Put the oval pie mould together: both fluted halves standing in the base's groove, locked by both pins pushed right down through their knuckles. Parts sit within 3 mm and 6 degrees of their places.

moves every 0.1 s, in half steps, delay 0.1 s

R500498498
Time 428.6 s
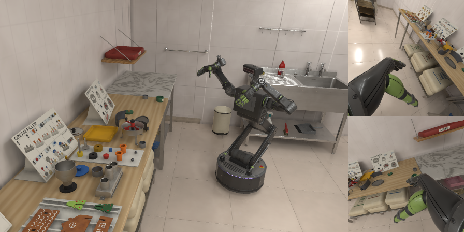C525 R575672854462562431411496545096t515488623i521606624m504606625r487607622l472604602e615677943 L634688754427561531523479595096t515512623i521394624m504394625r487393622l472396602e731694731

R500496498 L500496498
R500488500e500488500 L500488498e500488500
R502476500e500476500 L502476498e502476500
R502466498e500466500 L502466500e502466500
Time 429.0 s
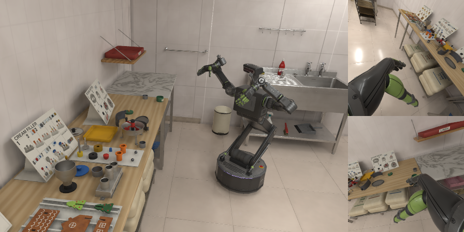C525 R575669854462562431411496545096t515488623i521606624m504606625r487607622l472604602e615675943 L634686754427561531523479595096t515512623i521394624m504394625r487393622l472396602e731692732

R500456498e500460498 L500458498e498460500
R500446498e504452498 L500448498e496454500
R500450498e504454500 L500450498e498454500
R500456498e500458500 L500456500e500458500
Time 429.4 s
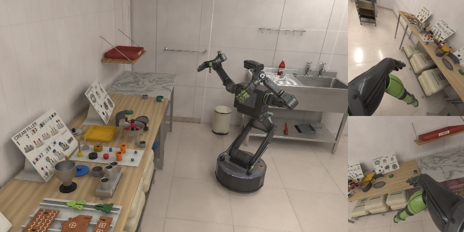C525 R575659854462562431411496545096t515488623i521606624m504606625r487607622l472604602e616665943 L634675754427561531523479595096t515512623i521394624m504394625r487393622l472396602e731682732

R500460500e498460500 L500460500e500460500
R500456500e500458500 L500456500e500458500
R502458500e500458500 L502458500e500458500
R502454498e500456500 L502456500e500458500
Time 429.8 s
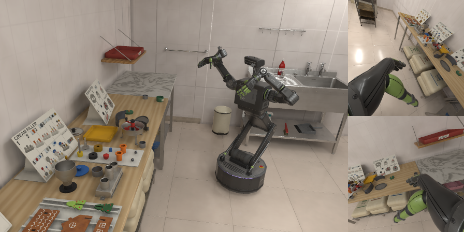C525 R575649854462562431411496545096t515488623i521606624m504606625r487607622l472604602e616656943 L634665754427561531523479595096t515512623i521394624m504394625r487393622l472396602e731673732

R502454498e500456500 L502454498e500456500
R500456498e500458500 L500456498e500456500
R500458500e500460500 L500458500e500458500
R500458500e500460500 L500460500e500460500
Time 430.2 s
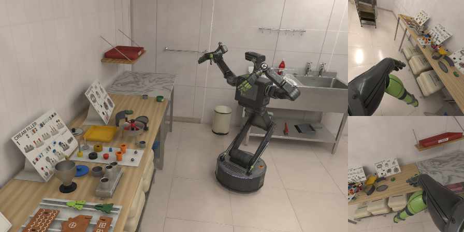C525 R575640854462562431411496545096t515488623i521606624m504606625r487607622l472604602e616646943 L634657754427561531523479595096t515512623i521394624m504394625r487393622l472396602e731663732

R502460500e500462500 L502460500e502462500
R502460500e500462500 L502460498e500462500
R502460500e500462500 L502460498e500462500
R502462498e498462500 L500462500e500462500
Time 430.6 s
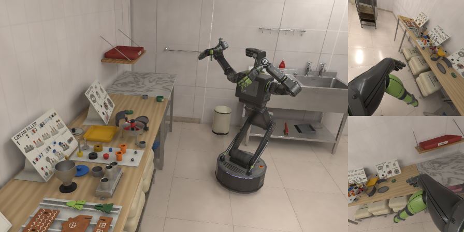C525 R575631854462562431411496545096t515488623i521606624m504606625r487607622l472604602e616638943 L634648754427561531523479595096t515512623i521394624m504394625r487393622l472396602e731655732

R502462498e498462500 L500462500e500462500
R502466500e498464502 L502466500e502464498
R502476500e496472502 L502476500e504472498
R502488500 L502488500e502484500
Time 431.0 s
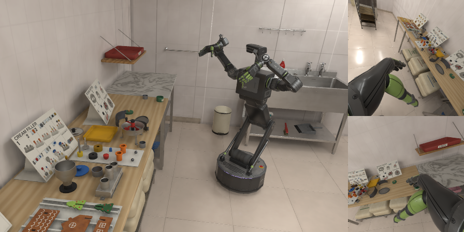C525 R575625854462562431411496545096t515488623i521606624m504606625r487607622l472604602e615630943 L634641754427561531523479595096t515512623i521394624m504394625r487393622l472396602e731647732

hold
hold
hold
R502496500
L502498500
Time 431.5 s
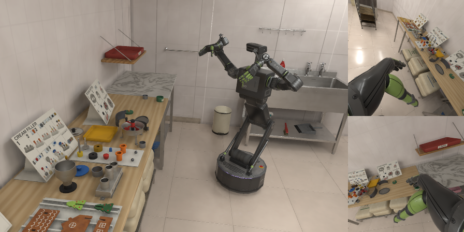C525 R575625854462562431411496545096t515488623i521606624m504606625r487607622l472604602e615630943 L634641754427561531523479595096t515512623i521394624m504394625r487393622l472396602e731647732

B502500498
B507501495
B515503490
B522504485
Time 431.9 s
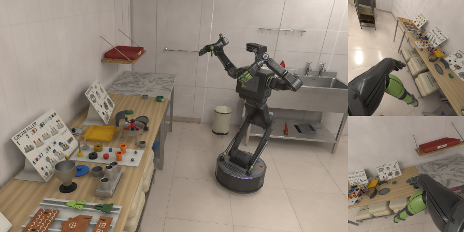C525 R574624854461562431412496547096t515488623i521606624m504606625r487607622l472604602e615630942 L632640754427561532524479595096t515512623i521394624m504394625r487393622l472396602e728647728

B528505480
B534506476
B540506471
B546506468
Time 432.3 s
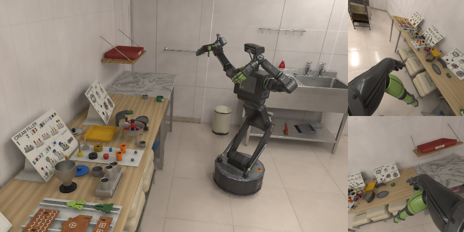C525 R565624850456562435415496553096t515488623i521606624m504606625r487607622l472604602e613630936 L616641746430561537531479593096t515512623i521394624m504394625r487393622l472396602e710647715

B550507464
B554508461
B557509459
B561509458
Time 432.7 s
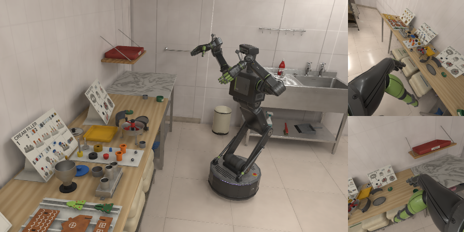C525 R551624847449562440422496562096t515488623i521606624m504606625r487607622l472604602e608630926 L589641737435561545542479588096t515512623i521394624m504394625r487393622l472396602e679647695

B563509456
B564509454
B564509454
B564509455
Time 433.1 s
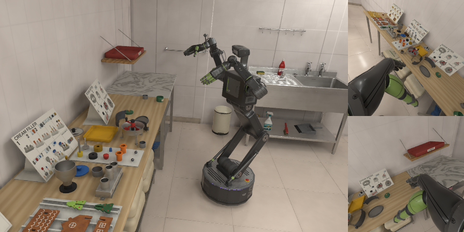C525 R534624844441562448431496573096t515488623i521606624m504606625r487607622l472604602e602630916 L556641731442561554553479582096t515512623i521394624m504394625r487393622l472396602e640647677

B564509455
R500498502 B561508456
B559508458
B557508460
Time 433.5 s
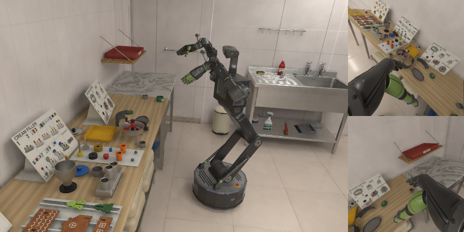C525 R515624845434562457443496582096t515488623i521606624m504606625r487607622l472604602e594630906 L520641729451561562565479573096t515512623i521394624m504394625r487393622l472396602e600647665

B553508463
B548507466
B543507469
B537506473
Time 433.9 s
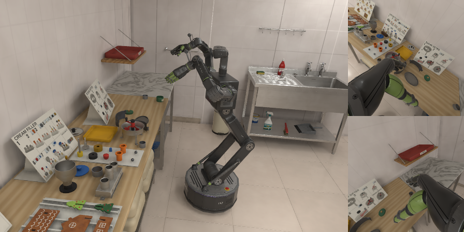C525 R503625847431562463451496587096t515488623i521606624m504606625r487607622l472604602e587630900 L498641731457561566571478567096t515512623i521394624m504394625r487393622l472396602e567647659

B531505477
B525504482
B519503487
B512502492
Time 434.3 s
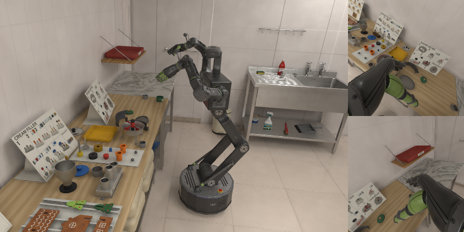C525 R496624849429562467456496590096t515488623i521606624m504606625r487607622l472604602e583630897 L484641733460561569575479562096t515512623i521394624m504394625r487393622l472396602e549647657

hold
hold
hold
hold
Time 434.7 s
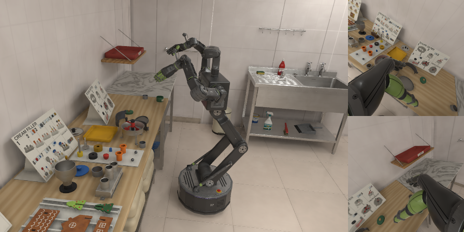C525 R497624849428562468456496590096t515488623i521606624m504606625r487607622l472604602e582630896 L484641734460561569576479562096t515512623i521394624m504394625r487393622l472396602e547647657

hold
hold
hold
hold
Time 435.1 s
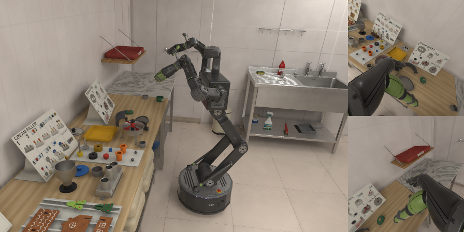C525 R496624849429562468456496590096t515488623i521606624m504606625r487607622l472604602e582630896 L483641734461561569575479562096t515512623i521394624m504394625r487393622l472396602e547647657

hold
L492518495494496502500t500496501i500504501m500505500r500505500l500503502
L477542492488490505500t500489501i500512501m500512500r500512500l500509505
L465562488484484505500t500489501i500514501m500512500r500512500
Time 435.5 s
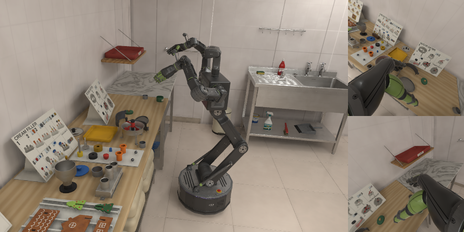C525 R496624849428562468456496590096t515488623i521606624m504606625r487607622l472604602e582630896 L480647732456564563573484567086t515504624i521404626m504403625r488402622l472402606e546648657

L457574485482480507500t500488500i500511500m500512500r500512500l501509504
L455580485480480507500t500488500i500511500m500512500r500512500l501510503
L457580487480480507500t500488500i500511500m500512500r500512500l500511502
L457580487479480510500t500488500i500511500m500512500r500512500l500513501e473518516
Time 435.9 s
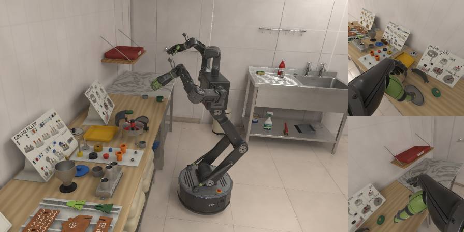C525 R496624849428562468456496590096t515488623i521606624m504606625r487607622l472604602e582630896 L469665729444569545562498578056t515489624i521419626m504418625r488418622l472416609e541653659

L457580485479480510500t500489500i500512500m500512500r500512500l500511500
L457580485480480507500t500490500i500512500m500512500r500512500l500511500
L455580485480480507500t500491500i500512500m500512500r500512500l500511500
L455580485478480508500t500490500i500507500m500505500r500505500l500504500e464528531
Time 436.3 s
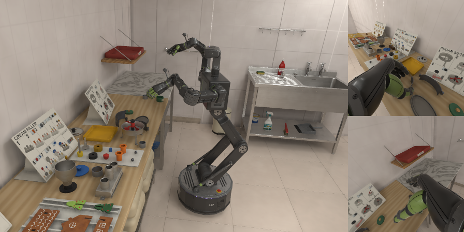C525 R496624849428562468456496590096t515488623i521606624m504606625r487607622l472604602e582630896 L460681725436571528551513585031t515478625i521432626m504432626r488431622l472429610e534659665

L457580487480480507500t500497500m500504500r500504500l500504500e463530537
L459574487483482509500t500496500e465532539
L463566489482484507500t500497499i500502499e469532536
L471554490486486505500t501492498i500505499m500503499e474528532
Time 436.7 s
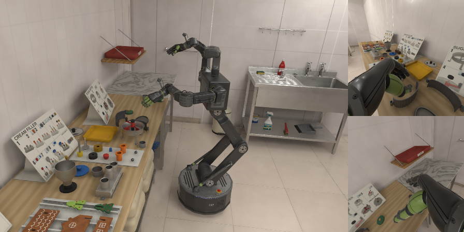C525 R496625849429562468456496590096t515488623i521606624m504606625r487607622l472604602e582630896 L450698722429570508538528588021t515472624i521436625m504435626r488435622l472433610e527666673

L481538491490490505500t500499500i500500499m500501500e482520525
L492520495494494502500i500498501
Li500497501m500499500
hold
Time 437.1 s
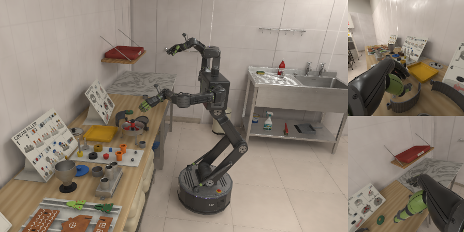C525 R496625849429562468456496590096t515488623i521606624m504606625r487607622l472604602e582630896 L447703721428569501533533588019t515471624i521436626m504436625r488435622l472433610e524669676

hold
L502498498
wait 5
L504496496
hold
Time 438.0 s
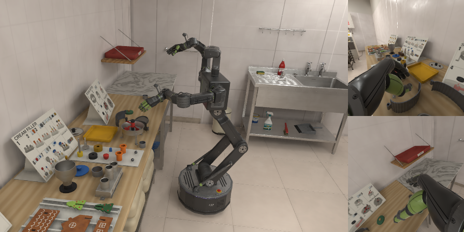C525 R496624849429562468456496590096t515488623i521606624m504606625r487607622l472604602e582630896 L447703721428569501533533588020t515471624i521436626m504436625r488435622l472433610e524669676

L504496498
hold
hold
L494514500
L484534503
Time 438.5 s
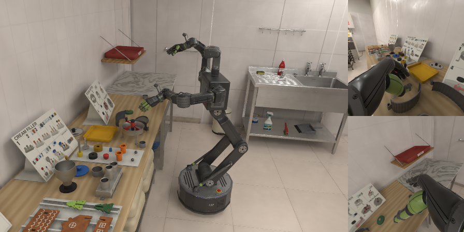C525 R496624849429562468456496590096t515488623i521606624m504606625r487607622l472604602e582630896 L447703720428569501533533588020t515471624i521436626m504436625r488435622l472433610e524669676

L474550506
L469560508e486528525
L471564508502500502500e488532525
L476564506e490536525
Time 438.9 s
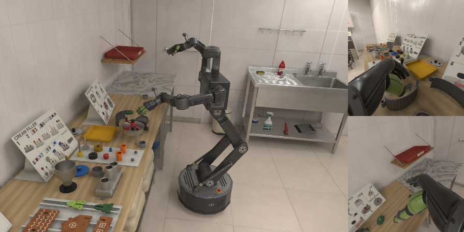C525 R496625849429562468456496590096t515488623i521606624m504606625r487607622l472604602e582630896 L441715722428569501533533588020t515471624i521436626m504436625r488435622l472433610e521676681

L488568501e493538521
L498568500e497538516
L502550498
L502528498
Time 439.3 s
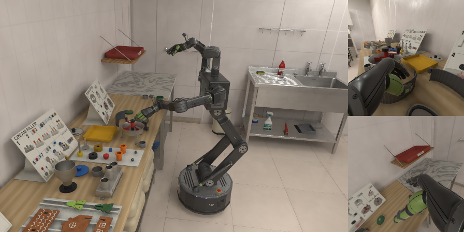C525 R496624849429562468456496590096t515488623i521606624m504606625r487607622l472604602e582630896 L438730723428569502533532589020t515471624i521436626m504436625r488435622l472433610e520684685

L504512498
hold
hold
hold
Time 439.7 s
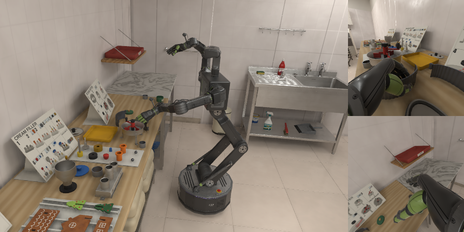C525 R496624849428562468456496590096t515488623i521606624m504606625r487607622l472604602e582630896 L438733723428569502533532589020t515471624i521436626m504436625r488435622l472433610e521685685

hold
Lt500495500i500506500m500505500r500505500l500506500
L502498500
Lt500495500i500507499m500505500r500505500l500506500
Lt500496500i500501499m500505500r500505500l500506500
Lt500496500m500505500r500505500l500506500
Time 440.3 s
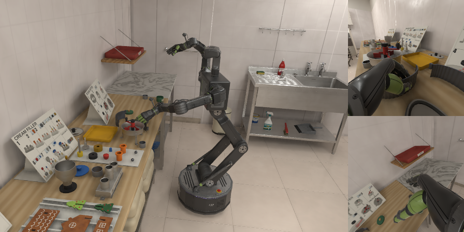C525 R496625849429562468456496590096t515488623i521606624m504606625r487607622l472604602e582630896 L438733723428569502533532589009t515465624i521442625m504441625r488441622l472440610e520685685

Lt500496500i500498500m500505500r500506500l501506500
Lt500495500m500505500r500506500
Lt499495500m500504500l500501499
Lt500497499i500501500m500500499r500501500l500501499
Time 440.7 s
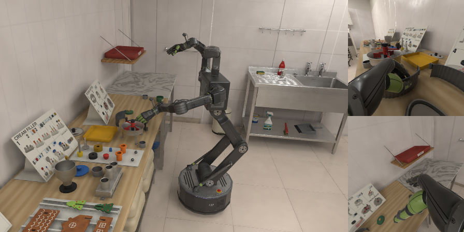C525 R496624849428562468456496590096t515488623i521606624m504606625r487607622l472604602e582630896 L438733723428569502533532589002t515461625i521440625m504448625r487448622l473446610e521685685

Lt500493497i500504499m500501499
Lt501490495i500505498m500502498
Lt501489495i500506498m500503498
Lt501489496m500503498
hold
Li499506498
hold
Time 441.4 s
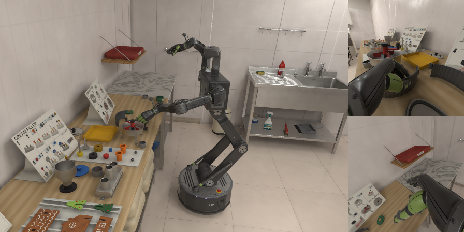C525 R496624849429562468456496590096t515488623i521606624m504606625r487607622l472604602e582630896 L438733723428569502533532589000t516458623i521441625m504448624r487448622l472447609e521685685

hold
L502470500500502500500
L504442502500506500500
L509428507498518500500e508454471
L515430515498530500500i500507498e515446461
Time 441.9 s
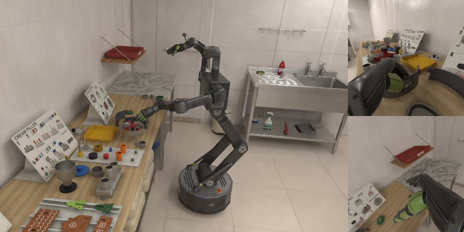C525 R496624849429562468456496590096t515488623i521606624m504606625r487607622l472604602e582630896 L439723724428569506539533586000t516458623i521441625m504448624r487448622l473447609e522679681

L515436519498534500500t500488495i500508497m501504498
L515446519500536500500t500486494i500509497
L516456521500536500500t501485494i500509497m501505498
L516466521498536500500
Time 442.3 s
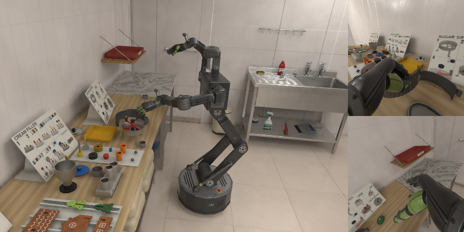C525 R496624849428562468456496590096t515488623i521606624m504606625r487607622l472604602e582630896 L442712730432569524560533573000t516458623i521442625m504448625r487448622l473447609e527671672

L514478521498536500500t500485494m500505498e526484466
L515490519500536500500i499509497e524488472
L515494519500536502500e524490472
L515496519498536502500e521494478
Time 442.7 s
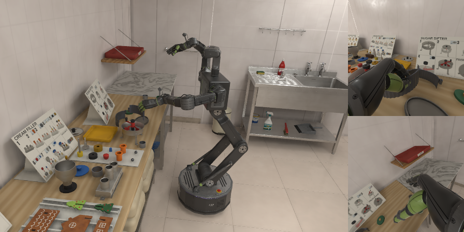C525 R496624849429562468456496590096t515488623i521606624m504606625r487607622l472604602e582630896 L445709736442569543579535551000t516458623i521442625m504448625r487448622l473447609e532668666

L514496521498536500500e519494481
L514500521500536500500e517496483
L514496521500536502500
L514496521498536502500
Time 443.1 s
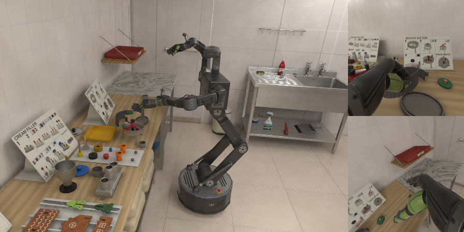C525 R496624849428562468456496590096t515488623i521606624m504606625r487607622l472604602e582630896 L448709742456570556590535527000t516458623i521442625m504448625r487448622l473447609e535667662

L514498521498536500500
L514500521500536500500
L514506521500536502500
L514514521500536502500
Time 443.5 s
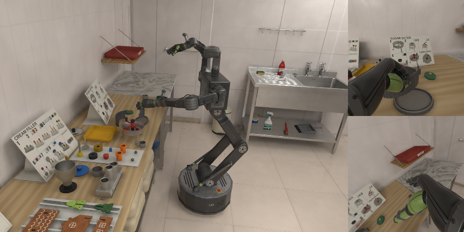C525 R496624849428562468456496590096t515488623i521606624m504606625r487607622l472604602e582630896 L450710746470570565593536505000t516458623i521442625m504448625r487448622l473447609e536666662

L514524523500536502500
L512530523500536502500
L512534523498534500500
L511534519498530500500
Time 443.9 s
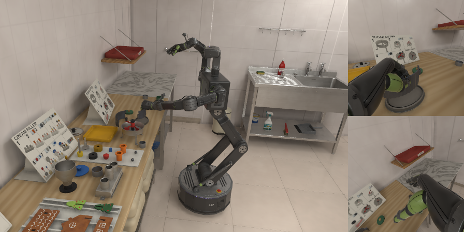C525 R496624849429562468456496590096t515488623i521606624m504606625r487607622l472604602e582630896 L453717752488571570591537479000t516458623i521442625m504448625r487448622l473447609e533669664

L511538513500522502500
L507540508500514502500
L504524504
Lt499486495i500510497r500501500l501501500
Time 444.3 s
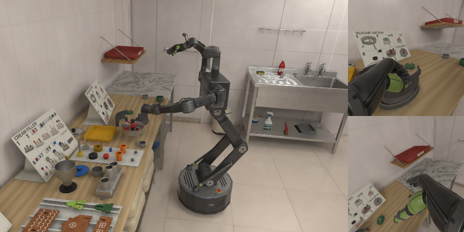C525 R496624849429562468456496590096t515488623i521606624m504606625r487607622l472604602e582630896 L455725754496571571587537468000t516458623i521442625m504448625r487448622l473447609e531675667

hold
hold
Lt500484494m500505498l499500500
hold
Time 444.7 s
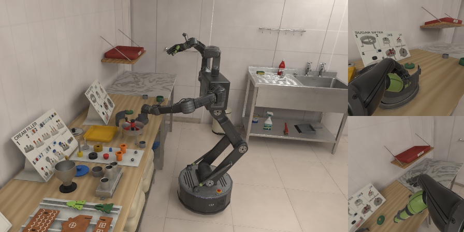C525 R496624849428562468456496590096t515488623i521606624m504606625r487607622l472604602e582630896 L455725754496571571587537469000t516458624i521442625m504448625r487449622l473447609e531675667

hold
hold
L502510494498494496500
L501520492493488492500
L504514494496490494500
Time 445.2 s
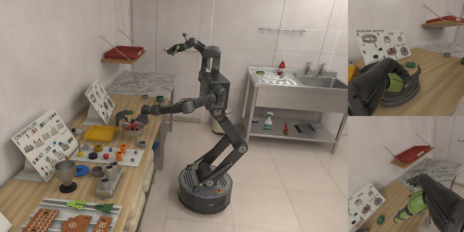C525 R496624849429562468456496590096t515488623i521606624m504606625r487607622l472604602e582630896 L455728753495572569590534472000t516458624i521442625m504448625r487449622l472447609e531674667

L502502496498496498500
L502498498
hold
hold
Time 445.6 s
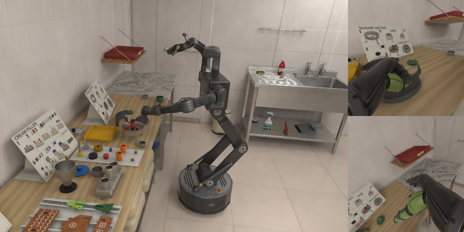C525 R496624849429562468456496590096t515488623i521606624m504606625r487607622l472604602e582630896 L455728753494573568591532473000t516458624i521442625m504448625r487449622l472447609e531674667

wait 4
L502498500t499485494i499511496m501506497r500501500l500501500
L504500502
L504502502
L504504500
L502506498
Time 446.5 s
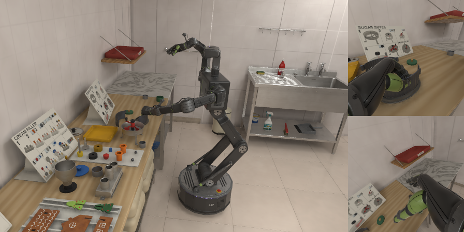C525 R496624849429562468456496590096t515488623i521606624m504606625r487607622l472604602e582630896 L455729753494573568591532473000t515458624i520442625m504448625r487450622l473448609e531675667

L502506498
L502506498
L502506500
L502508500
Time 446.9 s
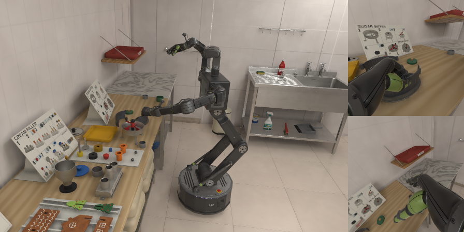C525 R496624849429562468456496590096t515488623i521606624m504606625r487607622l472604602e582630896 L455731753494573568591532473000t515458624i520442625m504448625r487450622l473448609e531676667

L502506498
L502498498
hold
hold
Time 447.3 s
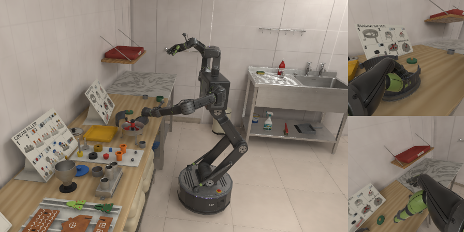C525 R496624849428562468456496590096t515488623i521606624m504606625r487607622l472604602e582630896 L455732753494573568591532473000t516458624i520443625m504448625r487450622l473448609e531677668

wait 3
Lt499486494i500510496l500501500
Lt499493498i500505499m500503499
Lt500501500i500499500m500499500l500499500
Lt500502500i500498500m500497500r500497500l500497500
Lt500504500i500496500m500496500r500495500l499496500
Lt499509500i500492500m500490500r500485501l500492500
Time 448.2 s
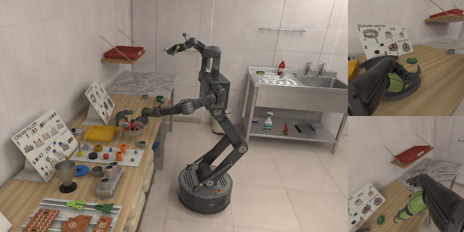C525 R496624849429562468456496590096t515488623i521606624m504606625r487607622l472604602e582630896 L455732753494573568591532473003t516461624i521440625m504446625r487448622l473446609e531677668

Lr500489500l498490500
Li500499500l500492500
Li500503500l500495500
L502480498
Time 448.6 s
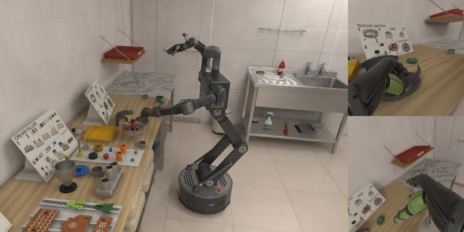C525 R496624849429562468456496590096t515488623i521606624m504606625r487607622l472604602e582630896 L455732753494573568591532473017t515469624i521435625m504437625r487437622l472436609e531677668

L504454496
L507438481502492498500
L513434461504482494500
L518446443506474494500
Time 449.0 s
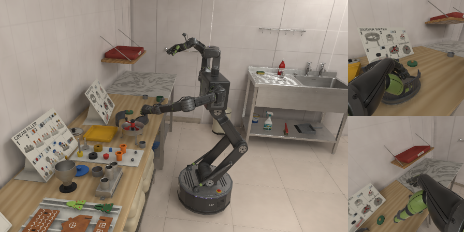C525 R496625849429562468456496590096t515488623i521606624m504606625r487607622l472604602e582630896 L455722751492573568592531477017t515469624i521437625m504437625r487437622l472435609e534667664

L521464434508468493500
L521476430510466493500
L521480432510466493500
L521482432510468493500
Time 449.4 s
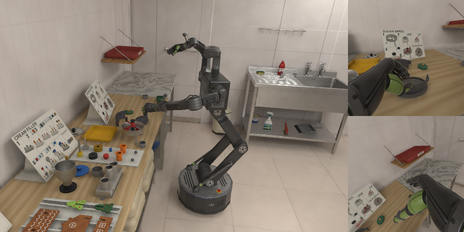C525 R496624849428562468456496590096t515488623i521606624m504606625r487607622l472604602e582630896 L459715736479569569596527502017t515469624i521437625m504437625r487437622l472435609e547666654

L521480432510468495500e558504466
L521480434510466495500e558504468
L521482434510466495500e556504472
L519482432510466495500e551504478
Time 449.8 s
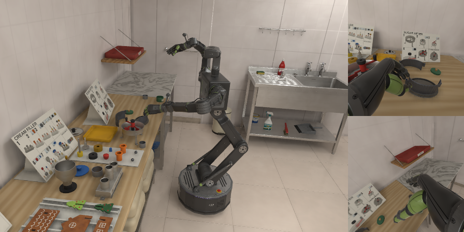C525 R496624849428562468456496590096t515488623i521606624m504606625r487607622l472604602e582630896 L463711722464565567593522529017t515469624i521437625m504437625r487437622l472435609e559667647

L519482434512466495500e551506480
L519480434512466497500e553504480
L519480434510468499500e549506484
L519480434510466501500e547506487
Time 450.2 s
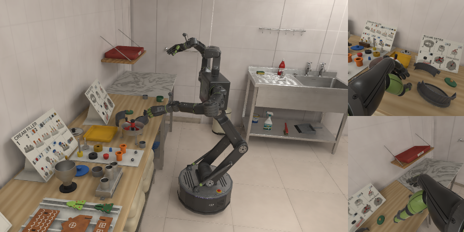C525 R496624849428562468456496590096t515488623i521606624m504606625r487607622l472604602e582630896 L467707707449561561583516554017t515469624i521437625m504437625r487437622l472435609e570668643

L521482434512466501500e542504493
L521482434512466501500
L519482434510466501500
L517482437510466501500
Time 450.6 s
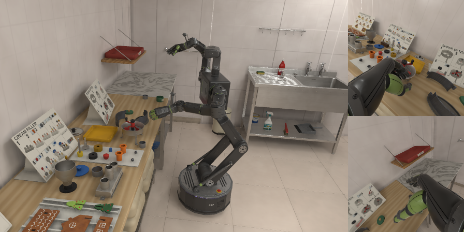C525 R496624849428562468456496590096t515488623i521606624m504606625r487607622l472604602e582630896 L471702691433555550566512574017t515469624i521437625m504437625r487437622l472435609e580669641

L517482437512468501500
L519482434512466501500
L519480436510466503500
L516482441508468503500
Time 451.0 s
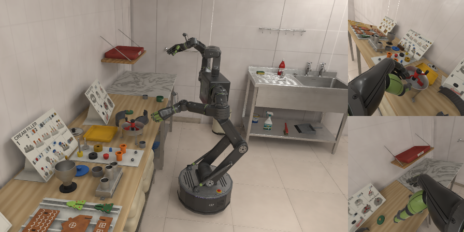C525 R496624849428562468456496590096t515488623i521606624m504606625r487607622l472604602e582630896 L475698677422550536544505589017t515469624i521437625m504437625r487437622l472435609e587670640

L514484445508470503500
L513486453506474504500
L509490463504480504500
L506492477504488502500
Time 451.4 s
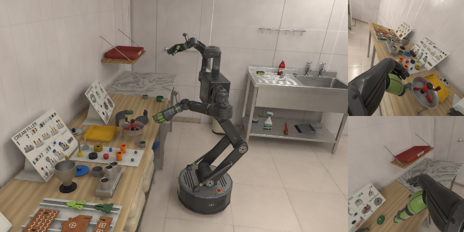C525 R496624849428562468456496590096t515488623i521606624m504606625r487607622l472604602e582630896 L478695665414546522525501597017t515469624i521437625m504437625r487437622l472435609e589670640

hold
hold
L498500502
hold
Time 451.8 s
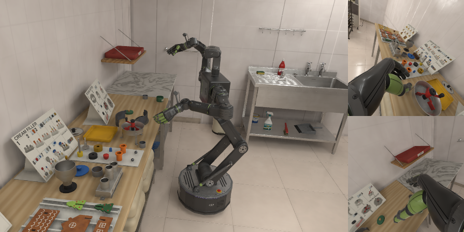C525 R496624849428562468456496590096t515488623i521606624m504606625r487607622l472604602e582630896 L478695663413546519521499598017t515469624i521437625m504437625r487437622l472435609e590670640

hold
L496500504
hold
L498500502
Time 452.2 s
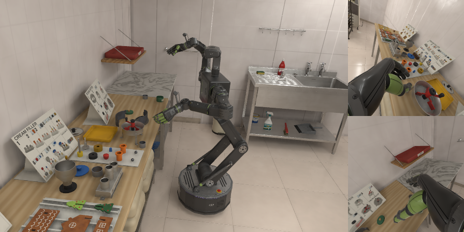C525 R496624849428562468456496590096t515488623i521606624m504606625r487607622l472604602e582630896 L478695663413546519522500598017t515469624i521437625m504437625r487437622l472435609e589670640

hold
hold
hold
B502503502
B507511505
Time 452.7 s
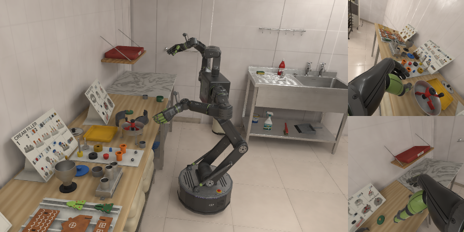C525 R496624848428562467456496590096t515488623i521606624m504606625r487607622l472604602e582630896 L478695662413546519521500598017t515469624i521437625m504437625r487437622l472435609e589670640

B513521510
B519531515
B525539519
L497504490500500500500 B529546522
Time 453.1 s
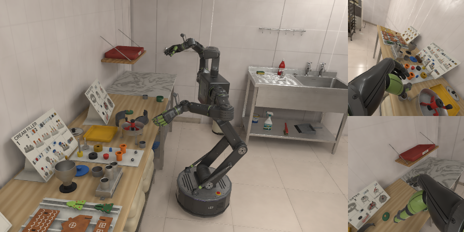C525 R487624831430562464452496588096t515488623i521606624m504606625r487607622l472604602e571629881 L477695645412546515517500599017t515469624i521437625m504437625r487437622l472435609e589670626

L498502496 B531551524
B533554525
B534555526
B533554526
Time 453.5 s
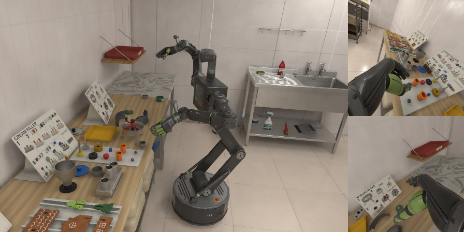C525 R472624797433562459446496584096t515488623i521606624m504606625r487607622l472604602e552630855 L476695610411546508509500600017t515469624i521437625m504437625r487437622l472435609e589670601

B531552526
B529548523
B526541520
B521534516
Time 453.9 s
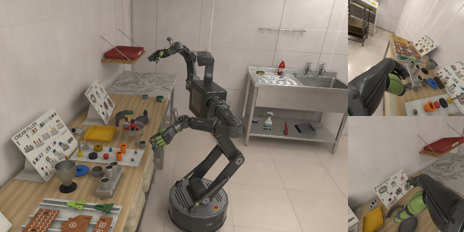C525 R461624762436562455439496579096t515488623i521606624m504606625r487607622l472604602e537630829 L479696576411546502502500600017t515469624i521437625m504437625r487437622l472435609e592670578

B516525512
B510515507
hold
hold
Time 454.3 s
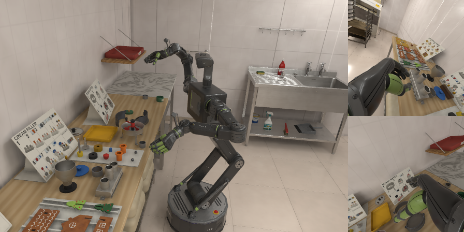C525 R458624754437562453438496578096t515488623i521606624m504606625r487607622l472604602e532631819 L480695568411546500500500600017t515469624i521437625m504437625r487437622l472435609e593670570

hold
hold
hold
hold
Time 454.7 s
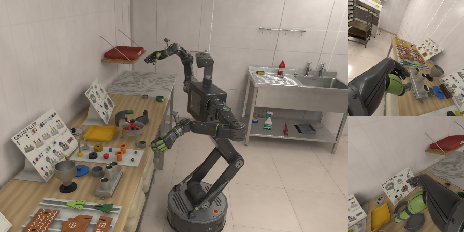C525 R459624755437562453438496578096t515488623i521606624m504606625r487607622l472604602e532630819 L480695570411546500500500600017t515469624i521437625m504437625r487437622l472435609e593670571

hold
hold
hold
R484522503500494500500t500506501i500494501m500493500r500493500l500495503
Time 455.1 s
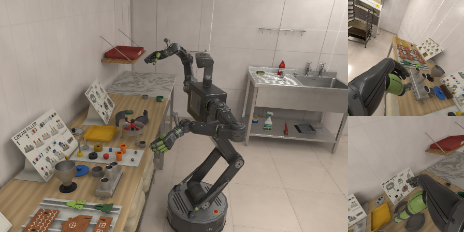C525 R458624755437562453438496578096t515488623i521606624m504606625r487607622l472604602e532630819 L480695569411546500500500600017t515469624i521437625m504437625r487437622l472435609e593670570

R466546502498488500500t500512501i500488501m500488500r500488500l500491505
R448568506498482500500t500513501i500486501m500488500r500488500l501491504
R438580508498478500500t500512500i500489500m500488500r500488500l501490504
R438584506498478498500t500512500i500489500m500488500r500488500l500492503
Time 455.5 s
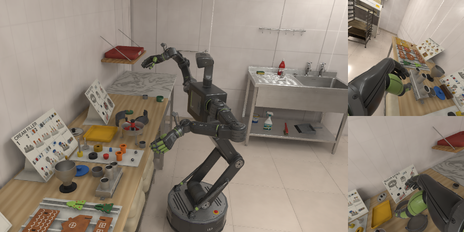C525 R447640755445561443427497568070t515504624i521588626m504590625r488590622l473592608e521647825 L480695569411546500500500600017t515469624i521437625m504437625r487437622l472435609e594670570

R442580502498480498500t500512500i500489500m500488500r500488500l500483502
R444580500498480500500t500512500i500489500m500488500r500488500l500487500e408666475
R442586500498478500500t500511500i500488500m500488500r500488500l500491499e423674457
R438592502498478498500t500509500i500488500m500488500r500488500l500490499
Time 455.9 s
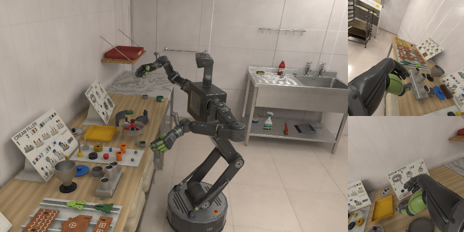C525 R437656754454560435417498556043t515518624i521575626m504576625r488576622l473577609e503681821 L480695569411546500500500600017t515469624i521437625m504437625r487437622l472435609e594670571

R438590502498478498500t500509500m500489500r500489500l500495500
R440588502498478500500t500509500i500494500m500495500r500495500l500495500
R440586502498476500500t500504500i500496500m500496500r500497500l500496500
R440586502498476500500i500498500m500499500
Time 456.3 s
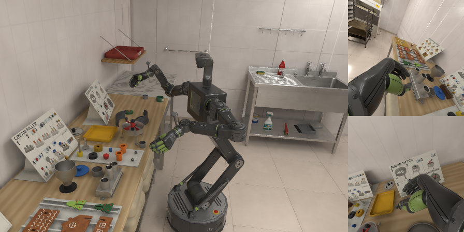C525 R423676754467560427409500541023t515527625i521565626m504566625r488566622l472569609e502704812 L480695569411546500500500600017t515469624i521437625m504437625r487437622l472435609e594670570

R440586502498478500500t500506498i500495499m500496499
R440586500498478500500t500502500i500499500m500499500
R438586500498476502500
R438584500498476502500
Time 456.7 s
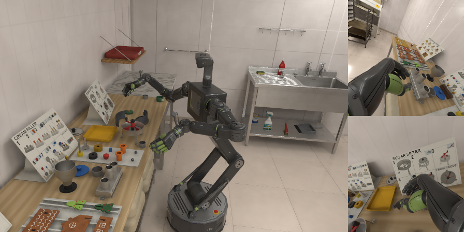C525 R410695754481559422403500524019t515530624i521563626m504564625r488565622l472567609e502712807 L480695569411546500500500600017t515469624i521437625m504437625r487437622l472435609e594670570

R440584502496478500500i500501500
R444578502496480500500
R448572502498480500500
R456558501498484502500
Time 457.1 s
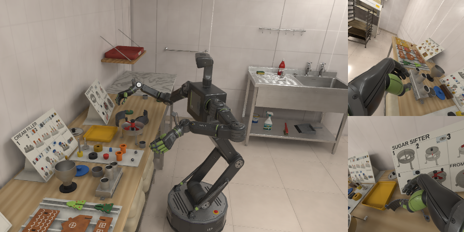C525 R398714754495558418400501507020t515529625i521564626m504564625r488565622l472567609e495715799 L480695569411546500500500600017t515469624i521437625m504437625r487437622l472435609e593670570

R468542500498488502500
R484524499
R496506500500498500500
R502498502
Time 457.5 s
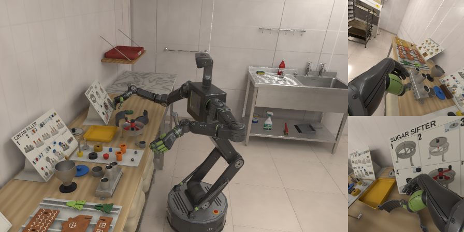C525 R393720754500557418400501501020t515529625i521564626m504564625r488565622l472567609e491714794 L480695569411546500500500600017t515469624i521437625m504437625r487437622l472435609e594670571

R502496502
hold
hold
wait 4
R504496500
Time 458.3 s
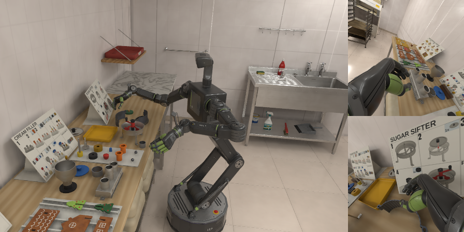C525 R393720754499557418400501501020t515529625i521564626m504564625r488565622l472567609e490714795 L480695569411546500500500600017t515469624i521437625m504437625r487437622l472435609e594670571

hold
R502496502
hold
hold
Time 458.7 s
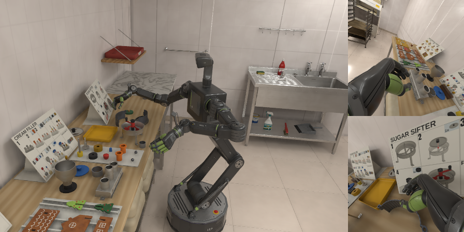C525 R393720754499557418400501501020t515529625i521564626m504564625r488565622l472567609e491714795 L480695569411546500500500600017t515469624i521437625m504437625r487437622l472435609e594670571

R503502486
R502510472
R502526470502498502500
R500538476
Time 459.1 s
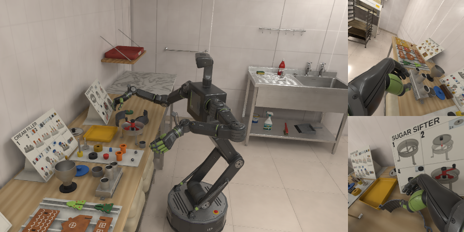C525 R393723749500558418400500500020t515529625i521564626m504564625r488565622l472567609e491716793 L480695569411546500500500600017t515469624i521437625m504437625r487437622l472435609e594670571

R501548484
R504552494
R502538500
R502522502
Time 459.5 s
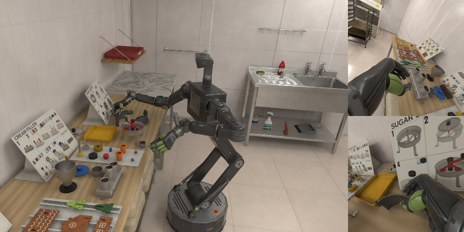C525 R393734747500558418400500500020t515529625i521564626m504564625r488565622l472567609e492720790 L480695569411546500500500600017t515469624i521437625m504437625r487437622l472435609e594670571

hold
hold
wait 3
Rt500506500i500494500m500495500r500495500l500495500
hold
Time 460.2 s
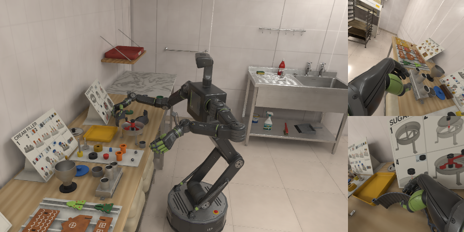C525 R393734747500558418400500500020t515529625i521564626m504564625r488565622l472566609e492720790 L480695569411546500500500600017t515469624i521437625m504437625r487437622l472435609e594670571

Rt500506500i500494500m500494500r500494500l500495500
Rt500505500i500494500m500494500r500494500l500495500
Rt500505500i500494500m500494500r500494500l500495500
Rt500505500i500493500m500494500r500494500l500495500
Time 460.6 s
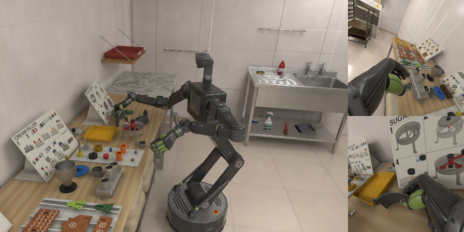C525 R393734747500558418400500500002t515538625i521555626m504555626r487556622l472558609e492720790 L480695569411546500500500600017t515469624i521437625m504437625r487437622l472435609e594670571

Rt500505499i500499499r500495500l500495500
Rt500506498i500496498m500499499r500493500l500493500
Rt501511496i499493497m500498498
Rt501515494i499491497m500497497r500497499
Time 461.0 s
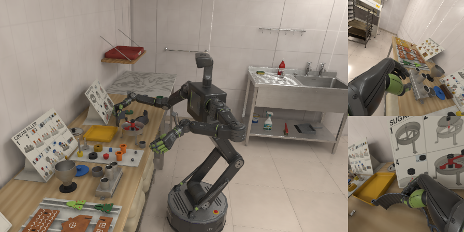C525 R393734747500558418400500500000t515539625i521554626m504553626r487550623l472552609e492720790 L480695569411546500500500600017t515469624i521437625m504437625r487437622l472435609e594670571

Rr501497498
R504486502i499491497m500496499r501496498l501499500
R506462502r501497499
R516438505t501515495m501497499
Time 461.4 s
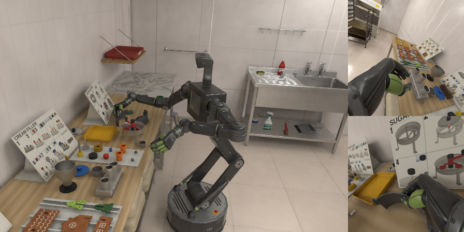C525 R394731747500558418400500500000t515539624i521553626m504552625r487549622l473549609e492720791 L480695569411546500500500600017t515469624i521437625m504437625r487437622l472435609e594670571

R535422510
R557428516500502500500
R574446521502502500500
R586470522
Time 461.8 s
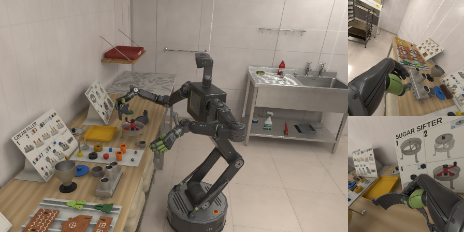C525 R402718750498558419400499502000t515539625i520553626m504552625r488549622l473549609e500718800 L480695569411546500500500600017t515469624i521437625m504437625r487437622l472435609e594670571

R590492522500500500500
R584514520500500500500
R572532519500500500500
R553542516500500500500
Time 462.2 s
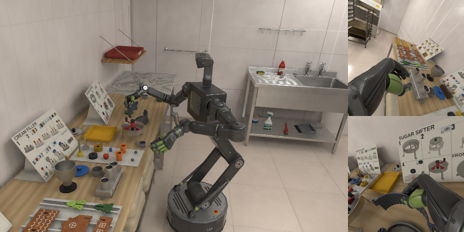C525 R421719755497559419400499503000t515539625i520553626m504552625r488549622l473549609e517722806 L480695569411546500500500600017t515469624i521437625m504437625r487437622l472435609e594670571

R533542510
R516530505e524508500
R506512502e510500503
R502502500
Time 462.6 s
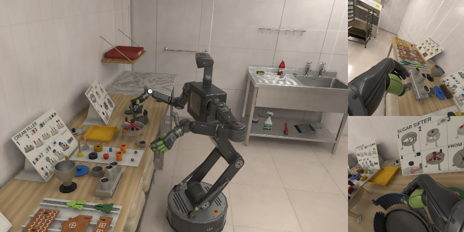C525 R427726757497559419400499503000t515539625i520553626m504552625r488549622l473549609e523725806 L480695569411546500500500600017t515469624i521437625m504437625r487437622l472435609e594670570

R502498500
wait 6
R500498500
hold
R500498500
hold
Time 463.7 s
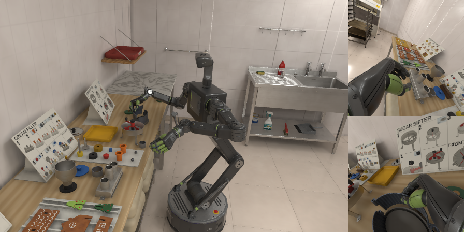C525 R427727757497559419400499503000t515539625i520553626m504552625r488549622l473549609e523725806 L480695569411546500500500600017t515469624i521437625m504437625r487437622l472435609e593670570

hold
R506500500
R510504499500500502500
R516510499498500504500
R518512499496500506500t501515494m500498499
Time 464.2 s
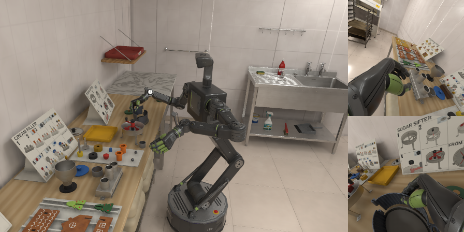C525 R428727757496559419400498503000t515539625i520553626m504552625r488549622l473549609e525726805 L480695569411546500500500600017t515469624i521437625m504437625r487437622l472435609e593670570

R516510499
R512506499498500504500
hold
hold
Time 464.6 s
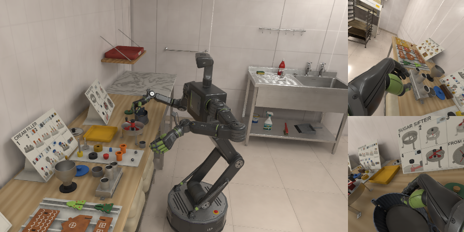C525 R431730756494557418400495503000t515540624i520553626m504552625r488549622l473549609e529729804 L480695569411546500500500600017t515469624i521437625m504437625r487437622l472435609e593670570

R502498502
hold
hold
R500498500
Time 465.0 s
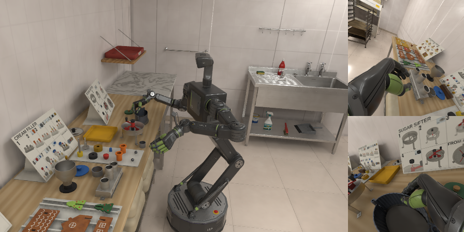C525 R431730756494557418400494503000t515540624i520553626m504552625r488549622l473549609e529729804 L480695569411546500500500600017t515469624i521437625m504437625r487437622l472435609e593670570

hold
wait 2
R502500500
R502504500
R502508500
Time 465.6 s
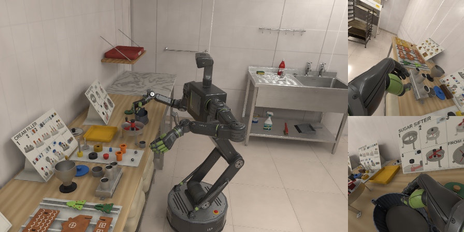C525 R431730756494557418400494503000t515540624i520553626m504552625r488549622l473549609e529729804 L480695569411546500500500600017t515469624i521437625m504437625r487437622l472435609e593670570

R502508500500500502500
R502508500
R502508500
R502506500
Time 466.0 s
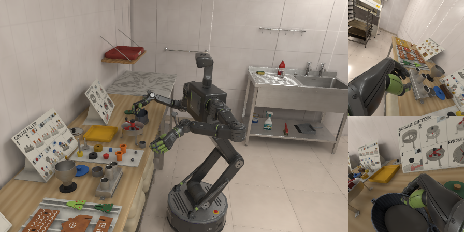C525 R431733756494557418400494503000t515540624i520553626m504552625r488549622l473549609e530730803 L480695569411546500500500600017t515469624i521437625m504437625r487437622l472435609e593670570

R500506500
R500506502i500491497m500499500r500497498
R500498500
hold
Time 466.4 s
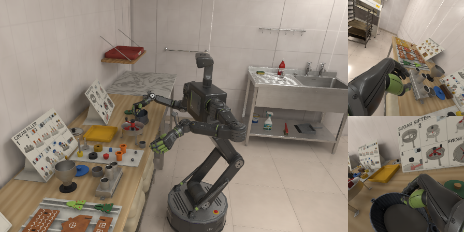C525 R431733756494557418400494503000t516540624i521553626m504552626r487549622l473549609e530730802 L480695569411546500500500600017t515469624i521437625m504437625r487437622l472435609e593670570

R500498500
hold
hold
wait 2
R502498502500500502500
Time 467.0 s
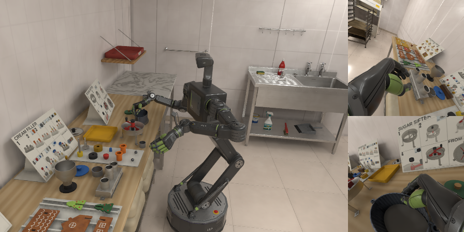C525 R431733756494557418400494503000t516540624i521553626m504552626r487549622l473549609e530730803 L480695569411546500500500600017t515469624i521437625m504437625r487437622l472435609e593670570

R504498504500502504500
R504500502500502504500
hold
hold
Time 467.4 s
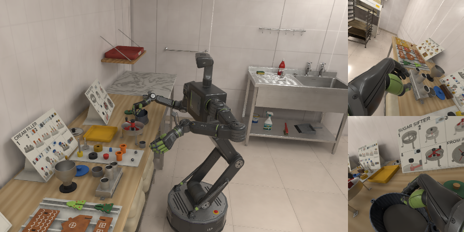C525 R431733757492557418400491504000t516539625i521554626m504553626r487549622l473549609e531731802 L480695569411546500500500600017t515469624i521437625m504437625r487437622l472435609e593670570

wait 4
Rt500510497i499494498r501498499
Rt500503499i500498499m500499500r500499500
Rt500499500i500501500m500501500r500501500l500501500
Rt500497500i500503500m500504500r500504500l500504500
Rt500495500i500506500m500507500r499507500l500507500
Rt499491500i500513500m500509500r500514501l500513500
Rt500495500i500507499r500511500
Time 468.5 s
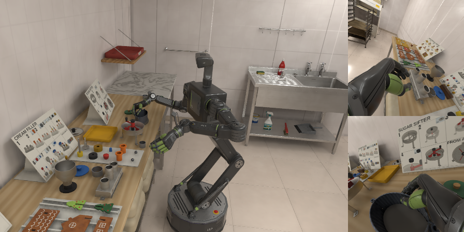C525 R431734756492557418400491504008t516535625i521558626m504558626r487555622l473555609e531731802 L480695569411546500500500600017t515469624i521437625m504437625r487437622l472435609e593670570

Ri500502499l500508500
Rr501501499
R500498502
R500492502
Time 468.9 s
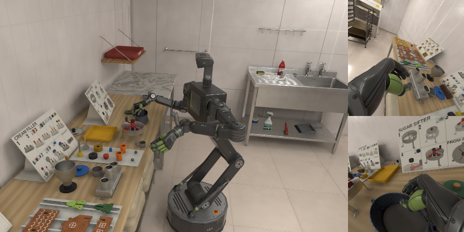C525 R431733756492557418400491504017t516531625i521563625m504563626r487563621l473565609e531731802 L480695569411546500500500600017t515469624i521437625m504437625r487437622l472435609e594670570

R500468500t499500500
R498440496500502500500
R489418491500508500500
R481404485500512500500
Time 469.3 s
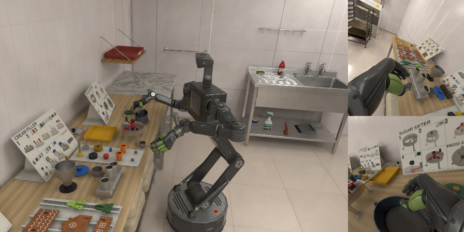C525 R431725756491557418401491505017t515531625i521563625m504563626r488563621l473565609e528727805 L480695569411546500500500600017t515469624i521437625m504437625r487437622l472435609e593670570

R472400478500518498500
R466404470500522498500
R462408467500526498500e430464505
R455418463500528498500e423464496
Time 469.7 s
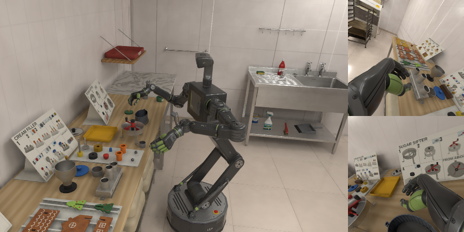C525 R424704751480557420402492519017t515531625i521563625m504563626r488563621l473565609e515719808 L480695569411546500500500600017t515469624i521437625m504437625r487437622l472435609e593670570

R449446458498532498500e425472483
R445472456498536498500e427486467
R445488454498538498500e428500447
R442496452498538498500
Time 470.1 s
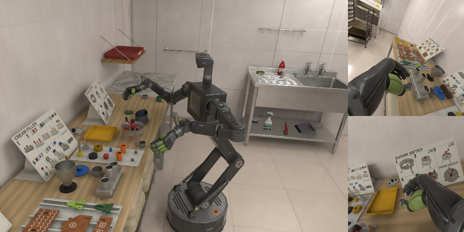C525 R412694741463557427409494542017t515531625i521563625m504563626r488563621l473565609e499715802 L480695569411546500500500600017t515469624i521437625m504437625r487437622l472435609e593670570

R442500452498538498500
R442500452498538496500
R444500452498538496500
R444500452500538498500
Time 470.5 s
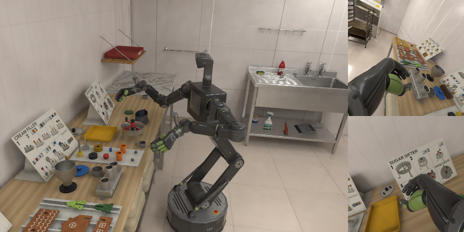C525 R398693731445557439424497565017t515531625i521563625m504563626r488563621l473565609e484717782 L480695569411546500500500600017t515469624i521437625m504437625r487437622l472435609e593670571

R444500452500536498500
R444498452498536498500
R449498456498534498500
R455498459498530500500
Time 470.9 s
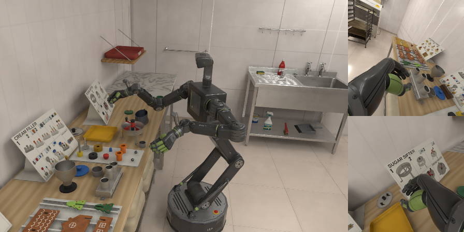C525 R383693719430557457447499585017t515531625i521563625m504563626r488563621l473565609e474713761 L480695569411546500500500600017t515469624i521437625m504437625r487437622l472435609e594670571

R464498469500524500500
R474498480500518500500
R487498491
hold
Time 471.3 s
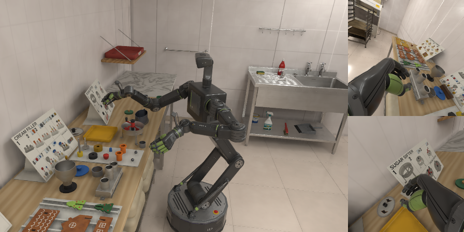C525 R377693713425557467459500591017t515531625i521563625m504563626r488563621l473565609e471708750 L480695569411546500500500600017t515469624i521437625m504437625r487437622l472435609e594670571

hold
hold
hold
hold
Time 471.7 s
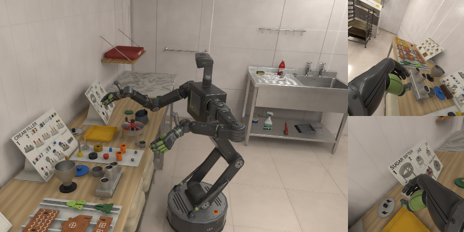C525 R377693713425557467459500591017t515531625i521563625m504563626r488563621l473565609e471708750 L480695569411546500500500600017t515469624i521437625m504437625r487437622l472435609e594670571

R502500506
hold
R500500506
hold
hold
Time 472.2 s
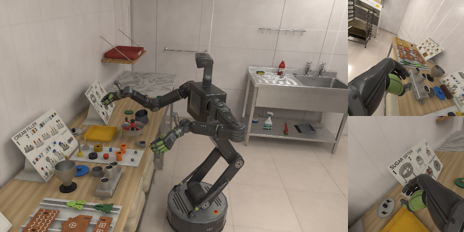C525 R377693714425557466459500591017t515531625i521563625m504563626r488563621l473565609e471709751 L480695569411546500500500600017t515469624i521437625m504437625r487437622l472435609e594670571

R502498502
B501502500
B504508500
B508515500
B511523500
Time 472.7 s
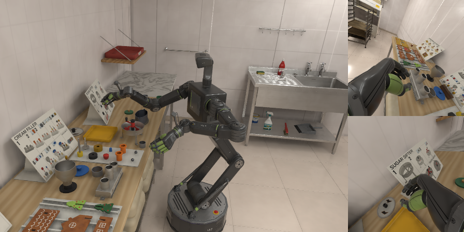C525 R377693713425557466459500591017t515531625i521563625m504563626r488563621l473565609e470709747 L480695568411546500500500600017t515469624i521437625m504437625r487437622l472435609e593670567

B515530500
B518537500
B521542500
B524548500
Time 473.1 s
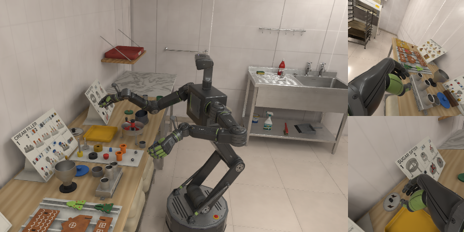C525 R375693696425557466459500591017t515531625i521563625m504563626r488563621l473565609e468708730 L478695551411546500500500600017t515469624i521437625m504437625r487437622l472435609e591670550

B526553500
B528557500
B530559500
B531561501
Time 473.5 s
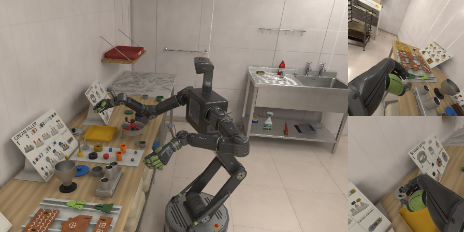C525 R372693670425557466459500591017t515531625i521563625m504563626r488563621l473565609e466708703 L475695525411546500500500600017t515469624i521437625m504437625r487437622l472435609e588670523

B531562501
B531562500
B530561500
B529560500
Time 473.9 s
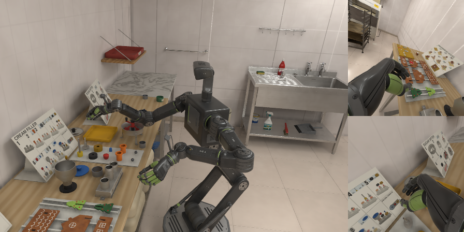C525 R369693639425557466459499591017t515531625i521563625m504563626r488563621l473565609e462709672 L472695494411546500500500600017t515469624i521437625m504437625r487437622l472435609e586670492

B528557500
B527554500
B525550500
B522544500
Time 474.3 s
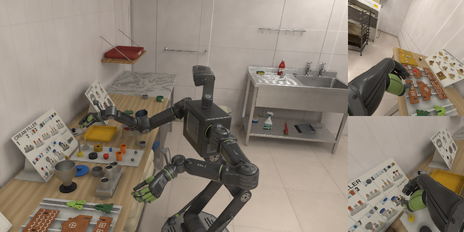C525 R366693612425557466459499591017t515531625i521563625m504563626r488563621l473565609e460709646 L470695467411546500500500600017t515469624i521437625m504437625r487437622l472435609e583670466

B519538500
B516532500
B513525500
B509517500
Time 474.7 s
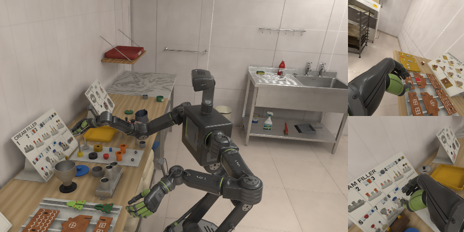C525 R364693594425557467459499591017t515531625i521563625m504563626r488563621l473565609e458709630 L468695449411546500500500600017t515469624i521437625m504437625r487437622l472435609e581670450

B505510500
hold
hold
hold
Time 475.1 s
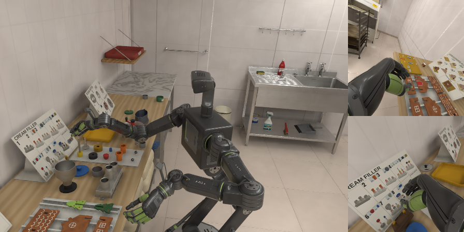C525 R364693590425557466459500591017t515531625i521563625m504563626r488563621l473565609e458709627 L467695446411546500500500600017t515469624i521437625m504437625r487437622l472435609e581670447

hold
hold
hold
hold
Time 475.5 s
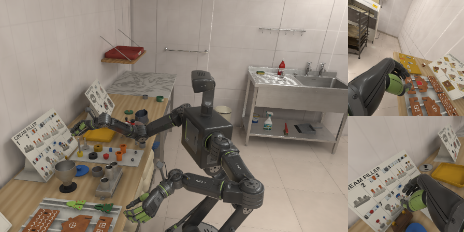C525 R364693590425557466459500591017t515531625i521563625m504563626r488563621l473565609e458709627 L467695445411546500500500600017t515469624i521437625m504437625r487437622l472435609e581670447

hold
hold
hold
Rt500499500i499501500
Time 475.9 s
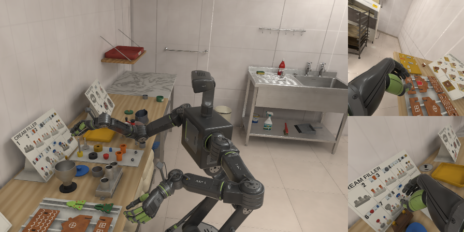C525 R364693590425557466459500591017t515531625i521563625m504563626r488563621l473565609e458709627 L467695445411546500500500600017t515469624i521437625m504437625r487437622l472435609e581670447

Rt500492501i499509502m500495497r500498499
Rt500478502i498525502m501482479r501485488l502491496
Rt500466500i495534499m501483463r502478470l506477482
Rt500467497i495531496m502492460r502481454l507474463
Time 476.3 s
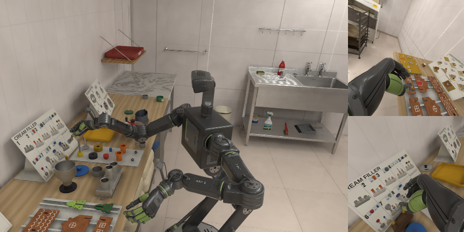C525 R364693590425557466459500591042t515509627i519588627m505545602r489546606l475552602e458709627 L467695445411546500500500600017t515469624i521437625m504437625r487437622l472435609e581670447

Rt501478496m501499474r501494462l504487462
Rr500501479l500498472
Rm500499495r500500495
Rt500499500m500499497r500500498
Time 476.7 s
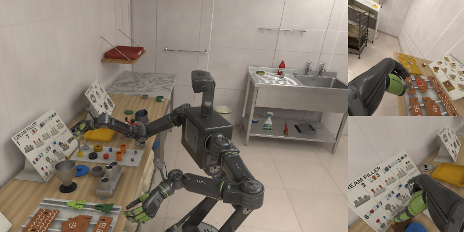C525 R364693590425557466459500591072t515488623i515606624m506544576r490540568l479539561e458709627 L467695445411546500500500600017t515469624i521437625m504437625r487437622l472435609e581670447

hold
hold
hold
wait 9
R502520502t500504501i500492502
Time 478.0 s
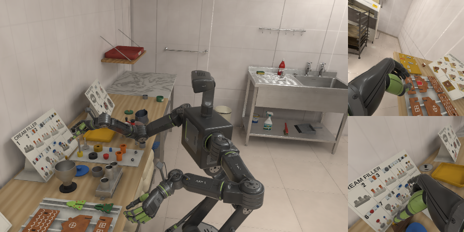C525 R364693590425557466459500591072t515488623i515606624m506544574r490540567l479539560e458709627 L467695445411546500500500600017t515469624i521437625m504437625r487437622l472435609e581670447

R502546500t500512502i500482502
R500568498t500512501
R500580498t500512500i500489500
R500586498t500510500i500490500e523532506
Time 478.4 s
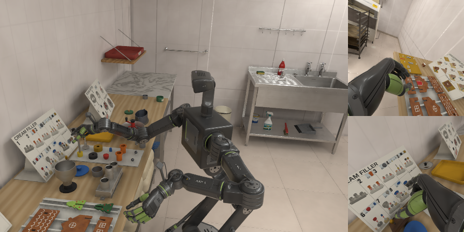C525 R364704589425557466459500591051t515500625i515588626m506544574r490540567l479539560e462715628 L467695445411546500500500600017t515469624i521437625m504437625r487437622l472435609e581670447

R502582498t500511500i500489500e520528505
R502564500500502500500t500512500i500489500e516520501
R502544500t500510500i500489500
R502520500t500509500i500494500
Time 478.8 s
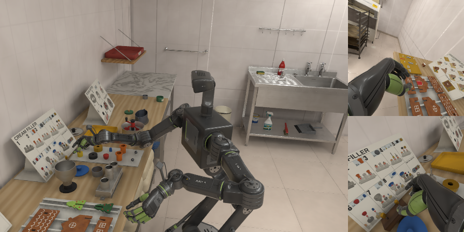C525 R364721588425557467459500591031t515514625i515575626m506544574r490540567l479539560e465720628 L467695445411546500500500600017t515469624i521437625m504437625r487437622l472435609e581670447

R502506502t500509500i500496500
Rt500502499i500494499r500500499l500500499
Rt500503500i500499500
Rt500503499i500496499
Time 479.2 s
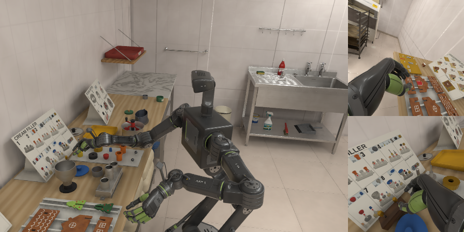C525 R364723588425557467459500591019t515522624i516568625m506543574r490540566l479539559e466720628 L467695445411546500500500600017t515469624i521437625m504437625r487437622l472435609e581670447

Rt500509498i500493498m500500497r500501498l500501498
Rt499501500i499502500m500500501r500501500l500500501
Rm500500501r500500501
Rt500497501
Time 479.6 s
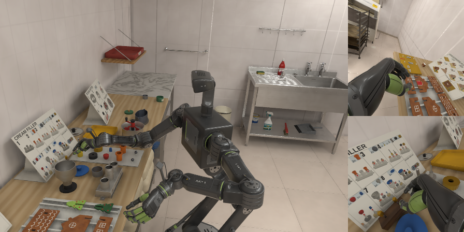C525 R364723588425557467459500591016t515525624i515568625m506543574r490540566l478539560e466720628 L467695445411546500500500600017t515469624i521437625m504437625r487437622l472435609e581670447

hold
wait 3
R502496502
hold
hold
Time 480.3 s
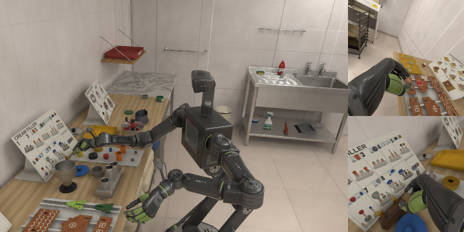C525 R364722588425557467459500591017t515524624i515569625m506543574r490540566l478539560e466720628 L467695445411546500500500600017t515469624i521437625m504437625r487437622l472435609e581670447

hold
R487506493
R473516484
R464520479
R462520477
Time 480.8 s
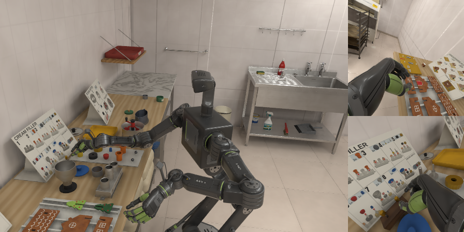C525 R360725585425557467459500591017t515524624i515569625m506543574r490540566l478539560e464718623 L467695445411546500500500600017t515469624i521437625m504437625r487437622l472435609e581670447

R473514484
R490506495
R498500502
hold
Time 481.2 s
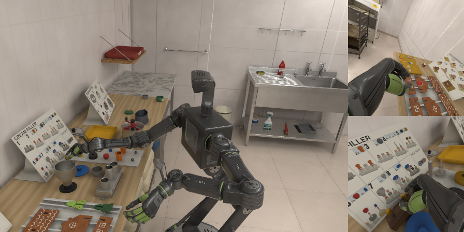C525 R354728582425557467459500591017t515524624i515569625m506543574r490540566l478539560e462715619 L467695445411546500500500600017t515469624i521437625m504437625r487437622l472435609e581670447

hold
hold
hold
hold
R498502504
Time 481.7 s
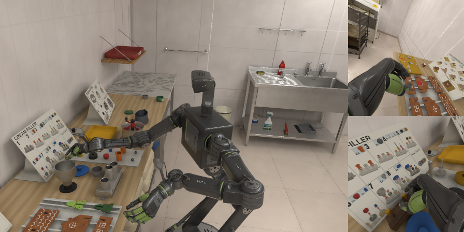C525 R354728582425557466459500591017t515524624i515569625m506543574r490540566l478539560e462715619 L467695445411546500500500600017t515469624i521437625m504437625r487437622l472435609e581670447

R496506504t500505500i500495500
hold
Rt500505500i500495500
Rt500504500i501495500
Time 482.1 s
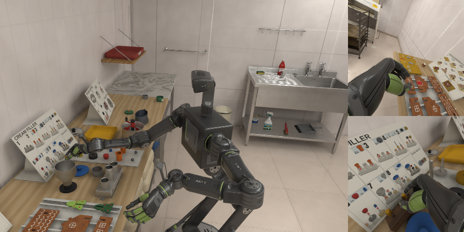C525 R354729582425557466459500591010t515529624i515565625m506543574r490540566l478539560e462715619 L467695445411546500500500600017t515469624i521437625m504437625r487437622l472435609e581670447

Rt500503500i501495500
Rt500503500i501495500
Rt500504500i500495500
Rt500504500i500495500
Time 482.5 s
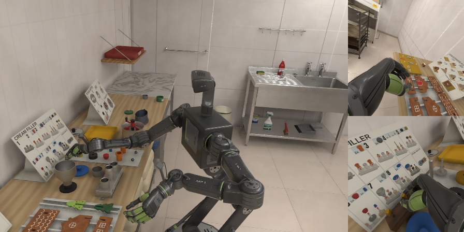C525 R354729582425557466459500591004t515532624i516560626m506543574r490540566l478539560e462715619 L467695445411546500500500600017t515469624i521437625m504437625r487437622l472435609e581670447

Rt500502499i500497499l501500499
Rt500506498i501493497m500500498r500500498l501501498
Rt500508497i501492496m500500497r500500497l501500497
Rt500510497i501492497m500500497r500500497l501500497
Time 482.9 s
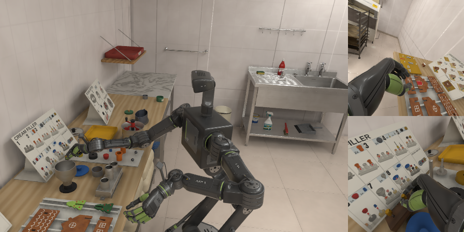C525 R354729582425557467459500591003t515533624i516558625m506544572r490540564l479539558e462715619 L467695445411546500500500600017t515469624i521437625m504437625r487437622l472435609e581670447

Rm500500497r500500497
Rt501509498m500500497r500500497l500500497
Rm500500497r500500497
R500494502
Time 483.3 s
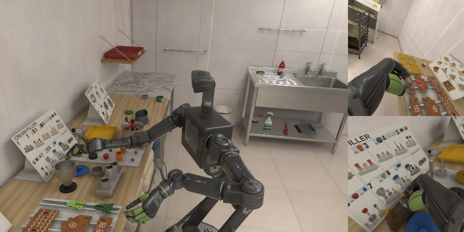C525 R354729582425557467459500591003t515533624i516558625m506544569r490540561l479539555e462715619 L467695445411546500500500600017t515469624i521437625m504437625r487437622l472435609e581670447

R500472502m500500497r500501497l500501498
R500442502
R500416506m500500497r500501498l500501498e480472505
R499402512
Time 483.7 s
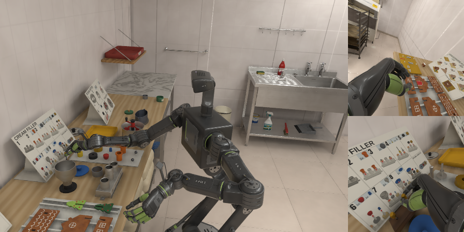C525 R353718582425557467459500591003t515534624i516558625m507544566r490541558l479540552e460711619 L467695445411546500500500600017t515469624i521437625m504437625r487437622l472435609e581670447

R494396527498502500500m500500497r500501498l500501499
R491400539498504498500
R489404547500504498500
R488408555500506500500m500501499r499502499l500501499
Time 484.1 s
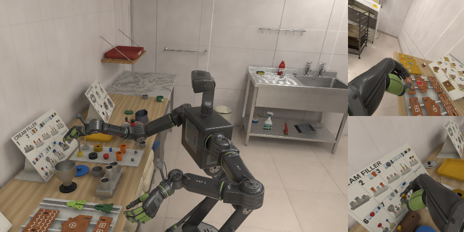C525 R351696590425558468461500592003t515534624i516558625m507544563r490542556l478541551e455702621 L467695445411546500500500600017t515469624i521437625m504437625r487437622l472435609e581670447

R491420567500508500500
R498436578500510500500e486468533
R507460594498514500500e495488546
R515484601498514500500e504508550
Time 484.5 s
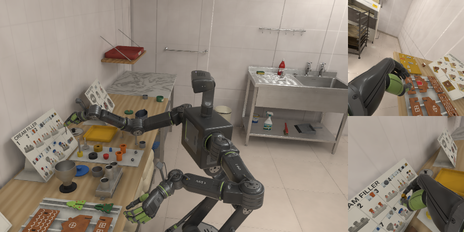C525 R351683610422558475470501596003t515534624i516558625m507545562r490543556l478542551e452696628 L467695445411546500500500600017t515469624i521437625m504437625r487437622l472435609e581670447

R518496605500514500500e508514556
R518496605500514500500e510510555
R520498605500516500500e512510553
R519498603500516500500e514508553
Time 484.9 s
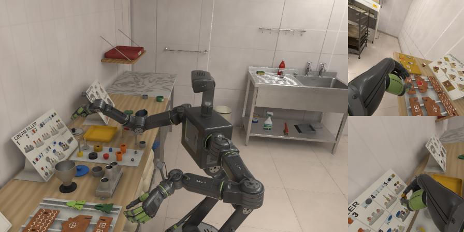C525 R354682630420558483480501598003t515534624i516558625m507545562r490543556l478542551e454699640 L467695445411546500500500600017t515469624i521437625m504437625r487437622l472435609e581670447

R518498605500514500500
R518496605500514500500
R521498603500516500500
R525498600500516500500
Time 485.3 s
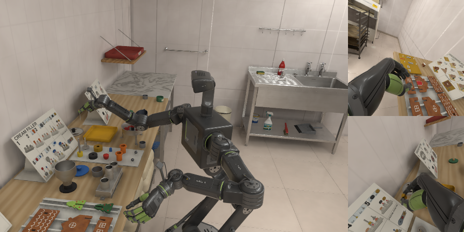C525 R357682653419558492491501600003t515534624i516558625m507545562r490543556l478542551e457700651 L467695446411546500500500600017t515469624i521437625m504437625r487437622l472435609e581670447

R541496595500514500500
R556494586500514500500e532512558
R570496577500514500500e539514561
R579496572500512500500
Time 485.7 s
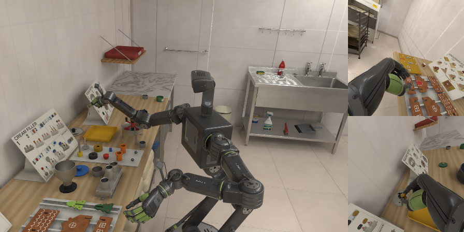C525 R368682673418558501502501600003t515534624i516558625m507545562r490543556l478542551e464703664 L467695446411546500500500600017t515469624i521437625m504437625r487437622l472435609e581670447

R581496566500512498500
R581496566500512498500
R581496566498512500500e552512552
R581496566500512500500e556510550
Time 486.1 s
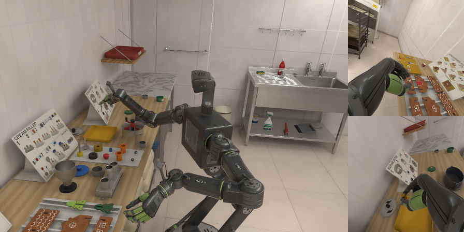C525 R385682688419558507510502599003t515534624i516558625m507545562r490543556l478542551e475706676 L467695446411546500500500600017t515469624i521437625m504437625r487437622l472435609e581670447

R581498566500512500500e553510542
R581498564500512498500
R581498564500512498500
R581498566498512500500
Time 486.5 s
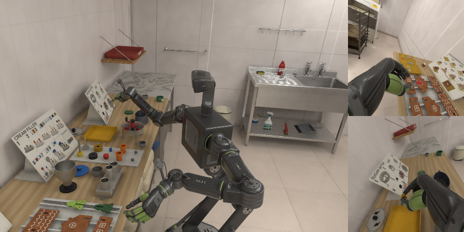C525 R403682703420558514519502598003t515534624i516558625m507545562r490543556l478542551e487710684 L467695446411546500500500600017t515469624i521437625m504437625r487437622l472435609e581670447

R581500566498512500500e545524513
R581504564500512498500e545524509
R580520558500512498500e548536499
R580538552500510500500e553548486
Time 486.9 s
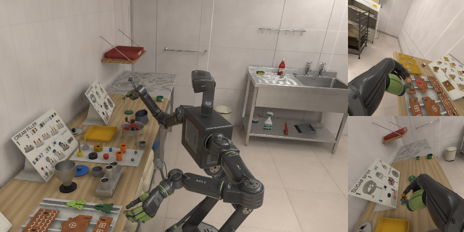C525 R421684718422559521527503596003t515534624i516558625m507545562r490543556l478542551e497716685 L467695446411546500500500600017t515469624i521437625m504437625r487437622l472435609e581670447

R575556545500510500500e558558476
R571566539500508498500e560558470
R562568532500508498500e560554466
R552564524500506500500e556546466
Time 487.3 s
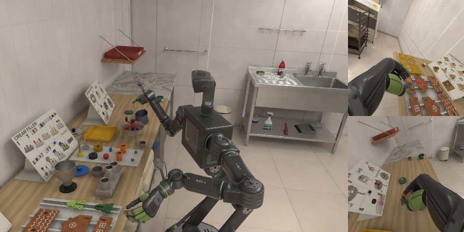C525 R438699727423559526534503594003t515534624i516558625m507545562r490543556l478542551e510728679 L467695446411546500500500600017t515469624i521437625m504437625r487437622l472435609e581670447

R535556516500504500500e546536469
R523546508e532524476
R510524505500502500500
R502508502
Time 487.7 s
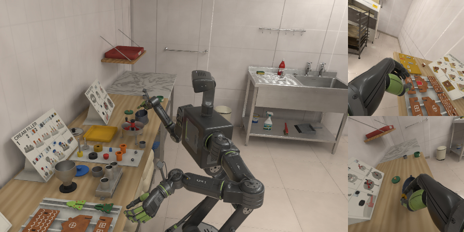C525 R442707729424559527535503594003t515534624i516558625m507545562r490543556l478542551e518734674 L467695446411546500500500600017t515469624i521437625m504437625r487437622l472435609e581670447

hold
hold
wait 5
R498498498
R498498496
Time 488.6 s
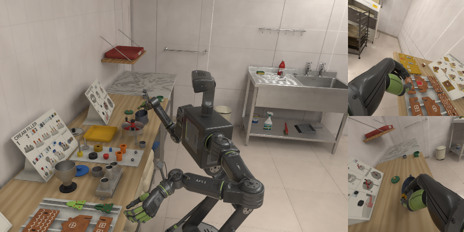C525 R442707729424559527535503594003t515534624i516558625m507545562r490543556l478542551e518734674 L467695446411546500500500600017t515469624i521437625m504437625r487437622l472435609e581670447

hold
hold
hold
R500502502
R500506502500500502500
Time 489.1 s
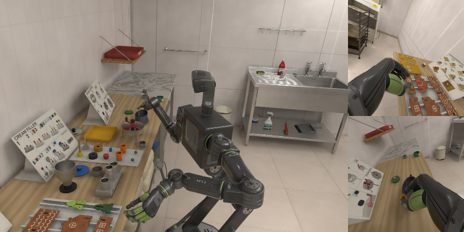C525 R441707729424559527535503594003t515534624i516558625m507545562r490543556l478542551e518734673 L467695446411546500500500600017t515469624i521437625m504437625r487437622l472435609e581670447

R500508504
R498508504502500502500
R498508504
R498510502502500502500
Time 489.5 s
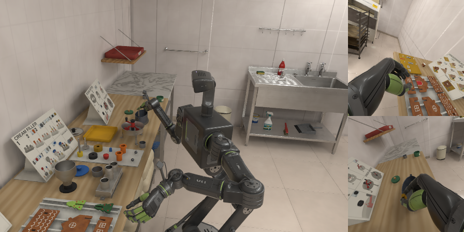C525 R441710730423558527535502594003t515534624i516558625m507545562r490543556l478542551e519735672 L467695446411546500500500600017t515469624i521437625m504437625r487437622l472435609e581670447

R498508504
R498508504500502502500
R498508504
R500508502
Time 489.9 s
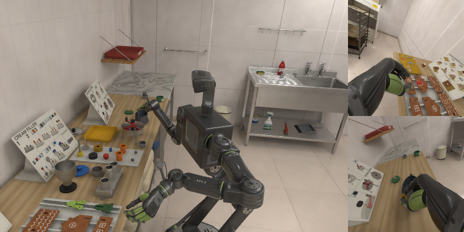C525 R441712731422557528536502593003t515534624i516558625m507545562r490543556l478542551e519736671 L467695446411546500500500600017t515469624i521437625m504437625r487437622l472435609e581670447

R500506500
R500506500
R500506498
R500506498
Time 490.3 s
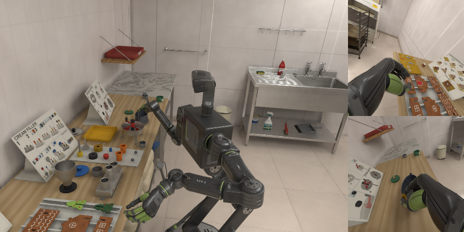C525 R440713731423557528536502593003t515534624i516558625m507545562r490543556l478542551e520737670 L467695446411546500500500600017t515469624i521437625m504437625r487437622l472435609e581670447

R500504500
hold
hold
hold
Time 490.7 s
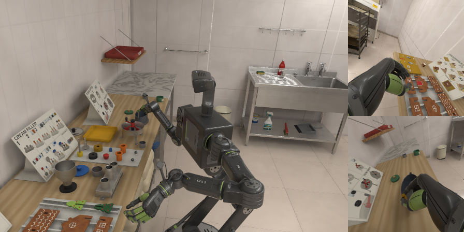C525 R440714731422557528536502593003t515534624i516558625m507545562r490543556l478542551e520737669 L467695446411546500500500600017t515469624i521437625m504437625r487437622l472435609e581670447

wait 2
R500506500502498500500
R500514500e516504495
R500520498e518504493
R500522498e513506489
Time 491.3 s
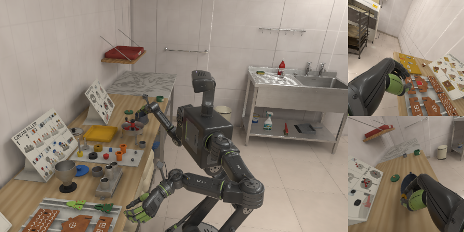C525 R440716731422556528535501594003t515534624i516558625m507545562r490543556l478542551e522738668 L467695446411546500500500600017t515469624i521437625m504437625r487437622l472435609e581670447

R500524500502498500500e511510487
R500524500e511510489
R500524500500500500500e509508489
R500524500e509506487
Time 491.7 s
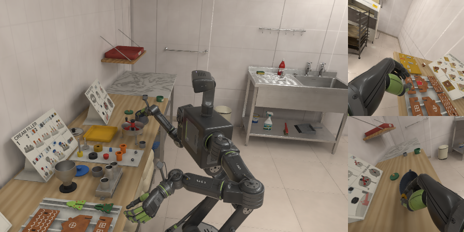C525 R440722731422556528534501594003t515534624i516558625m507545562r490543556l478542551e525740666 L467695446411546500500500600017t515469624i521437625m504437625r487437622l472435609e581670447

R500520500e507504489
R500516500e507504491
R500512500e504504494
R500506502e502502496
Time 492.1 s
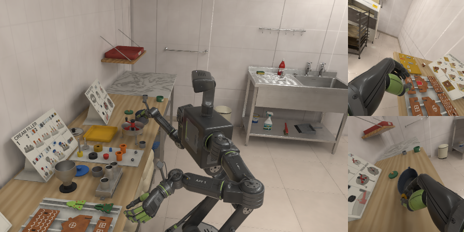C525 R440726731422556527534501594003t515534624i516558625m507545562r490543556l478542551e526741664 L467695446411546500500500600017t515469624i521437625m504437625r487437622l472435609e581670447

Re502500500
R500500500
Rt500510497i501493498
hold
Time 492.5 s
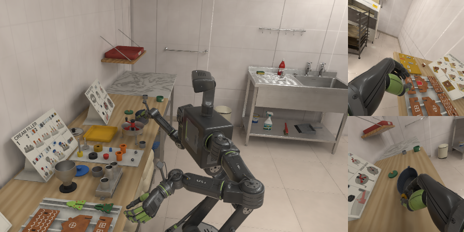C525 R440727731422556528534501594003t516534624i516558625m507545562r490543556l478542551e526741664 L467695446411546500500500600017t515469624i521437625m504437625r487437622l472435609e581670447

hold
Rt500505499i501496499
Rt500499500i500499500
Rt500497500i500502500
Rt500496500i499504500
Rt500495500i499506500m500500502r500499502l500499501
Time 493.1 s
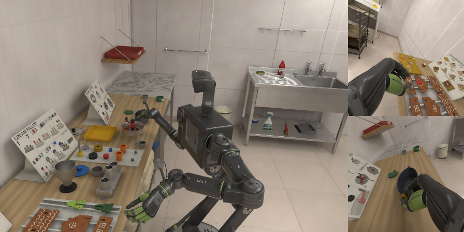C525 R440727731422556528534501594007t515531624i516561625m507545562r490543556l478542551e526741664 L467695446411546500500500600017t515469624i521437625m504437625r487437622l472435609e581670447

Rm500497504r501496504l501497503
Rm500500505r500499505l500499504
Ri500501500m500498506r500499503l501499503
Rm499500507r500501505l501499505
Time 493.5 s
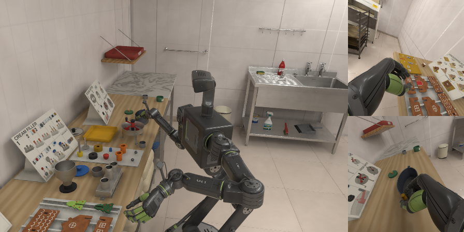C525 R440727731422556528534501594012t515527624i515566626m507543569r490541561l478540555e526741664 L467695446411546500500500600017t515469624i521437625m504437625r487437622l472435609e581670447

hold
Rm500501504l500500504
Rr500500502
hold
R500484500r500499501
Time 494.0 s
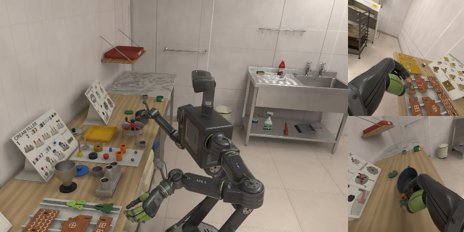C525 R440727731422556528534501594013t515527624i515566626m507543574r490541565l478539560e526741664 L467695446411546500500500600017t515469624i521437625m504437625r487437622l472435609e581670447

R500458498
R495430490500498500500t500497500i500503500
R488412479500494500500e465474541
R482402469500492500500e457466547
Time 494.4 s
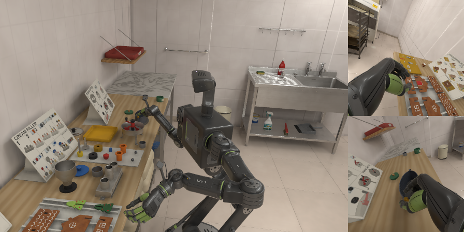C525 R440716729422556527533501594015t515526624i515568626m507543574r490540566l478539560e521737669 L467695446411546500500500600017t515469624i521437625m504437625r487437622l472435609e581670447

R479400461500490500500e449462546
R475404456500488500500e447458542
R472408452500488500500e445452540
R468428440500486500500e450458530
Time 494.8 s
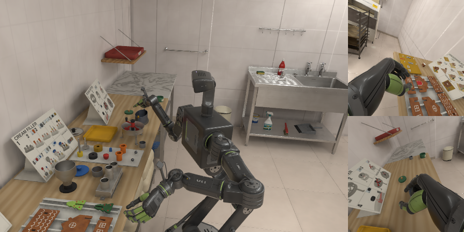C525 R435695721420556521526501597017t515524624i515569626m507543574r490540566l478539560e509728679 L467695446411546500500500600017t515469624i521437625m504437625r487437622l472435609e581670447

R458456423500480500500e459472517
R452480415500478498500e466484504
R449492411500476500500e470488496
R449496409500476500500e471490494
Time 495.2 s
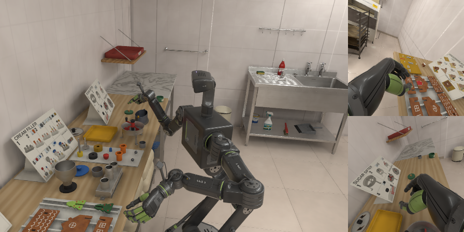C525 R424687700418556508510501600017t515524624i515569626m507543574r490540566l478539560e501723680 L467695446411546500500500600017t515469624i521437625m504437625r487437622l472435609e581670447

R449500409500476500500e470490494
R449498411500478500500e467490492
R449498411500478500500e465488490
R449498411500476500500e463488489
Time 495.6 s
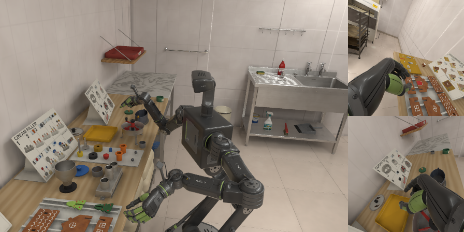C525 R414687682418556496495500600017t515524624i515569626m507543574r490540566l478539560e494721679 L467695446411546500500500600017t515469624i521437625m504437625r487437622l472435609e581670447

R449500411500476500500e461490483
R449498411498476500500e458490479
R449498411498476500500
R449500411500476500500
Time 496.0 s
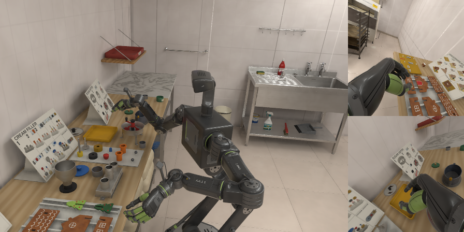C525 R401687659420557479475501597017t515524624i515569626m507543574r490540566l478539560e485718674 L467695446411546500500500600017t515469624i521437625m504437625r487437622l472435609e581670447

R449500409500476500500
R449498411500476500500
R447498412498476502500
R447498412498476502500e461492457
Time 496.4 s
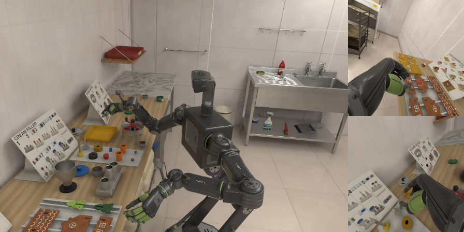C525 R390687639425557466459500591017t515524624i515569626m507543574r490540566l478539560e475717665 L467695445411546500500500600017t515469624i521437625m504437625r487437622l472435609e581670447

R449498411500476500500e463488457
R449498411500478500500e462488453
R449500411498478500500
R449500411498476500500
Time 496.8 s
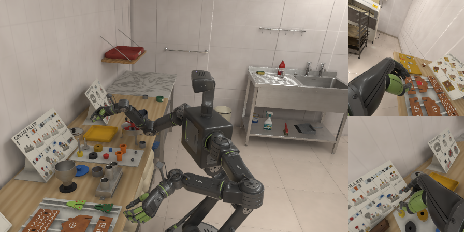C525 R380687620431557455446500584017t515524624i515569626m507543574r490540566l478539560e467714655 L467695445411546500500500600017t515469624i521437625m504437625r487437622l472435609e581670447

R447498412500476502500
R447502412500478502500
R447508412498478500500
R454526421498478500500
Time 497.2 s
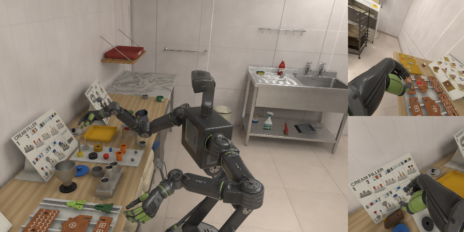C525 R367688597441557443430500572017t515524624i515569626m507543574r490540566l478539560e460710642 L467695445411546500500500600017t515469624i521437625m504437625r487437622l472435609e581670447

R461556435498482500500e498506470
R470580450500488502500e509518481
R477594462500490502500
R480594469498492500500
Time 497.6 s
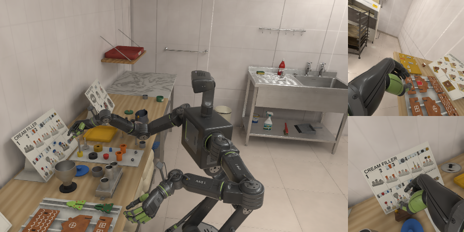C525 R361700585447557437423499564017t515524624i515569626m507543574r490540566l478539560e461713637 L467695445411546500500500600017t515469624i521437625m504437625r487437622l472435609e581670447

R482592473498492500500
R486576477500494500500
R491558483500496500500
R493536490
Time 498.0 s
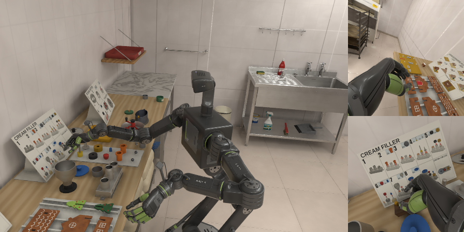C525 R357718578451557434420500559017t515524624i515569626m507543574r490540566l478539560e463717633 L467695445411546500500500600017t515469624i521437625m504437625r487437622l472435609e581670447

R500516498
R502502502
hold
hold
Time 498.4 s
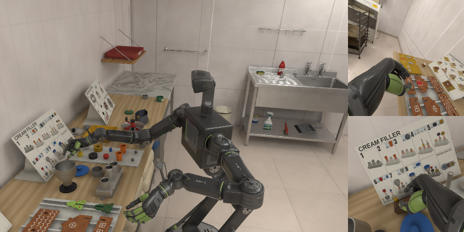C525 R357722577451557434419500559017t515524624i515569626m507543574r490540566l478539560e464718632 L467695445411546500500500600017t515469624i521437625m504437625r487437622l472435609e581670447

R500498502500498500500
hold
R502498504
hold
hold
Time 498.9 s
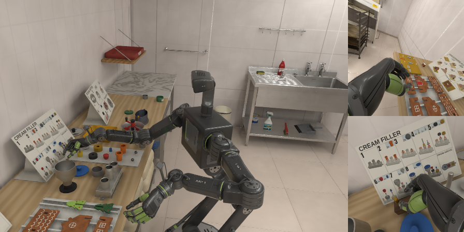C525 R357722577452557434419500558017t515524624i515569626m507543574r490540566l478539560e464718632 L467695445411546500500500600017t515469624i521437625m504437625r487437622l472435609e581670447

hold
hold
hold
R502498504
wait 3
R493508488
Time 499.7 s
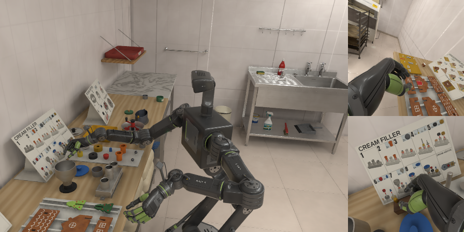C525 R357722578452557434419500558017t515524624i515569626m507543574r490540566l478539560e464718633 L467695445411546500500500600017t515469624i521437625m504437625r487437622l472435609e581670447

R486518475
R483524465
R483526463
R488518473
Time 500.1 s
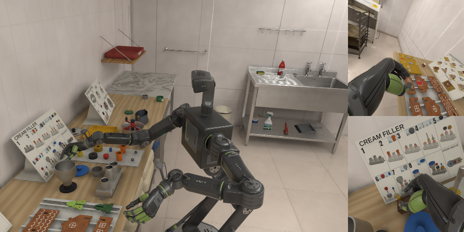C525 R353727570452557433419500558017t515524624i515569626m507543574r490540566l478539560e462716625 L467695445411546500500500600017t515469624i521437625m504437625r487437622l472435609e581670447

R493506488
R500500500498502500500
R502500504
R502498504500500500500
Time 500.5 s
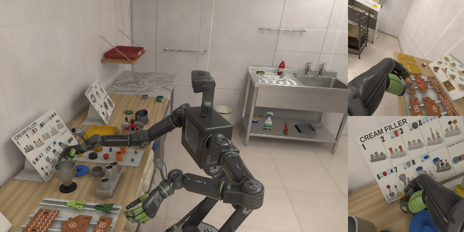C525 R352728569452557433419500559017t515524624i515569626m507543574r490540566l478539560e462715623 L467695445411546500500500600017t515469624i521437625m504437625r487437622l472435609e581670447

R500498502
hold
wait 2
R500498502
R500500500t500506500i500494500
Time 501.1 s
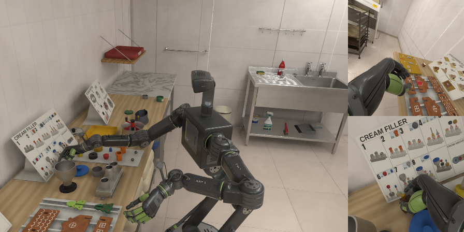C525 R352728568452557433419500559017t515524624i515569626m507543574r490540566l478539560e462715623 L467695445411546500500500600017t515469624i521437625m504437625r487437622l472435609e581670447

hold
Rt500505500i500494500
Rt500504500i501494500
Rt500504500i501494500
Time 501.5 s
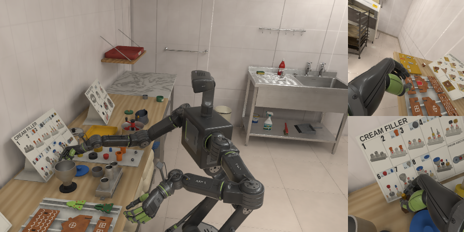C525 R352729568452557433419500559007t515531624i516562626m507543574r490540566l478539560e462715623 L467695445411546500500500600017t515469624i521437625m504437625r487437622l472435609e581670447

Rt500504500i501493500
Rt499500500i500496500
Rt500505499i500494498m500500499l501500499
Rt501510497i501491496m500500497r500500497l501500497
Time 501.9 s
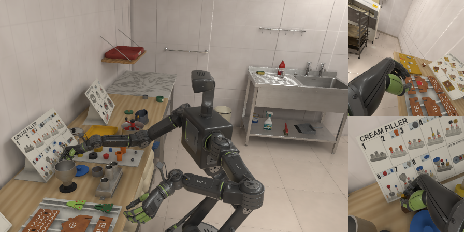C525 R352729568452557433419500559004t515531625i516558626m507543574r490540566l479539560e462715623 L467695445411546500500500600017t515469624i521437625m504437625r487437622l472435609e581670447

hold
Rt501511497i502491497m500500497r500500497l500500497
Ri502490497m500500497r500500497l500500498
Rm500500497r500500497l500500498
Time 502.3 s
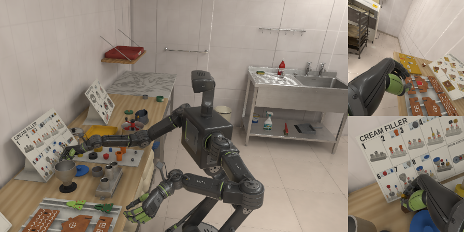C525 R352729568452557433419500559003t515533624i516558626m507544570r490540562l479539556e462715623 L467695445411546500500500600017t515469624i521437625m504437625r487437622l472435609e581670447

Rm500500497r500500497l501501498
hold
R500492502m500500497r500501497l500501498
R500470502
R502442504m500500497l500500498e486482507
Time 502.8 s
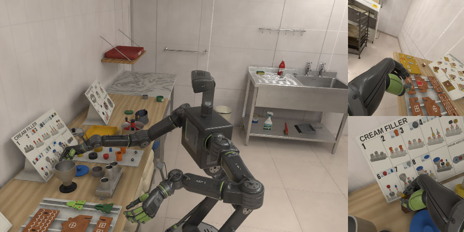C525 R352726568452557434419500559003t515533624i516558626m507544566r491541558l479541553e461714623 L467695445411546500500500600017t515469624i521437625m504437625r487437622l472435609e581670447

R509416509r499501499l500501498e485478513
R519404517500504500500e487482517
R538412531500508500500i501490497m500501498r499501499
R558426548500510500500
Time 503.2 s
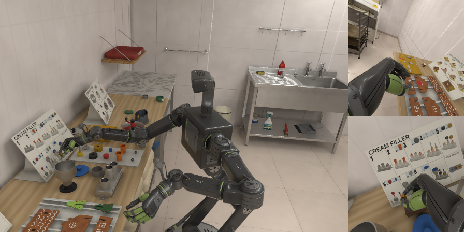C525 R355710570450557435420500561003t515533624i516558626m507544564r490542557l478542551e459712627 L467695445411546500500500600017t515469624i521437625m504437625r487437622l472435609e581670447

R568438559500512500500
R571448563500514500500
R569460571500516500500
R566472577500518498500e520516549
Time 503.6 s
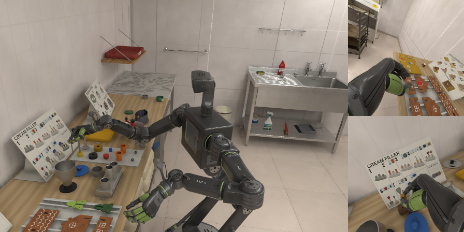C525 R369697583444557440427500568004t515533624i516558626m507545562r490542556l478542551e463717637 L467695445411546500500500600017t515469624i521437625m504437625r487437622l472435609e581670447

R560484586500522498500e524516552
R551494593500524500500
R533498600502526500500
R511498603502528500500
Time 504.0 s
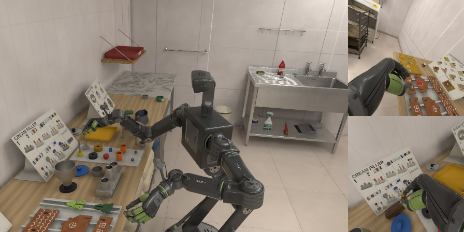C525 R380695603434557450439500580004t515533624i516558626m507545562r490542556l478542551e469720647 L467695445411546500500500600017t515469624i521437625m504437625r487437622l472435609e581670447

R485498601500530500500
R465498595500530500500e493484521
R451494578500526500500e483474511
R444492564500522500500
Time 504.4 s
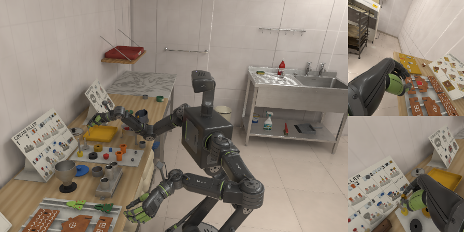C525 R375694624425557465458500591004t515533624i516558626m507545562r490542556l478542551e468717652 L467695445411546500500500600017t515469624i521437625m504437625r487437622l472435609e581670447

R451492548500516500500
R464494535500512500500
R483496517
R496496506
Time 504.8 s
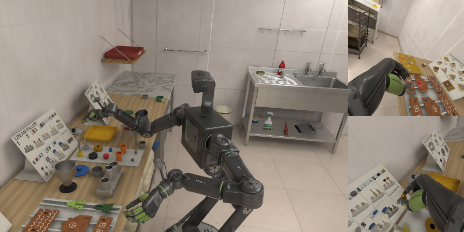C525 R365693634422557474468500595004t515533624i516558626m507545562r490542556l478542551e464713651 L467695445411546500500500600017t515469624i521437625m504437625r487437622l472435609e581670447

hold
Rt502510498r500501499
hold
B500498494
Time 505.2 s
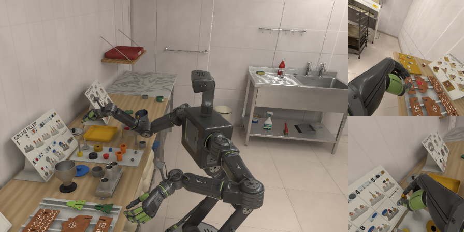C525 R365693634422557474468500595003t515533625i516558626m507545562r490542556l478542551e464713651 L467695445411546500500500600017t515469624i521437625m504437625r487437622l472435609e581670447

B499494482
B498489470
B496485458
B495481448
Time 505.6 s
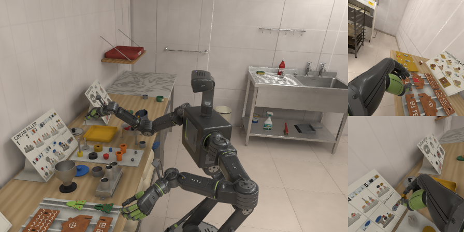C525 R368693649421557479474500597003t515533625i516558626m507545562r490543556l478542551e470713662 L458695454411546506506500600017t515469624i521437625m504437625r487437622l472435609e569670450

B495478439
B495476433
B494475427
B493474424
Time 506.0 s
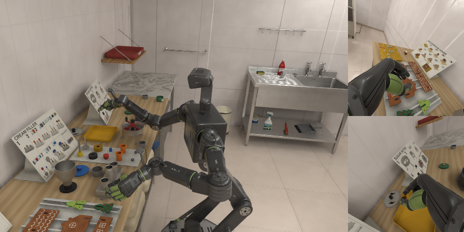C525 R384693694418557495493500600003t515533625i516558626m507545562r490543556l478542551e488713688 L435695486414546523525500597017t515469624i521437625m504437625r487437622l472435609e542670460

B493474425
B493474426
B494475429
B494477435
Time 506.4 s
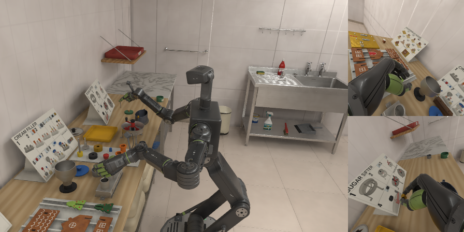C525 R414693742419557513516500599003t515533625i516558626m507545562r490543556l478542551e513713712 L416695527421546541547500589017t515469624i521437625m504437625r487437622l472435609e515670478

B495480443
B496483452
B497487463
B498491475
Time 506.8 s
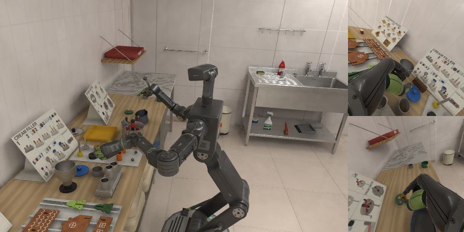C525 R442693772422557526532500595003t515533625i516558626m507545562r490543556l478542551e533713725 L409695560429546554560500580017t515469624i521437625m504437625r487437622l472435609e499670493

B499496487
hold
hold
hold
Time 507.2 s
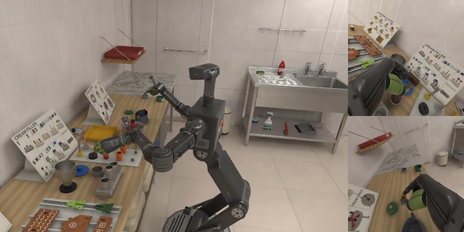C525 R448693777423557529535500594003t515533625i516558626m507545562r490543556l478542551e536713727 L408695567431546556563500577017t515469624i521437625m504437625r487437622l472435609e497670495

hold
R504498502
hold
hold
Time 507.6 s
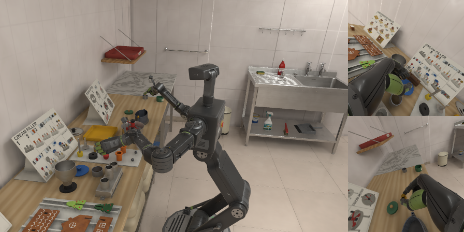C525 R448693777423557529535500594003t515533625i516558626m507545562r490543556l478542551e536713727 L408695566431546556563500577017t515469624i521437625m504437625r487437622l472435609e497670495

hold
R502514498
R504532496498500500500
R506550494496500498500
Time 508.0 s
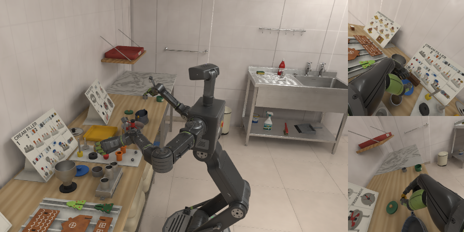C525 R448698776423558528535501594003t515533625i516558626m507545562r490543556l478542551e537715726 L408695566431546556563500577017t515469624i521437625m504437625r487437622l472435609e497670495

R504556494
R502548496498500500500
R502532498
R504514500
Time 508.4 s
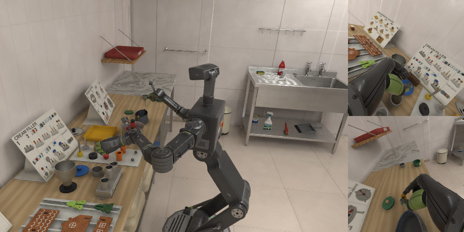C525 R448708775424559527535502594003t515533625i516558626m507545562r490543556l478542551e540720723 L408695566431546556563500577017t515469624i521437625m504437625r487437622l472435609e497670495

hold
R502498500
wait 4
R502500500
R500502500502500502500
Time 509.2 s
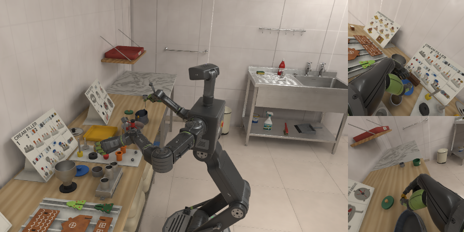C525 R448708775424558528535502594003t515533625i516558626m507545562r490543556l478542551e540720723 L408695566431546556563500577017t515469624i521437625m504437625r487437622l472435609e497670495

R498506502
R496506502502498502500
R496506500502498504500
R496506500502498504500
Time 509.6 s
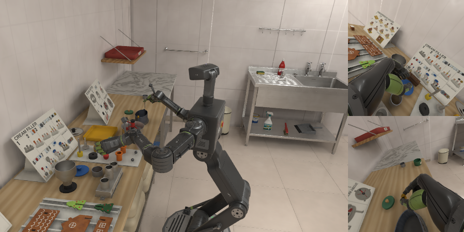C525 R447710776422556528534501594003t515533625i516558626m507545562r490543556l478542551e541721723 L408695566431546556563500577017t515469624i521437625m504437625r487437622l472435609e497670495

R498506500
R500506500e506500504
R502506500
R504504502
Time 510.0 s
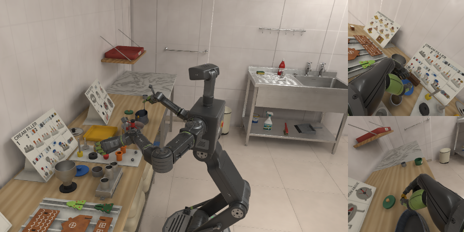C525 R446712776422556528534501594003t515533625i516558626m507545562r490543556l478542551e541721723 L408695566431546556563500577017t515469624i521437625m504437625r487437622l472435609e497670495

R504504500
R502506500
R502504500
hold
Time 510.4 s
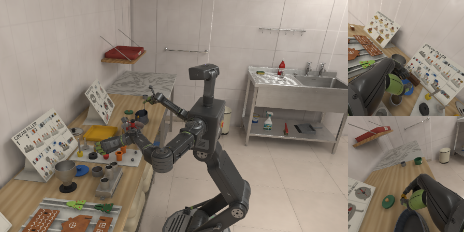C525 R446713776422556528534501594003t515533625i516558626m507545562r490543556l478542551e542722723 L408695566431546556563500577017t515469624i521437625m504437625r487437622l472435609e497670495

hold
hold
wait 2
R502506500502500500500
R502514500
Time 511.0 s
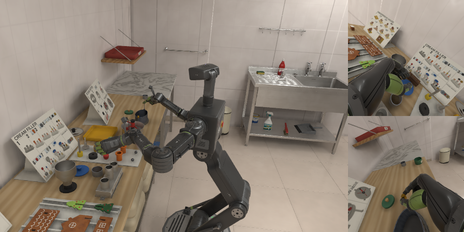C525 R446714776422556528534500594003t516533625i516558626m507545562r490543556l478542551e542722722 L408695566431546556563500577017t515469624i521437625m504437625r487437622l472435609e497670495

R502520500
R502522500
R502524500502500500500
R502524500
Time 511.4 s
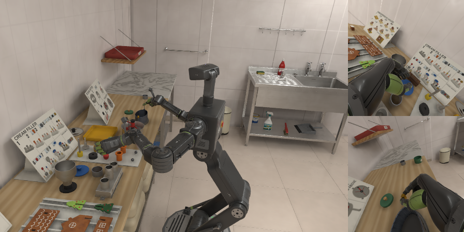C525 R446719776422556528534500594003t516533625i516558626m507545562r490543556l478542551e543724721 L408695566431546556563500577017t515469624i521437625m504437625r487437622l472435609e497670495

R504522500
R504522500
R502520502
R502516500
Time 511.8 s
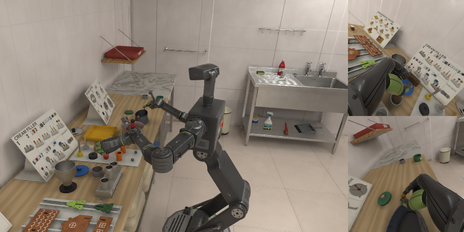C525 R446724776422556528534499594003t516533625i516558626m507545562r490543556l478542551e545726720 L408695566431546556563500577017t515469624i521437625m504437625r487437622l472435609e497670495

R502510500
R502506500
hold
hold
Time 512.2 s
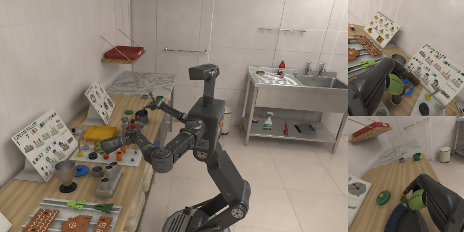C525 R446726776422556528534499594003t516533625i516558626m507545562r490543556l478542551e545726719 L408695566431546556563500577017t515469624i521437625m504437625r487437622l472435609e497670495

hold
Rt500505499i501495499
Rt500499500i500499500
Rt500498500i500502500
Rt500496500i499504500
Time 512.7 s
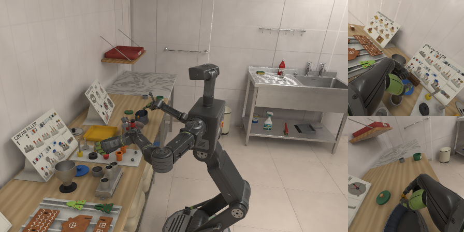C525 R446726775422556528534499594006t516531625i516559626m507545562r490543556l478542551e545726719 L408695566431546556563500577017t515469624i521437625m504437625r487437622l472435609e497670495

Rt500493499i499509499m500500502r500499502l500499501
Rt500495499m500497504r500498506l500498505
Rt500498499i500504499m500500505r500499504l500499504
Rt500501500m500500504l501498503
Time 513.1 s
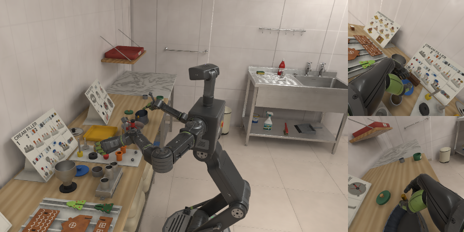C525 R446726776422556528534499594015t515526624i515567625m507543566r490541560l478540554e545726719 L408695566431546556563500577017t515469624i521437625m504437625r487437622l472435609e497670495

R504486500i500499500m499500507r500498503l501499504
R504466500r500498504l501499504e497488512
R514444493t500487500i500513500m500500505l500501503e501484516
R529430482t500476500i500524500r500500502l500500502
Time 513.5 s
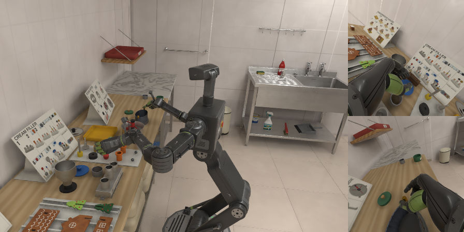C525 R447719775422556528534499594018t515524625i515570626m506543573r490539564l479539559e545725721 L408695566431546556563500577017t515469624i521437625m504437625r487437622l472435609e497670495

R544430475
R554440468r500501501
R560446464r500501501
R561448461e531498514
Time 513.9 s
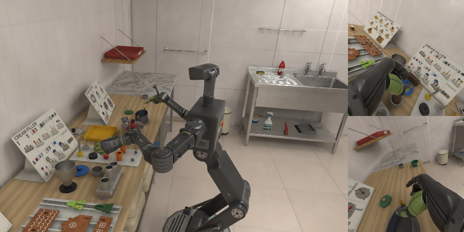C525 R458706768422555529534499594049t516503624i515591625m507543574r490540565l478539560e550724723 L408695566431546556563500577017t515469624i521437625m504437625r487437622l472435609e497670495

R554454468
R542466477
R527480486
R512492493
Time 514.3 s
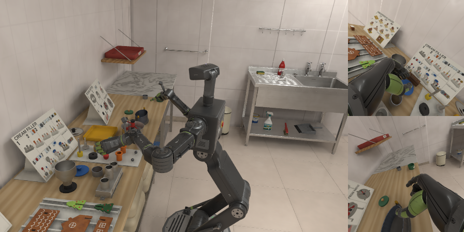C525 R468699763422555529534499594050t516503624i515591625m507543574r490540566l478539560e554724725 L408695566431546556563500577017t515469624i521437625m504437625r487437622l472435609e497670495

hold
hold
hold
hold
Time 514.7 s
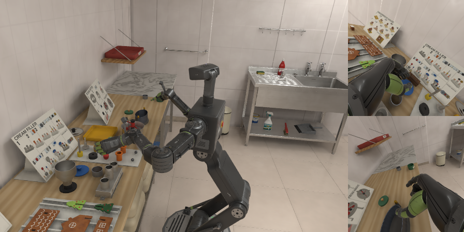C525 R468699763422556529534499594050t516503624i515591625m507543574r490540566l478539560e554724725 L408695566431546556563500577017t515469624i521437625m504437625r487437622l472435609e497670495

hold
hold
hold
hold
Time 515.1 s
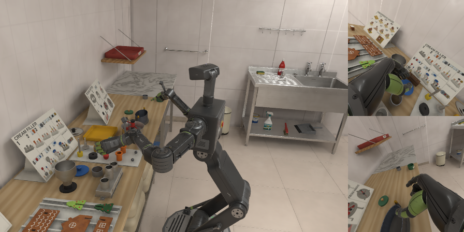C525 R468699763422556529534499594050t516503624i515591625m507543574r490540566l478539560e554724725 L408695566431546556563500577017t515469624i521437625m504437625r487437622l472435609e497670495

done
